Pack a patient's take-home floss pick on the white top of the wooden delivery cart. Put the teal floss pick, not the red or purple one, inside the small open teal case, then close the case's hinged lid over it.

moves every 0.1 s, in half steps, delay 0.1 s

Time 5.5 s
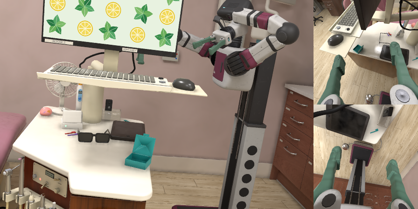C514 R489563697500600500489500599100e528527738 L552534640424550458449493585100e632506617

hold
R500504500 L500504500
R500512500e500512500 L500512500e500512500
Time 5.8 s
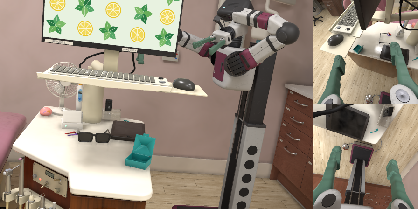C514 R489563697500600500489500599100e528527738 L552534640424550458449493585100e632506617

R500524500e500524500 L500524500e503526503
R500534500e500536500 L500534500e501538501
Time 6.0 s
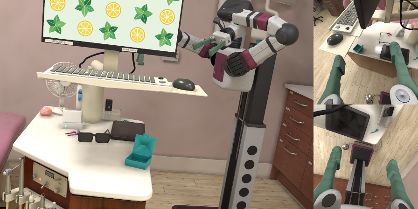C514 R489565697500600500489500599100e528528738 L552536640424550458449493585100e631507616

R500544500e499548501 L500544500e499542499
R500554500e494562503 L500552500e496542499
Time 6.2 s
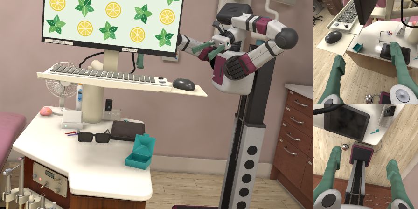C514 R489571697500600500489500599100e528535738 L552542640424550458449493585100e631514616

R500552500e496558502 L500552500e497542500
R500544500e500544500 L500544500e500542500
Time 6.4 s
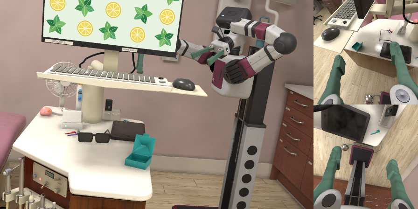C514 R488577697500600500489500599100e528542738 L552548640424550458448493585100e631519616

R501542501e500542500 L501542501e500542500
R501542501e499544501 L501542501e500542500
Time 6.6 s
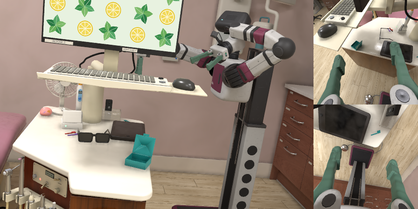C514 R489582697500600500489500599100e528547738 L552552640424550458449493585100e631523616

R500540500e500542500 L500542500e500542500
R500542500e500544500 L500544500e499542499
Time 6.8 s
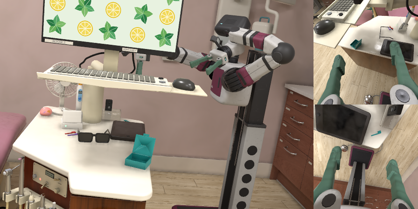C514 R489586697500600500489500599100e528549738 L552556640424550459449493585100e631526616

R500542500e500542500 L500544500e500542500
R500544500e500542500 L500542500e500542500
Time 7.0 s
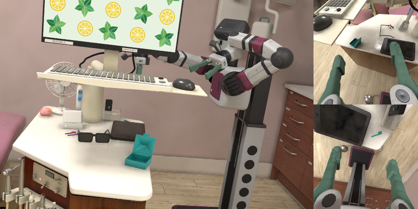C514 R489592697500600500489500599100e528556738 L552562640424550459449493585100e631533616

R500542500e500542500 L501540501e500542500
R500542500e500542500 L501542501e500542500
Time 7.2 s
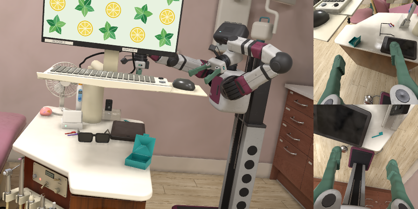C514 R489596697500600500489500599100e528561738 L552567640424550459449493585100e631538616

R500542500e500544500 L500544500e500542500
R500540500e500538500 L500540500e500544500
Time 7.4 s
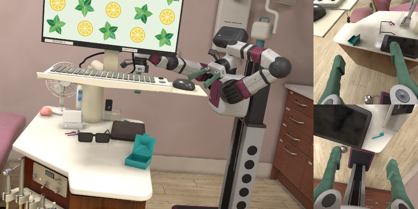C514 R489600697500600500489500599100e528563738 L552570640424550459449493585100e631540616

R500530500e504524498 L500530500e503540503
R501518501e504514498 L500518500e503528503
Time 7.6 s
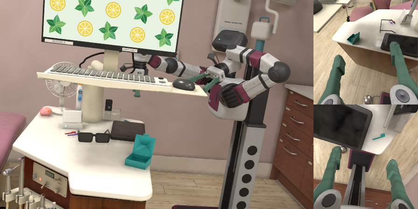C514 R488604697500600500489500599100e528568738 L552575640424550459449493585100e631545616

L501508501
hold
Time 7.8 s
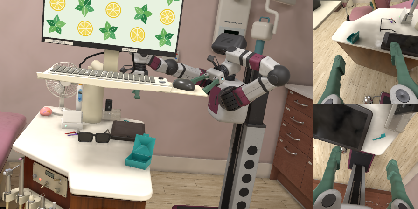C514 R489606697500600500489500599100e528570738 L552576640424550458449493585100e632549617

hold
hold
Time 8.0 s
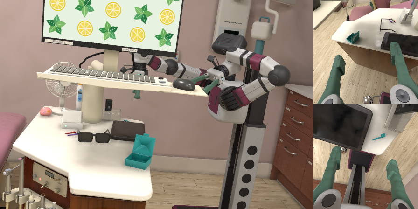C514 R489605697500600500489500599100e528570738 L552576640424550458449493585100e632549617

hold
R481486515496504504500 L483500503500510497460
R464470532493508510500 L463500509503520494460
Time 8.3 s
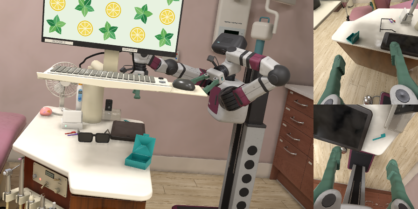C514 R489606697500600500489500599100e528570738 L552576640424550459449493585100e632549617

R454462542492512512500 L449506515503526491460
R452460545492512512500 L444512516503530491500
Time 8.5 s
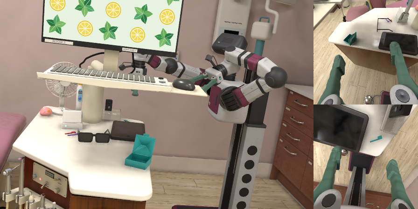C514 R485602700496600497492502600100e527569741 L549576641422552465455493589100e626551612

R453456549492512514500 L442518520501532493500
R455456551492514514500 L440528520501532493460e421552464
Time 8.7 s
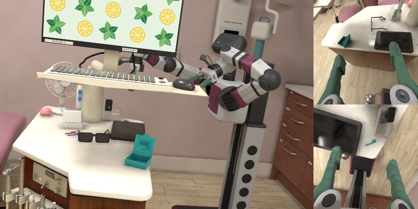C514 R480598706492600494496505600100e526567745 L542577643421555474465493594094e617556607

R459456555492514514500 L444540524501532493460e411566465
R460454556492512514500 L446548534500534494460
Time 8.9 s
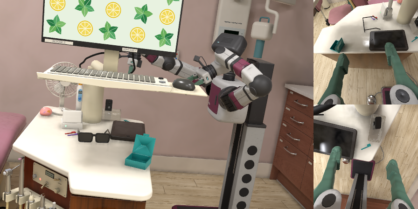C514 R475593711486599492501508600100e524565750 L536580645420558485477494597078e608561603

R462456558492512514500 L449556539498534496460
R466454559495514514500 L452560548497534497464
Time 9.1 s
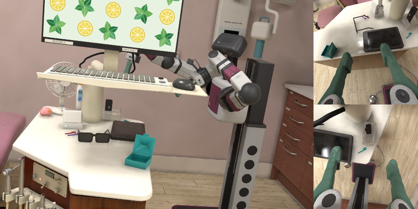C514 R470588717480597490505512599100e524564754 L530586648420560495490494599060e598570600

R469458559495514514500 L453562555496534499500
R473460554495512514500 L453560561497534500500
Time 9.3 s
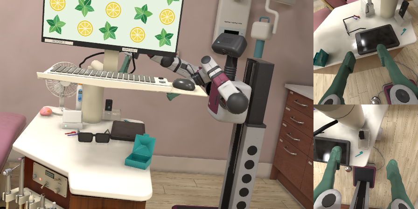C514 R466583724474596488510515598100e523562758 L524592654421561506503495600046e587581599

R479468549496510510500 L452554565497532500500
R485472541497508509500 L451550566496532502500
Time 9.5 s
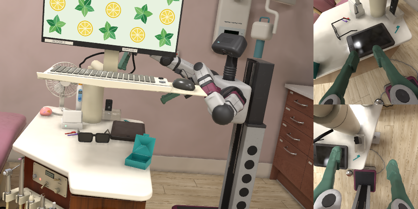C514 R463578730468594487514518598100e523561763 L519599660422561515516496599028e576595602

R491484524 L448550566497532500500
L445548566497532497500
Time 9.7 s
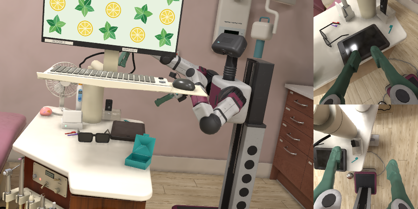C514 R461575736464593487516519597100e523560766 L512606669425561526531497595024e563614614

L442548564496530493500
R501500499500500500500 L442548564496530493500
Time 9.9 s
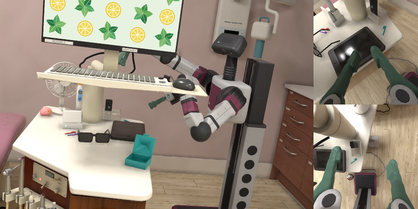C514 R461574736464593487516519597100e523560766 L505612677430563534542498591024e557624625

L444546565496530493500
L445546564496528493500
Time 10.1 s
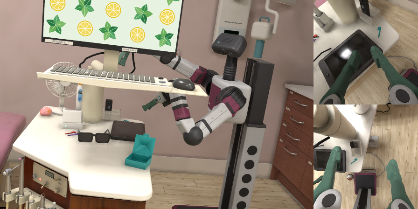C514 R461574735464593487516519597100e523560766 L499617684437566541553498585024e554630635

L446544565494528494500
L448544566494526494500
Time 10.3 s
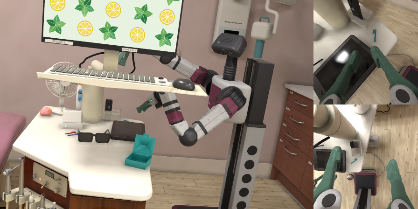C514 R461574736464593487516519597100e523560766 L493623691443568546561498579024e551633645

L449544565496524496500
L453540563496522499500
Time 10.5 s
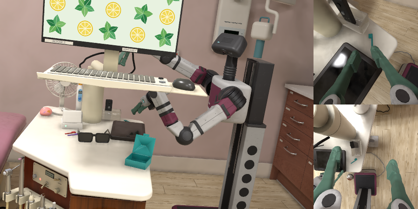C514 R461574736464593487516519597100e523560766 L487628699450571550569498572024e548634653

L463536556494520500500
L471528545494516500500
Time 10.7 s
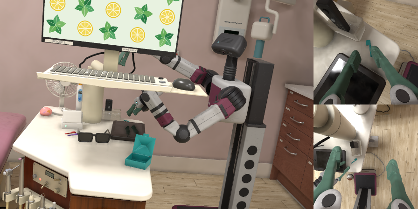C514 R461574736464593487516519597100e523560766 L484631704454572553574498567024e547634656

L485516524496508502500
L494504506
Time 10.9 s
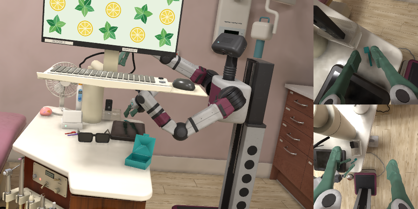C514 R461574736464593487516519597100e523560766 L481635710458573554578499562024e546633661

hold
L498498496
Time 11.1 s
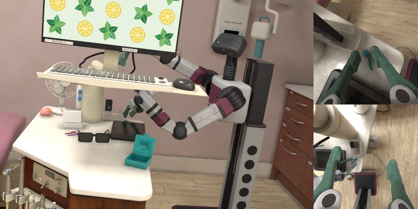C514 R461574736464593487516519597100e523560766 L480635711458573554579500561024e545633662

L499500499
L493510507500498500500
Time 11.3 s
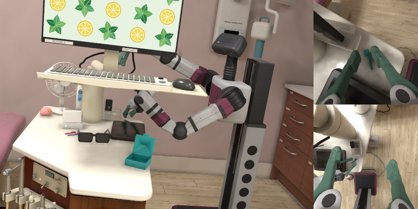C514 R461574736464593487516519597100e523560766 L480635711458573554579500562024e545633662

L488520513500496500500
L489522512
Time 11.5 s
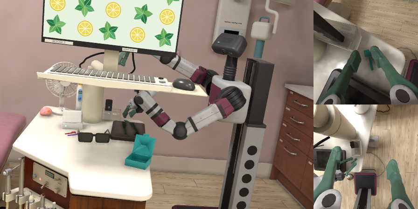C514 R461574736464593487516519597100e523560766 L479636712458573553578500562024e546633663

L493522510
L496518507
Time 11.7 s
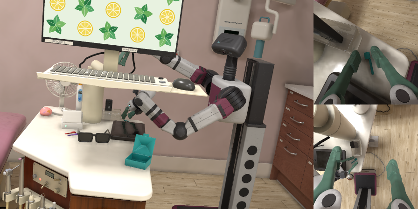C514 R461574736464593487516519597100e523560766 L478639713457573553578500563024e546634665

L497514503
L499512501
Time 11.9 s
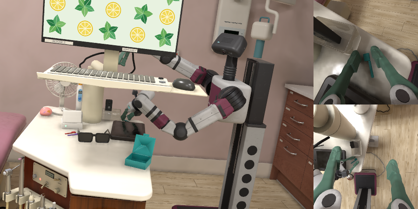C514 R461574736464593487516519597100e523560766 L477641714457573553578500563024e547635666

L500512500
L500514500499500499489
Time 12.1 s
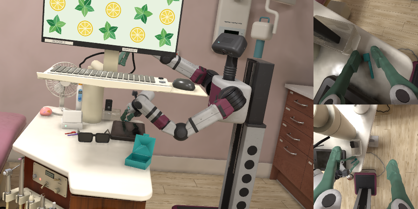C514 R461574735464593487516519597100e523560766 L477642714457573553578500563024e547635666

hold
hold
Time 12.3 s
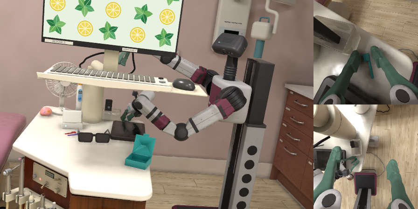C514 R462574736464593487516519597100e523560766 L477642714456573553578501563024e547635666

hold
hold
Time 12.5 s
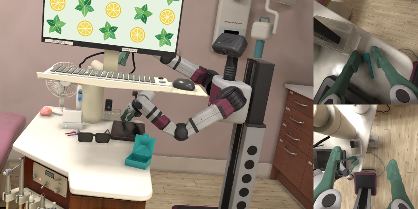C514 R462574736464593487516519597100e523560766 L478642714457573553578500563019e547636666

L494512494499498499500
R494504497 L493512493499498499497
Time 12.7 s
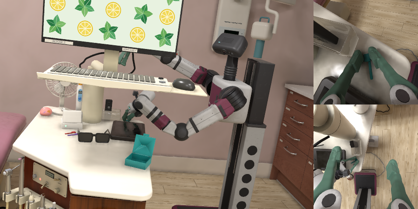C514 R462574736464592487516520597100e523560766 L478642715457573553578500563014e547636666

hold
L494512494499500499494
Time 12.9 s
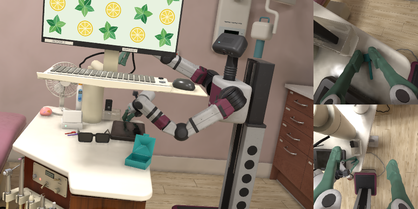C514 R462574736464593487516520597100e523560766 L478642715457573553578500563013e547636666

R494502497 L494512494499500499494
R494502497 L494512494499498499494
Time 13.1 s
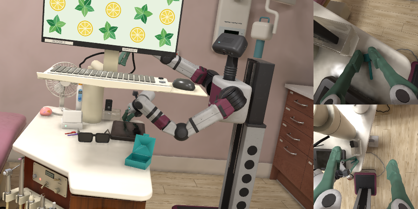C514 R462574736464592487516520597100e523560766 L478642715457573554578500563013e547635666

R496502499 L494512494499498499510
hold
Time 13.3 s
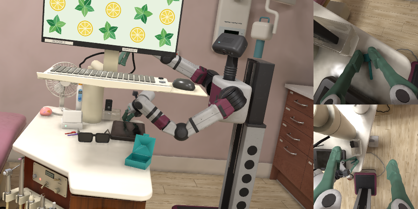C514 R462574736464592487516520597100e523560766 L478642715457573553578500563012e547636666

L496510496497500500512
L499506499497502500500
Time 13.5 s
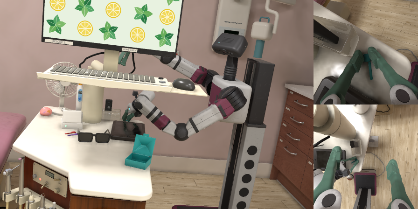C514 R462574736464592487516520597100e523560766 L478642715457573553578500563013e547636666

L501506501500504497497
hold
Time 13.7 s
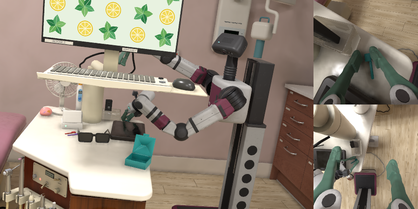C514 R461574735464593487516519597100e523560766 L477642714456573553578501563021e547635666

R503498503
hold
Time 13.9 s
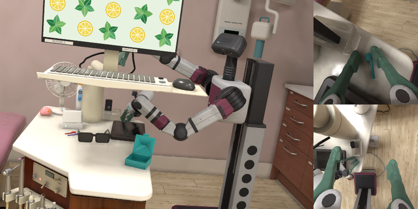C514 R461575735465593487516519597100e523560766 L477642714457573554578500562023e547635666

R500500503
hold
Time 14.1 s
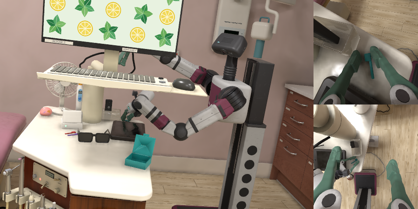C514 R461574735464593487516519597100e523560766 L478642715458573554579500562017e547635666

L499506501500500500500
hold
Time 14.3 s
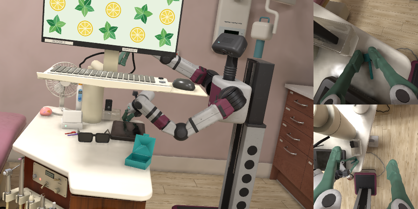C514 R461574736464593487516519597100e523560766 L478642715458573554579500562013e547635666

hold
hold
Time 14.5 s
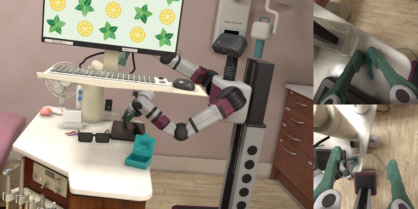C514 R462574736464593487516519597100e523560766 L478642715458573554579500562013e547635666

L500500500
L500494500
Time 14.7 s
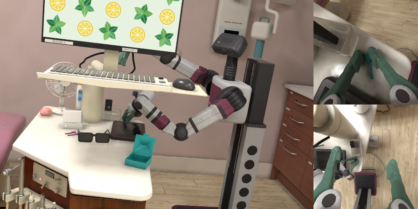C514 R461574736464593487516519597100e523560766 L478642715458573554579500562013e547635666

L499480501
L501466499
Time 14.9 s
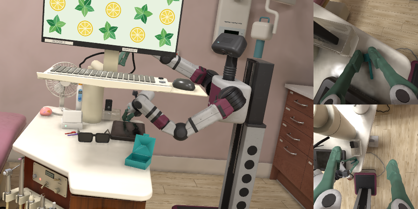C514 R461575736464593487516519597100e523560766 L478641715458573554579500562013e547635666

L511456491501500499500
R501500501 L518446484503498497500
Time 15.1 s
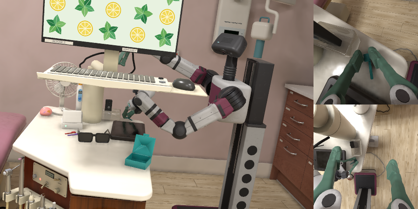C514 R461574736464593487516519597100e523560766 L478637715458573554579500562013e545633666

L525438474504496496500
L532434464503496494500
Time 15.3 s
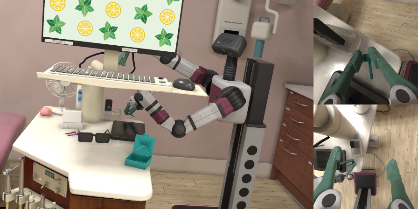C514 R461574736464593487516519597100e523560766 L481630712458573554578498563013e544631663

L534438450501492496500
L531448436500488497500
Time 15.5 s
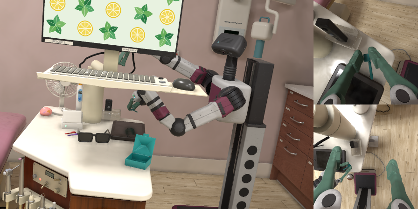C514 R461575736464593487516519597100e523560766 L485622706458573554576496565013e542626656

L516468422500484500500
L503488412500480503500
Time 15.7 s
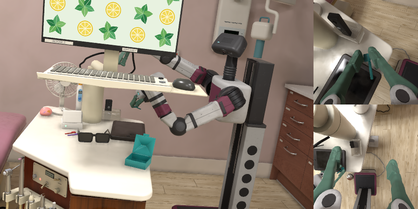C514 R461574736464593487516520597100e523560766 L487618700456573552573496568013e542625653

R499500499 L491506408499482504500
L482516408499484504500
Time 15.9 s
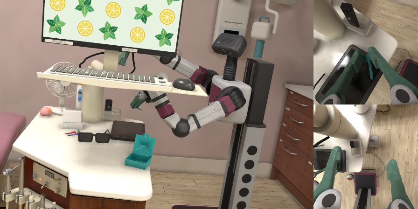C514 R461574736464593487516520597100e523560766 L486618687450572547566497575013e546624640

R501500499 L478518410500486506500
L475520410500488506500
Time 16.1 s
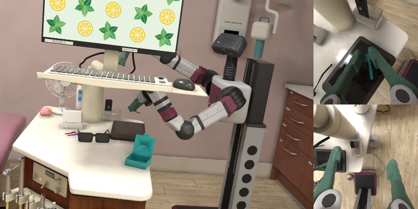C514 R461574736464593487516519597100e523560766 L484620677446571545562498578013e550623633

L474520412500490506500
L475518413500490506500
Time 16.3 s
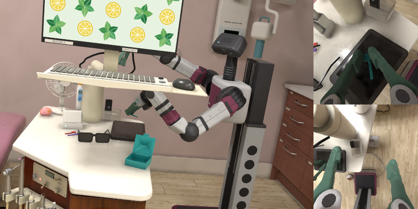C514 R461574736464593487516519597100e523560766 L482621670444571543560499580013e552623630

L477514411500492506500
L478512410500492506500
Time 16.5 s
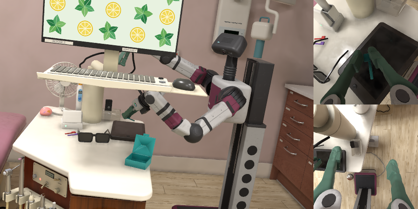C514 R461574736464593487516519597100e523560766 L478624657441569541557500582013e557621623

L481508410500492506500
L484502410502492507500
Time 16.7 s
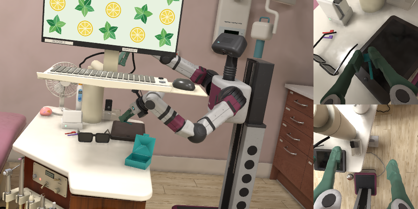C514 R461574736464593487516519597100e523560766 L476625647438568540555501584013e559619620

L485498408502490507500
L486496407502488507500
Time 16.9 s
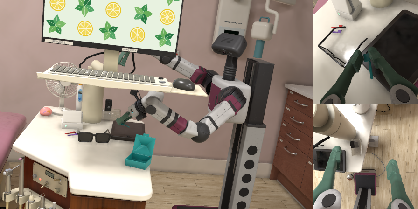C514 R461574736464593487516520597100e523560766 L475625640436566539553501585013e561618618

L491492408503488508500
L493488408503490508500
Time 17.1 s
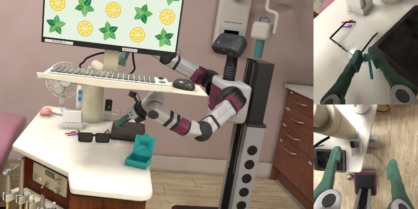C514 R461574736464593487516520597100e523560766 L473624627432563537548501588013e563615614

L499486408503488508500
L502484408504486510500
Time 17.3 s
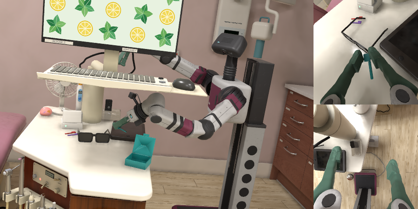C514 R461574736464593487516519597100e523560766 L473622619430561536546501589013e564613613

L505482408504486510500
L509480409504486510500
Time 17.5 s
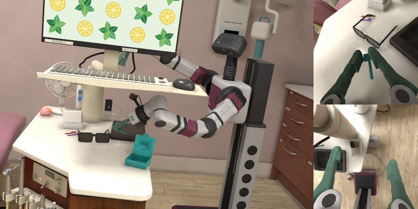C514 R461574736464593487516520597100e523560766 L473621609426558533541501591013e565611611

L515480412502486510500
L520482412502486510500
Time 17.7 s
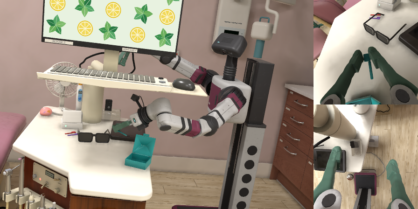C514 R461574736464593487516519597100e523560766 L475618596421554529536501593013e567606608

L529486414502486507500
L536494418501486501500
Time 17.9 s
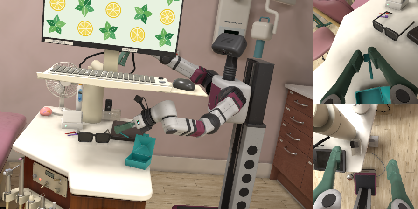C514 R461574736464593487516519597100e523560766 L477617589419552527532501595013e568605608

L548516435498490490500
L555538456495496482500
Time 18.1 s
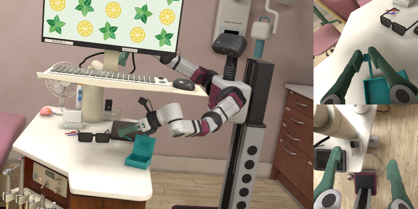C514 R461574735464593487516519597100e523560766 L481617580418552523528500596013e569602606

L552552477494500475500
L542556496492504470500
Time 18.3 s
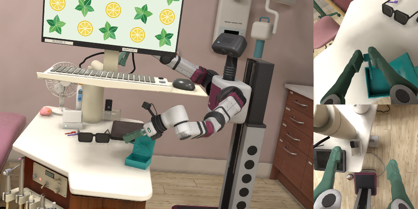C514 R461574736464593487516519597100e523560766 L488622576422559521527500596013e572601605

L533546506494504475500
L524536506495502479500
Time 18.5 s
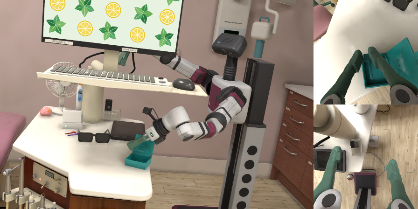C514 R461574735464593487516519597100e523560766 L493629576431569521529500596013e574602604

L513518504
L506506503498502496500
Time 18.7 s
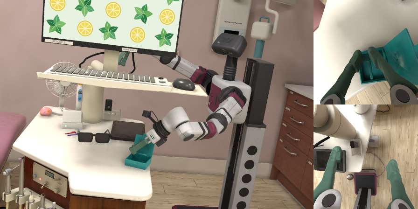C514 R461574736464593487516519597100e523560766 L494631577434573520529500596013e574603604

hold
L500498500500500500500
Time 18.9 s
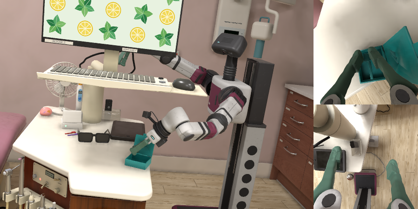C514 R461574736464593487516519597100e523560766 L494632577435573520529500596013e574603604

L499500501
L502512507
L505524513
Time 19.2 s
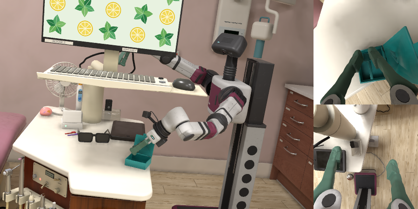C514 R461574736464593487516519597100e523560766 L494631577435573520529500596013e574603604

L503530508
L500530503
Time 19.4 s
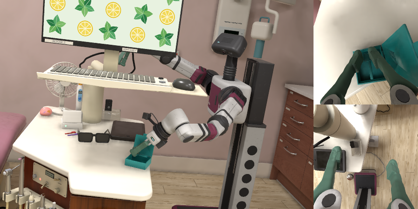C514 R461574736464593487516519597100e523560766 L495635578435573520529500596013e577606604

L500524500
R499500501 L500518500
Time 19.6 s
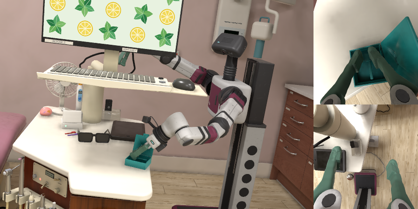C514 R461574735464593487516519597100e523560766 L495638578435573520529500596013e576607604

L501512501
L501508501500498500506
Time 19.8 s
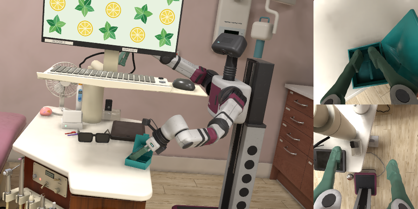C514 R461575736464593487516519597100e523560766 L495640578435573520529500596013e576608604

hold
L500500500500500500500
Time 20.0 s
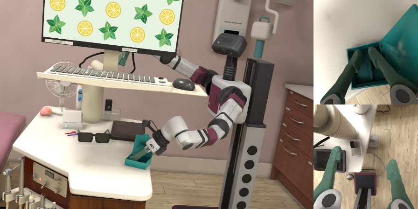C514 R461574736464593487516519597100e523560766 L495641578435573520529500596013e577608604

hold
hold
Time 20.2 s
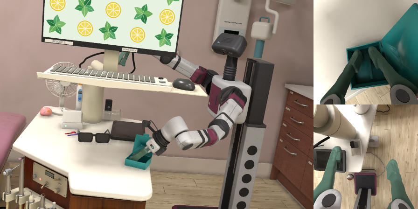C514 R461574736464593487516519597100e523560766 L495641578435573520529500596019e577609604

hold
L500490500
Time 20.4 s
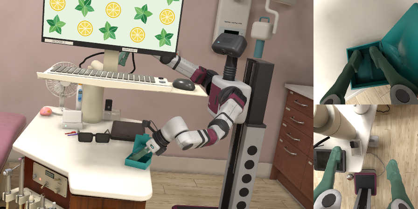C514 R461574736464593487516519597100e523560766 L495641578435573520529500596019e577609604

L500480500
L500468500
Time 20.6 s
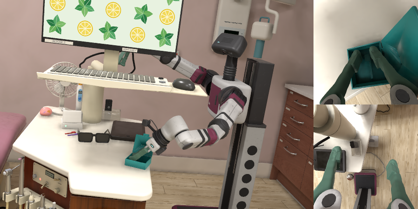C514 R461574736464593487516519597100e523560766 L495639578435573520529500596019e577608604

L501460501500500503487
L500452506502496510500
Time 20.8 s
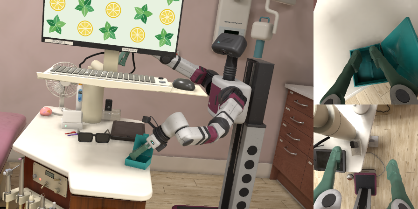C514 R461574736464593487516519597100e523560766 L495636578434573519529500596019e577607604

L503448511503492517500
L508442518505490524500
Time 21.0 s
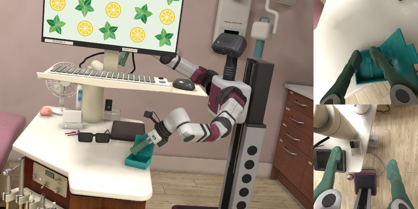C514 R461575736465593487516519597100e523560766 L495629579429568518525501597019e582606602

L512436525508490527500
L506440534506490528500
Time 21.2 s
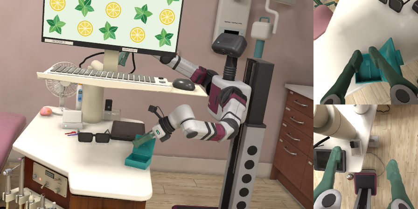C514 R461575736465593487516519597100e523560766 L496624581424563516522501597012e586606601

L500446541505492530500
L505460547506492525500
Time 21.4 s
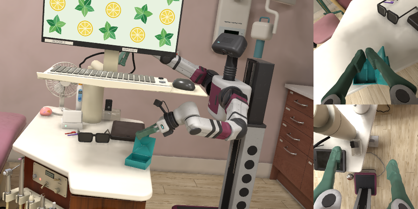C514 R461574736464593487516519597100e523560766 L496617585417554514518502598002e593604599

L517476543507492515500
L530494529503494503500
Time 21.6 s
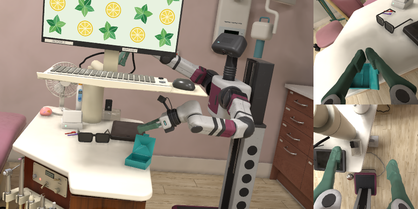C514 R461575736465593487516519597100e523560766 L497613590413547513515501599002e600602598

L536508515500496492500
L523510505500498492500
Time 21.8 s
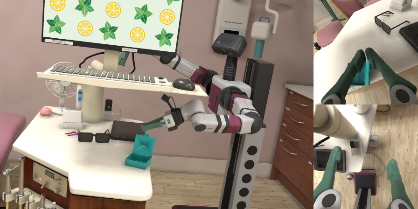C514 R461574736464593487516519597100e523560766 L502614593413549510512500599002e609593597

L507504501
hold
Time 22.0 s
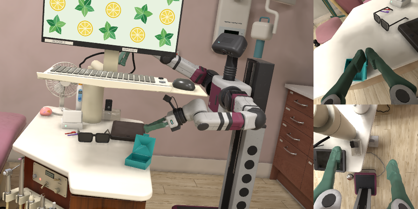C514 R461574736464593487516519597100e523560766 L503614593414550510512500599002e609591597

hold
L500510500
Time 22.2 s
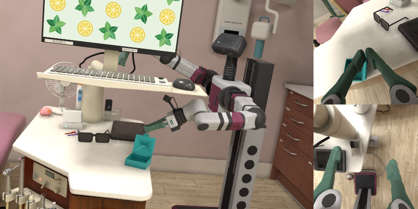C514 R461575736464593487516519597100e523560766 L503614593414550510512500599002e609591597

L500518500
L498512493
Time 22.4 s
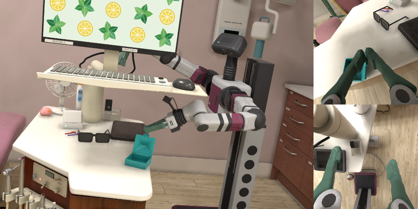C514 R461574736464593487516519597100e523560766 L503616593414550510512500599002e609592597

L497502486
L492494476
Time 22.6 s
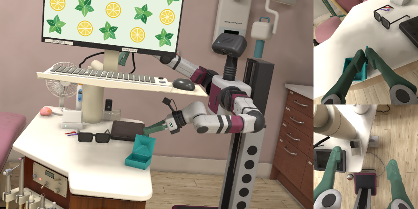C514 R461574736464593487516519597100e523560766 L503617592414550510512500599002e608595597

L489492465
L488496461
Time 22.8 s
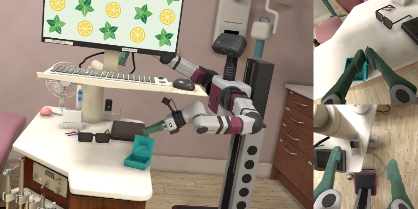C514 R461574736464593487516519597100e523560766 L502616589414550511512500599002e607596597

L488502458
L489506459
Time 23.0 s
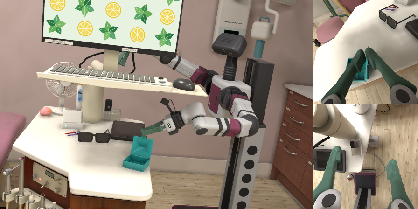C514 R461574736464593487516519597100e523560766 L500616585414550511512500599002e604599597

L489510459
L486520454
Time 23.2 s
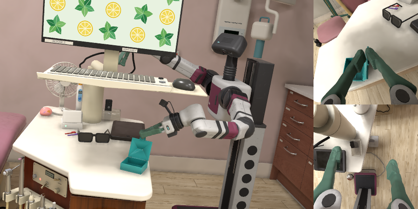C514 R461574736464593487516519597100e523560766 L499616580414550511512500599002e600602598

L485530452
L486538456
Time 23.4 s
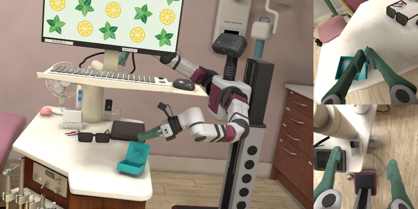C514 R461574736464593487516519597100e523560766 L498619575414550511512500599002e596605599

L489542465
L492542476
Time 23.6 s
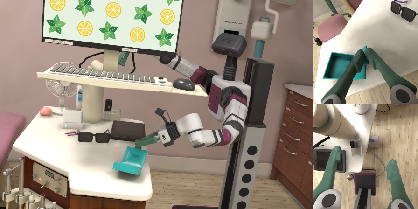C514 R461575736464593487516519597100e523560766 L496625570414550511513499599002e588608601

L497540486
L500532492
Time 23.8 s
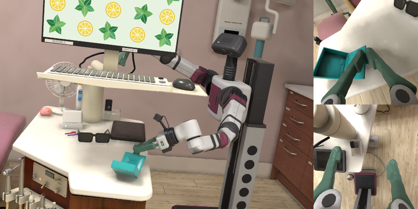C514 R461574736464593487516519597100e523560766 L495628568414550511513500599002e587609601

L500524497
L500516500
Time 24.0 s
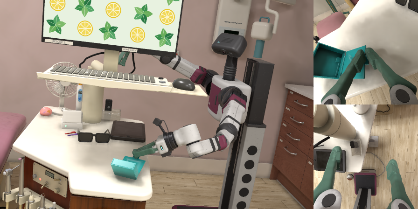C514 R461574736464593487516519597100e523560766 L495632568414550511512500599002e586612602

L500510500
L500506500
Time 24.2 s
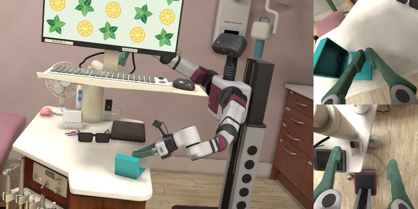C514 R461574736464593487516519597100e523560766 L495634568414550510512500599002e586612603

L501504501
L501506501
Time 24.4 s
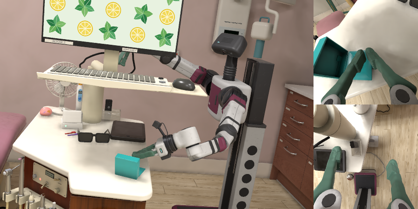C514 R461574736464593487516519597100e523560766 L495634568414550510512500599002e586613603

L500504500
L500502500
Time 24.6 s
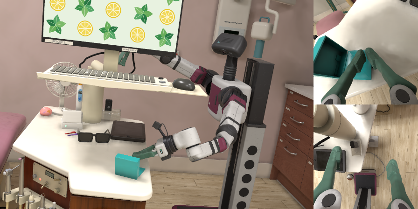C514 R461574736464593487516519597100e523560766 L495635568414550510512500599002e586613603

hold
L500500500
hold
L500502503
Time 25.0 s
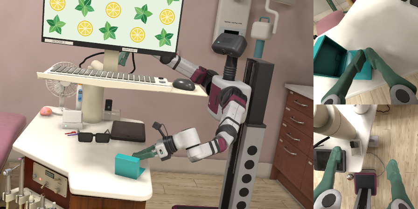C514 R461574736464593487516519597100e523560766 L495635568414550510512500599002e586613603

L503514520498504490500
L506528531498510482500
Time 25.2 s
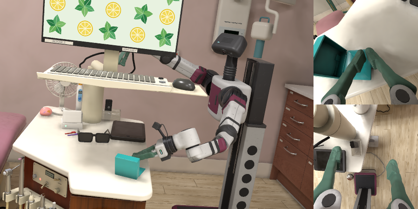C514 R461574736464593487516519597100e523560766 L495636570416553511513500599002e586613603

L506528522497512477500
L502520510495510479500
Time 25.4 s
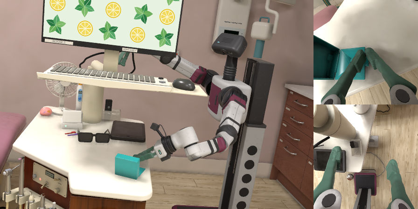C514 R461574736464593487516519597100e523560766 L496639572420558514517500599002e586613603

L500512503498506487500
L501508501
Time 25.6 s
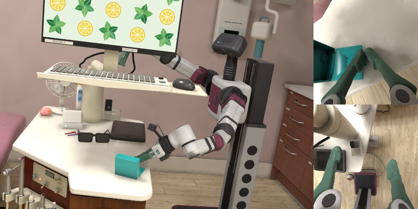C514 R461574736464593487516519597100e523560766 L496641572424563515520500598002e583612603

L503504508
L503504520
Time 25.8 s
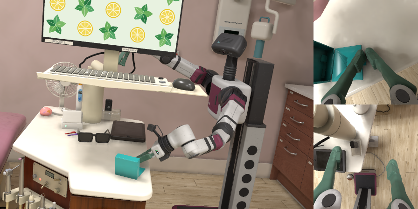C514 R461574736464593487516519597100e523560766 L496641573424564515520500598002e583612603

L505504538
L506504555
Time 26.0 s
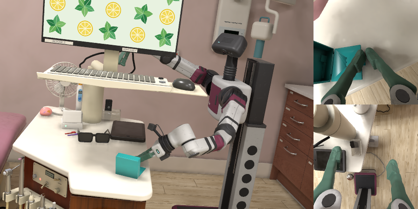C514 R461574736464593487516519597100e523560766 L497641575425564515520500598002e584612603

L507504571501500499500
L509502580
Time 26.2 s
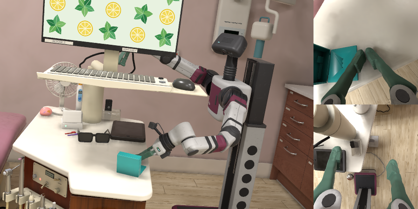C514 R461575736464593487516519597100e523560766 L498642584425564515520500598002e592614602

L512500583
L512498583
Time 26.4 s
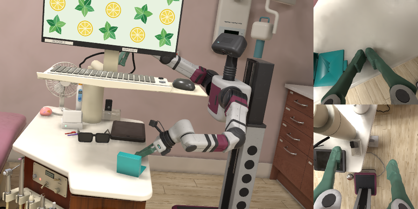C514 R461575736465593487516519597100e523560766 L498642591425565515519500598002e594615601

L510500579
L509500569
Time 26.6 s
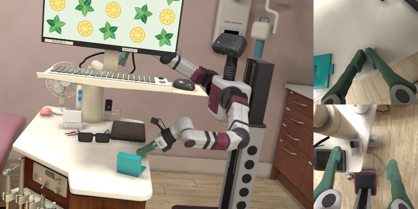C514 R461574736464593487516519597100e523560766 L500642601425564514519501598002e600614601

L507500554
L505496535
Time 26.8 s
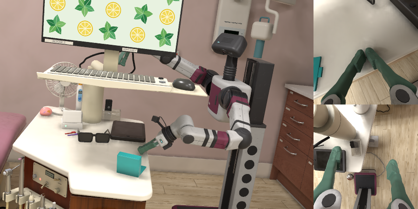C514 R461574736464593487516519597100e523560766 L501642606425564514519500598002e601614601

L502488516
L500474500
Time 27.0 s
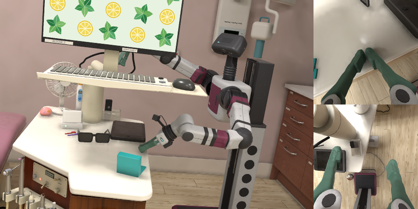C514 R461574736464593487516519597100e523560766 L501641609425564515519500598002e601614600

L498452487502500507500
L495436476502500513500
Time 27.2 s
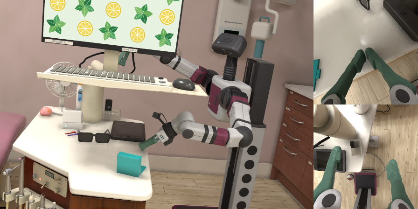C514 R461574736464593487516519597100e523560766 L501637609424564515520500598002e601612600

L493428461502498516500
L489428445503498517500
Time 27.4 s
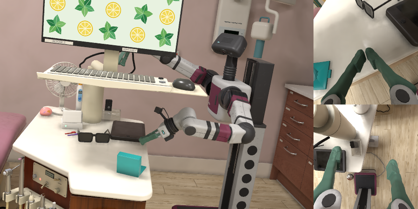C514 R461574736464593487516519597100e523560766 L500630605421559515519500598002e602608599

L487444430503498514500
L485460423502500510500
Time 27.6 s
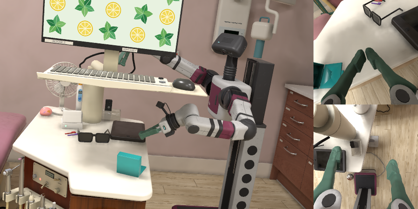C514 R461574736464593487516520597100e523560766 L499621596417554516518500598002e602603598

L487478430502500507500
L490492444
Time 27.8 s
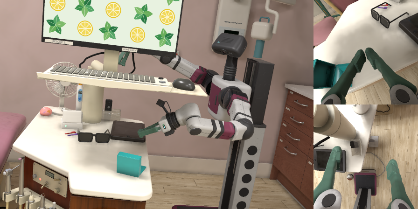C514 R461574736464593487516519597100e523560766 L498619590416552516519500598002e600604598

L494498469
hold
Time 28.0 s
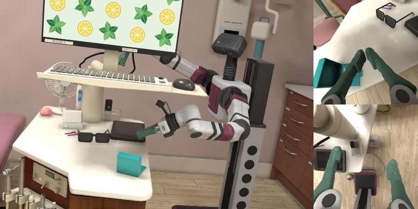C514 R461575735464593487516519597100e523560766 L497618585416551517519499598002e597605598

hold
hold
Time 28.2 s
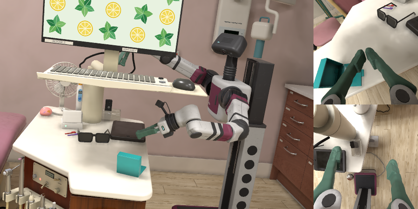C514 R461574736464593487516519597100e523560766 L496618585416551516519500598002e596605599

L500520480498496496500
L496538458497494492500
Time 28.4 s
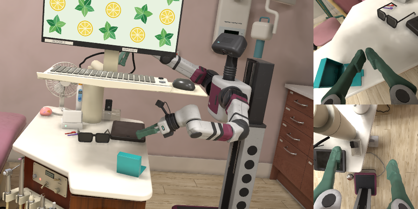C514 R461574736464593487516519597100e523560766 L497620583416553515517500598002e595606599

L493554444498494490500
L491566439498492487500
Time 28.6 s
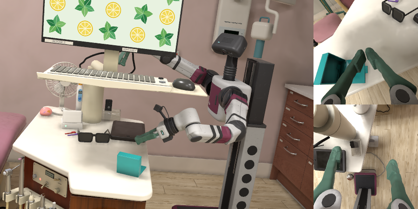C514 R461574736464593487516519597100e523560766 L496624578417555513516500599002e593607599

L493568446498492487500
L496562460498494490500
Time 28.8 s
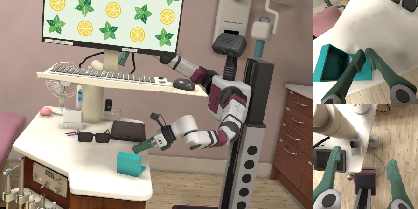C514 R461574736464593487516519597100e523560766 L495633571420559511513499599002e584610602

L498546476
L500530489
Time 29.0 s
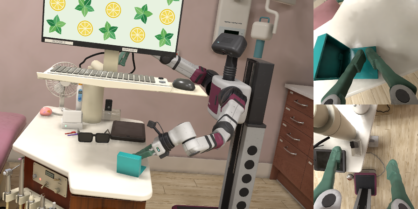C514 R461574736464593487516519597100e523560766 L495638568421561510512499599002e582610603

L500520497499498499500
L500514500
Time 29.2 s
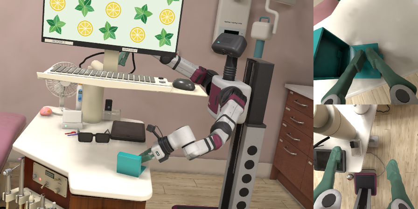C514 R461574736464593487516519597100e523560766 L495641568421561510512500599002e580611604

L502510507
L502510516
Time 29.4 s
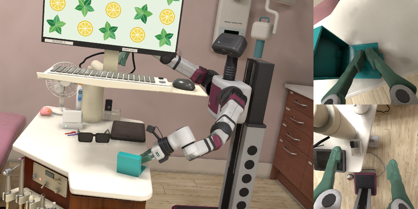C514 R461574736464593487516520597100e523560766 L494641568421561509511500599001e580611604

L505510532
L507510548
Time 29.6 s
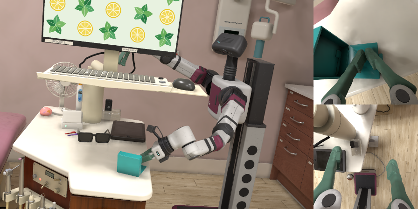C514 R461574736464593487516519597100e523560766 L495641569421561508511501599000e582612604

L509510561
L512510566
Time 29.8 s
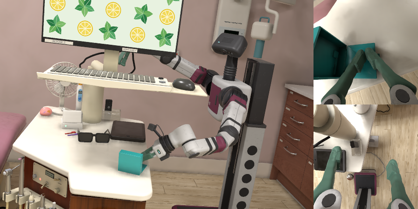C514 R461574736464593487516519597100e523560766 L496641575421561508511501599001e587614603

L510510568
L510510568
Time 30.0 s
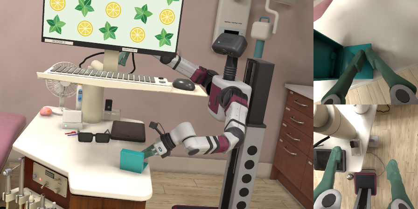C514 R462574736464593487516519597100e523560766 L497641583421561508511501599003e595615601

L509510566
L509510563
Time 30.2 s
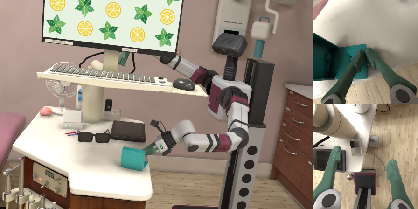C514 R461574736464593487516519597100e523560766 L498641588421561507510502599003e597615601

L509510558
L505510549
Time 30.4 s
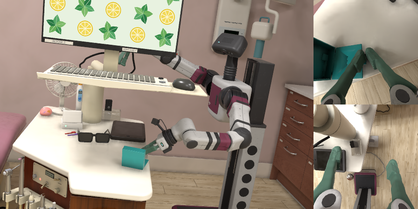C514 R462574736464593487516519597100e523560766 L499641595421561508511501599003e600614601

L505510538
L503506525
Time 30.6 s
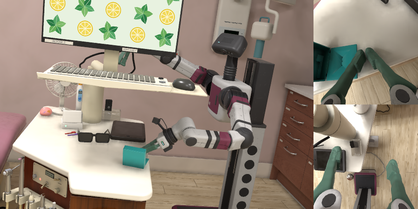C514 R461574736464593487516519597100e523560766 L500642599421561508511501599001e602614600

L500502514
hold
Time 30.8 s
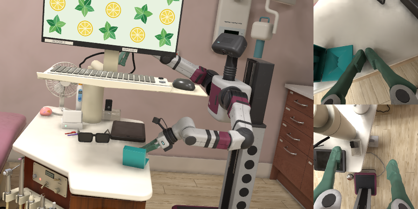C514 R461574735464593487516519597100e523560766 L500642601421561508511501599002e602614600

hold
hold
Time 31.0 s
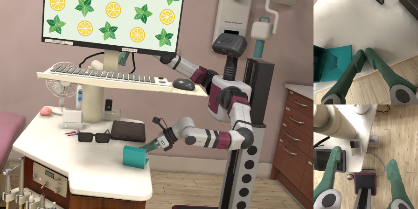C514 R461574736464593487516519597100e523560766 L500642602422561509511500599002e602614600

L500492503
L500478500
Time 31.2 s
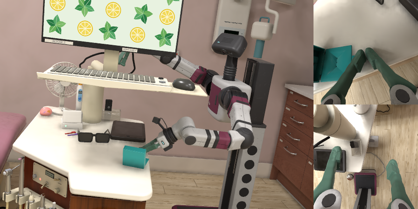C514 R461574736464593487516519597100e523560766 L500642602422561509511500599002e602614600

L497454483500494503500
R501500501 L493436463500486503500
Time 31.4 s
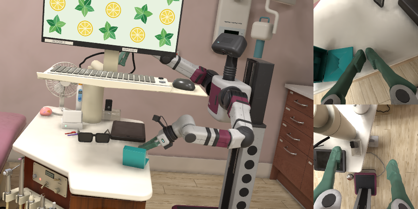C514 R461575736464593487516519597100e523560766 L500639601421561508511500599002e602612600

L489428442499482504500
L487428427500480506500
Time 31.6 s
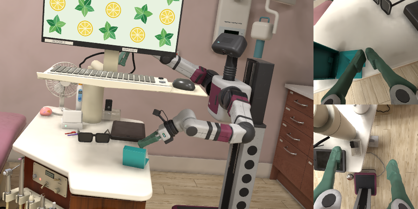C514 R461574736464593487516519597100e523560766 L499631596420560503504500600002e602607599

L484438413500478506500
L482454406499478507500
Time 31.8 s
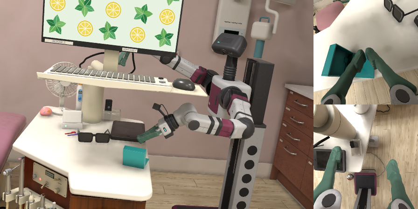C514 R461575736464593487516519597100e523560766 L497623587419559497497500600002e600603598

L484480416500484506500
L487504432499488504500
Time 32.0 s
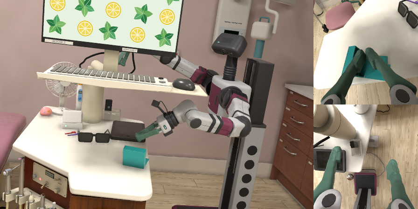C514 R461574736464593487516519597100e523560766 L495619575418557491489499599002e595602598

L490516455
L495522476
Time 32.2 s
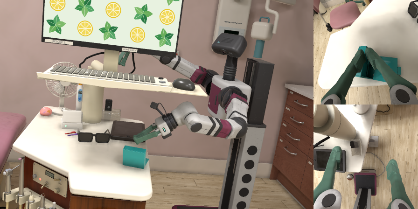C514 R461575736464593487516519597100e523560766 L494620571418556489486499599002e593603599

L498518490
L500512494
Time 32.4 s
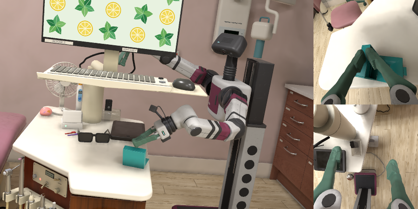C514 R461575736464593487516519597100e523560766 L494622569418556489486500599002e592605599

L500506492500498500500
L497504486
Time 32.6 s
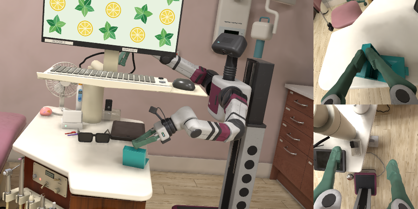C514 R461574736464593487516519597100e523560766 L494623568418556488486500599002e592605599

L497508477
L495508473
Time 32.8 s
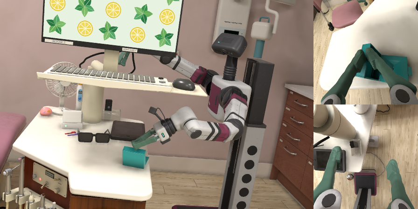C514 R461574736464593487516520597100e523560766 L493623566418556488485500599002e590606600

L495508482
hold
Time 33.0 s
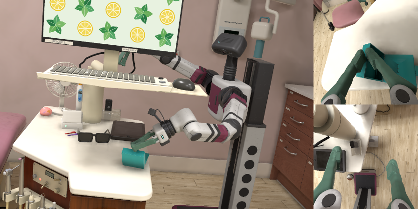C514 R461575736464593487516519597100e523560766 L493624563418556488485500599002e588606600

L500502500
hold
L499504499
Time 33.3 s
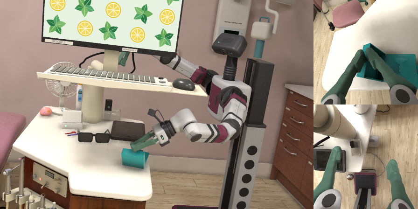C514 R461574736464593487516519597100e523560766 L493624563418556488485500599002e587606600

L497508489
L497512477
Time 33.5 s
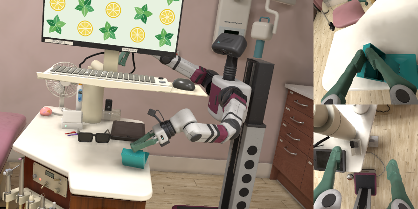C514 R461574736464593487516519597100e523560766 L493624562418556488485500599002e586606601

R499500499 L495516473
L494518475
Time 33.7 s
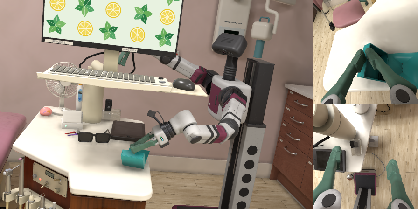C514 R461574736464593487516519597100e523560766 L492625560418556488485500599002e583606601

L495514482500498500500
L497508486500496500500
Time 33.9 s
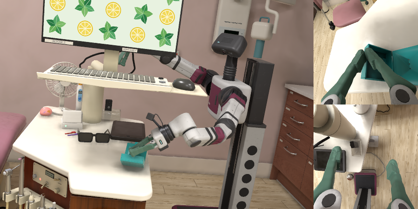C514 R461574736464593487516519597100e523560766 L492627558418556488485500599001e582606602

L500510486499492499500
L498514484500490500500
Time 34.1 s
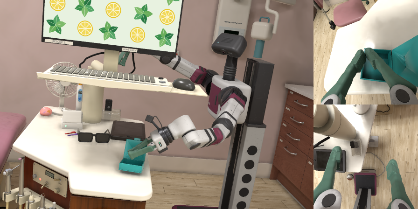C514 R461574736464593487516519597100e523560766 L491628556418556487484499599002e580606603

L498516484500490500500
L497516486500492500500
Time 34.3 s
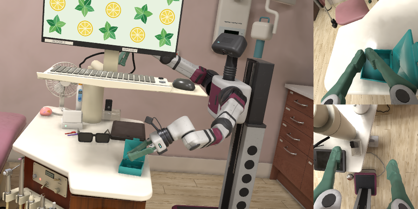C514 R461574736464593487516519597100e523560766 L491630554419556484480500598002e579607603

L498510493
L500502497499498501500
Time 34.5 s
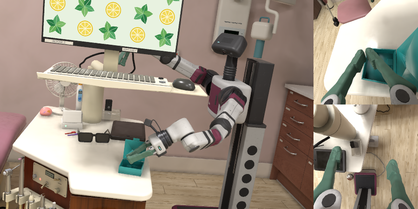C514 R461574736464593487516519597100e523560766 L491632553419556482478499597002e578607603

hold
hold
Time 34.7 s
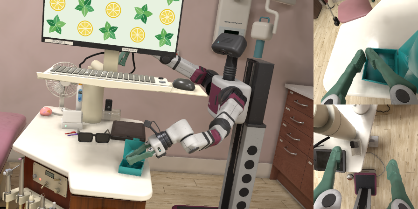C514 R461574736464593487516519597100e523560766 L491632552419556481477500597002e578608603

L500472506494510503521
L500442514490520504500
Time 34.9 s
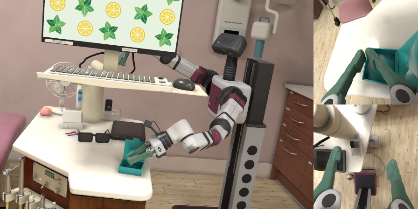C514 R461574736464593487516519597100e523560766 L491631552419555481478500597002e579607603

L504428528487524507500
L505426541486526509500
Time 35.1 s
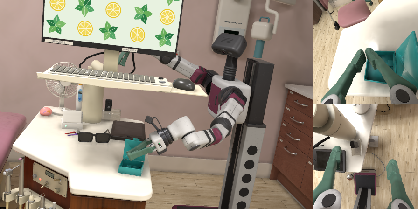C514 R461574735464593487516519597100e523560766 L491624554416553486486504599002e581605602

L507438554487526507500
L509452563489526509500
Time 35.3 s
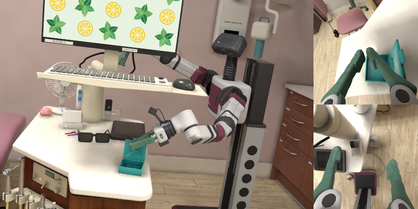C514 R461574736464593487516519597100e523560766 L492616559413549491496509599013e585603600

L507478568492522506500
L507502562493516502500
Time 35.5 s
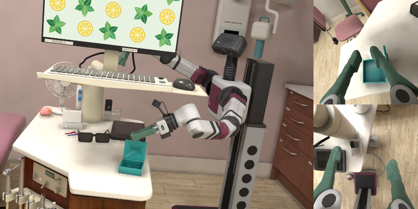C514 R461574736464593487516519597100e523560766 L492612565412547496502513599023e588603600

L507526539497508497500
L503542517500502494500
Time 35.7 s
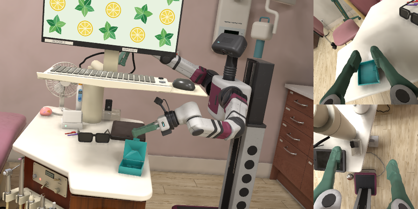C514 R461574736464593487516519597100e523560766 L493613573412547500509516598023e593604599

L500544503500500494500
L498536496
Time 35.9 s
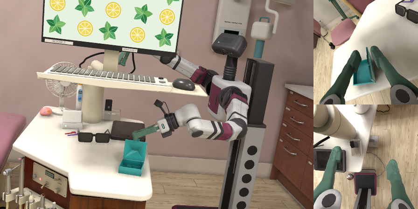C514 R461574736464593487516519597100e523560766 L494617574412548500509516598023e594605599

L500526494
L501514499
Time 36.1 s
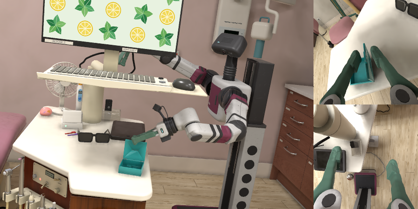C514 R461574736464593487516519597100e523560766 L493621573413549500509516598023e593607599

L501506499
hold
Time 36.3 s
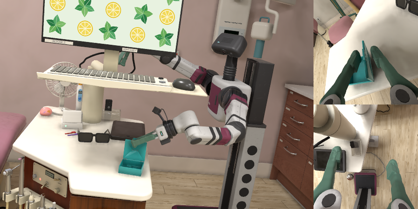C514 R461574736464593487516519597100e523560766 L494623573413549500509516598023e593608600

hold
L500500500500500500483
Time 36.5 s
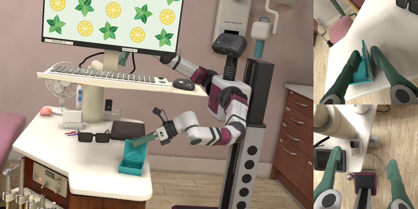C514 R461574736464593487516519597100e523560766 L494623573413549500509516598023e593608600

hold
hold
hold
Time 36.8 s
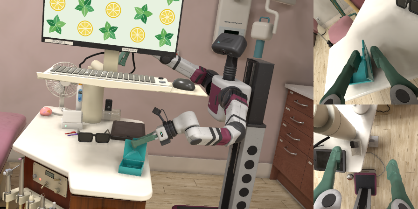C514 R461574736464593487516519597100e523560766 L494623573413549500509516598018e593608600

hold
hold
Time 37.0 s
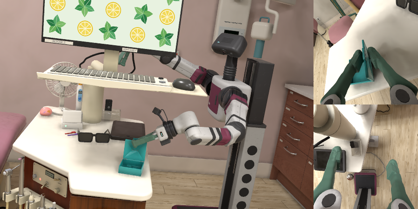C514 R461574736464593487516519597100e523560766 L494623573413549500509516598006e593608600

hold
hold
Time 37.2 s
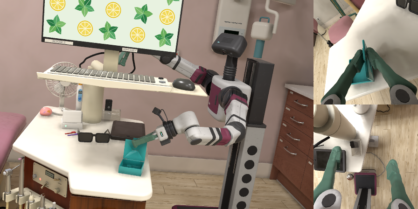C514 R461574736464593487516519597100e523560766 L494623573413549500509516598004e593608600

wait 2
L503498508
L505496518500502500500
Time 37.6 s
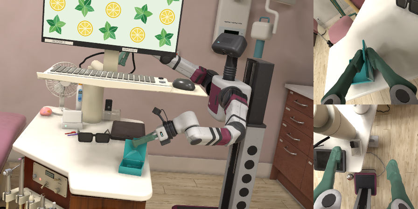C514 R461574736464593487516519597100e523560766 L494623573413549500509516598004e594608600

L506496534
L510498545500502500500
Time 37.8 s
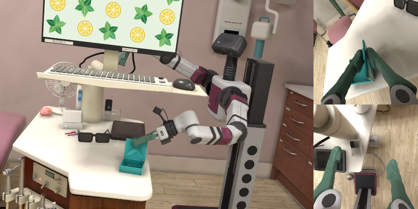C514 R461574736464593487516519597100e523560766 L494622575413549501510516598004e594608599

L513500553500504500500
L513498553
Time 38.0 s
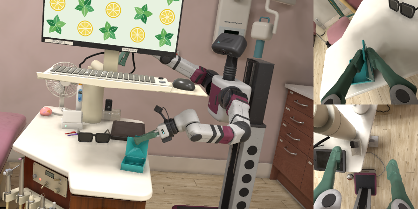C514 R461574736464593487516519597100e523560766 L495622581413549501510516598004e598607599

L510500545500504500500
L508502532503504500500
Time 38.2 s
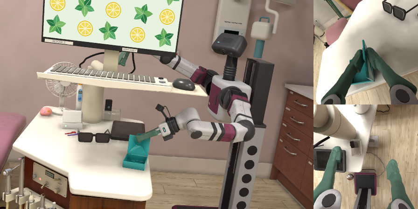C514 R461574736464593487516519597100e523560766 L497622587413549502511517598004e601605598

L503500511516502498500
L500498492528502496500
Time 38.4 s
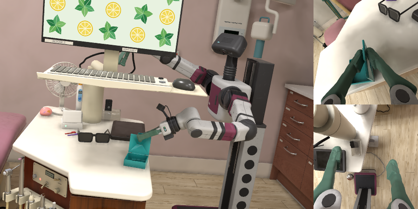C514 R461574736464593487516519597100e523560766 L497623589413550505512512599004e603604598

L497500483534502496500
L497502480534500496500
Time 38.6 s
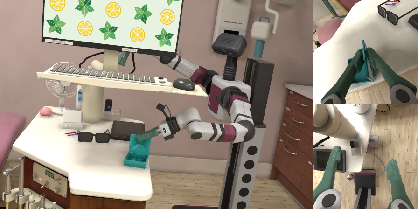C514 R461574736464593487516519597100e523560766 L497623587414550512513499599004e600607599

L498500482532500495500
L497502483532500495500
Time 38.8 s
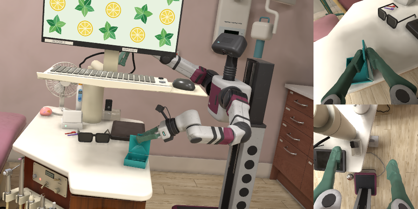C514 R461574736464593487516519597100e523560766 L497623586415550517513489598004e598607599

L497502483534498496500
L497504483534498496500
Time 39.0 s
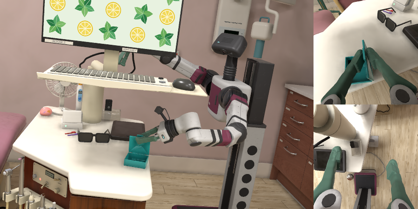C514 R461574736464593487516519597100e523560766 L497623583416548525513473595004e592609600

L497506483532500495500
L498506484530500495510
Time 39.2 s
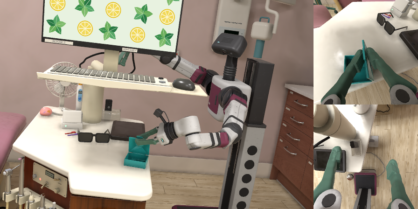C514 R461574736464593487516519597100e523560766 L496623582417546530512463592004e590610601

L500502492518500498500
hold
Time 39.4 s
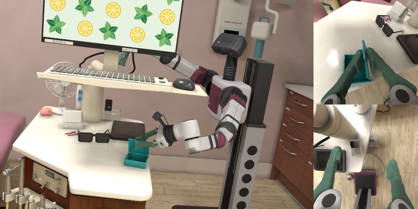C514 R461575736464593487516519597100e523560766 L496624580417544535512453587004e584610602

L500500500
hold
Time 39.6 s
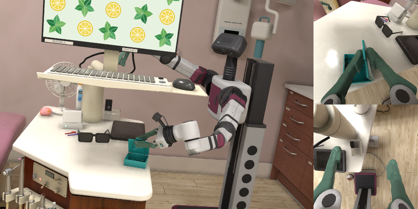C514 R461574736464593487516519597100e523560766 L496624580417544535512453587007e583610602

L500500500
hold
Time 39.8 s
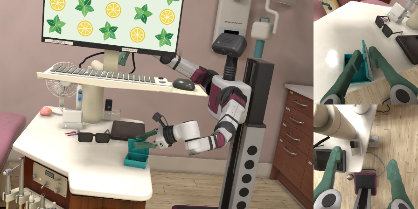C514 R461574736464593487516519597100e523560766 L496624580417544535512453587016e583610602

hold
L499502475484496502500
L499504452470492502500
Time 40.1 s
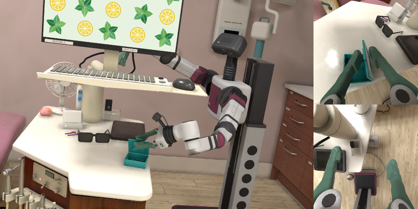C514 R461574736464593487516519597100e523560766 L496624580417544535512453587016e583610602

L496510449466490504500
L496520455466488504500
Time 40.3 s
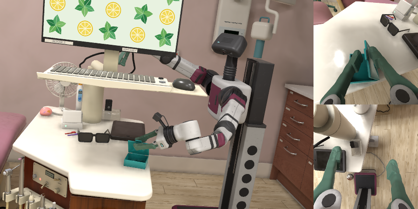C514 R461574736464593487516519597100e523560766 L496625575416547528510463592016e583609602

L498528465468488502500
L499532475469488501500
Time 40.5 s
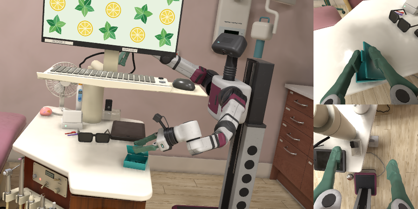C514 R461574736464593487516519597100e523560766 L495627569414548516505478597019e585610602

L500534483473490499500
L498534490477494498500
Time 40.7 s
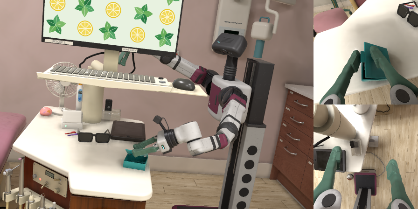C514 R462574736464593487516520597100e523560766 L495628568413549509502486599023e587611602

L500534494482496496500
L498532496486498498500
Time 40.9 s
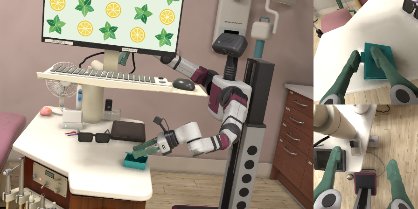C514 R462574736464592487516520597100e523560766 L495630567413549502500494600025e590612601

L497530494490500496500
L496520496
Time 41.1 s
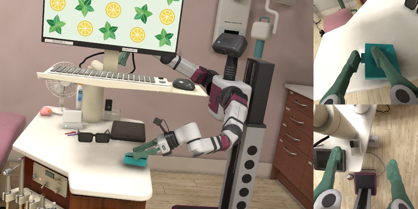C514 R462574736464592487516520597100e523560766 L496632567413549500499497600016e590613602

L500506500496500499500
L501506501
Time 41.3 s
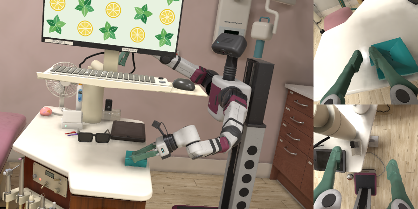C514 R461574735464593487516519597100e523560766 L495634566413550500499499600016e590613602

hold
hold
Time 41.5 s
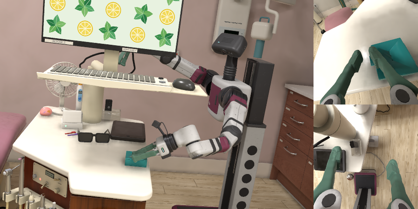C514 R461574736464593487516520597100e523560766 L495634567413550499499500600016e590614602

L500492500
L501474501501500499540
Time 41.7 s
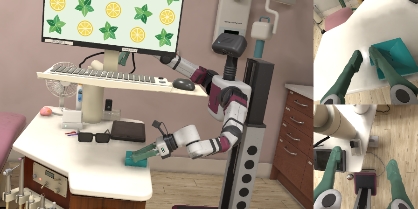C514 R461574736464593487516520597100e523560766 L495634566413550499499500600016e591613602

L503448506500500500540
L507434510500500500540
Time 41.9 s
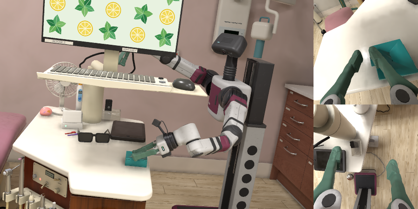C514 R461575735464593487516519597100e523560766 L495630566413550499499500600016e592610600

L513432512500500500540
L514440514500500500540
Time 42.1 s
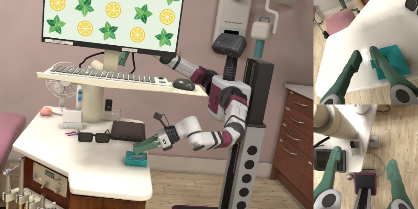C514 R461574735464593487516519597100e523560766 L496624567414550499499500600023e593608600

L512458511500500500540
L507472510501502501540
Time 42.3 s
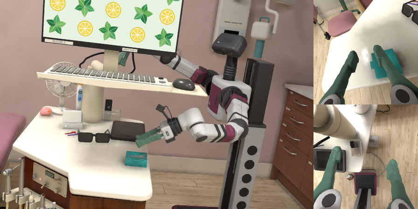C514 R461574736464593487516519597100e523560766 L498616569414550498498500600045e596602598

L504486507501502501540
L503496503500500500540
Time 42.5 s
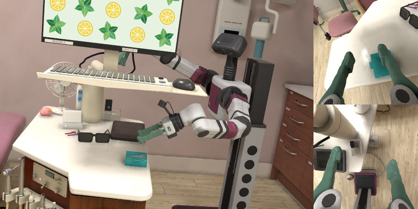C514 R461574736464593487516519597100e523560766 L499614570413550499499500600063e597601598

L500500500500500500533
hold
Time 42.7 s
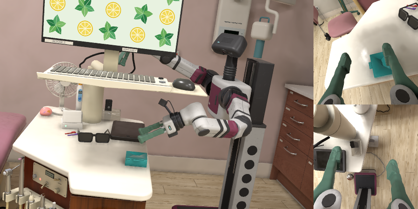C514 R461574736464593487516519597100e523560766 L499614570413550499499500600081e597601598

hold
hold
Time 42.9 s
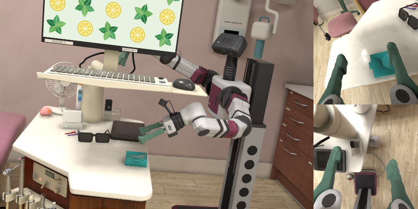C514 R461574736464593487516519597100e523560766 L499614570413550499499500600094e597601598

hold
hold
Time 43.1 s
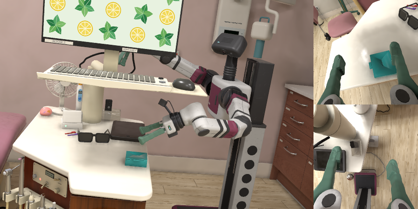C514 R461574736464593487516519597100e523560766 L499614570413550499499500600100e597601598

hold
hold
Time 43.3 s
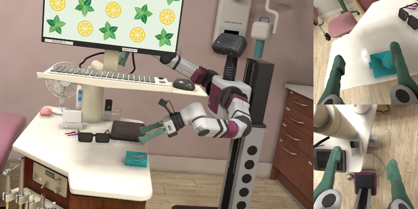C514 R461574736464593487516519597100e523560766 L499614570413550499499500600100e597601598

hold
hold
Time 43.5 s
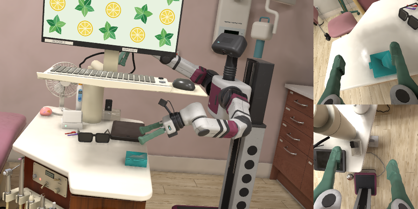C514 R461574736464593487516519597100e523560766 L499614570413550499499500600100e597601598

hold
hold
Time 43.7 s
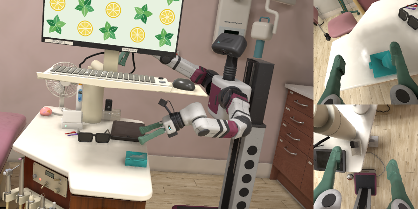C514 R461574736464593487516519597100e523560766 L499614570413550499499500600100e597601598

done
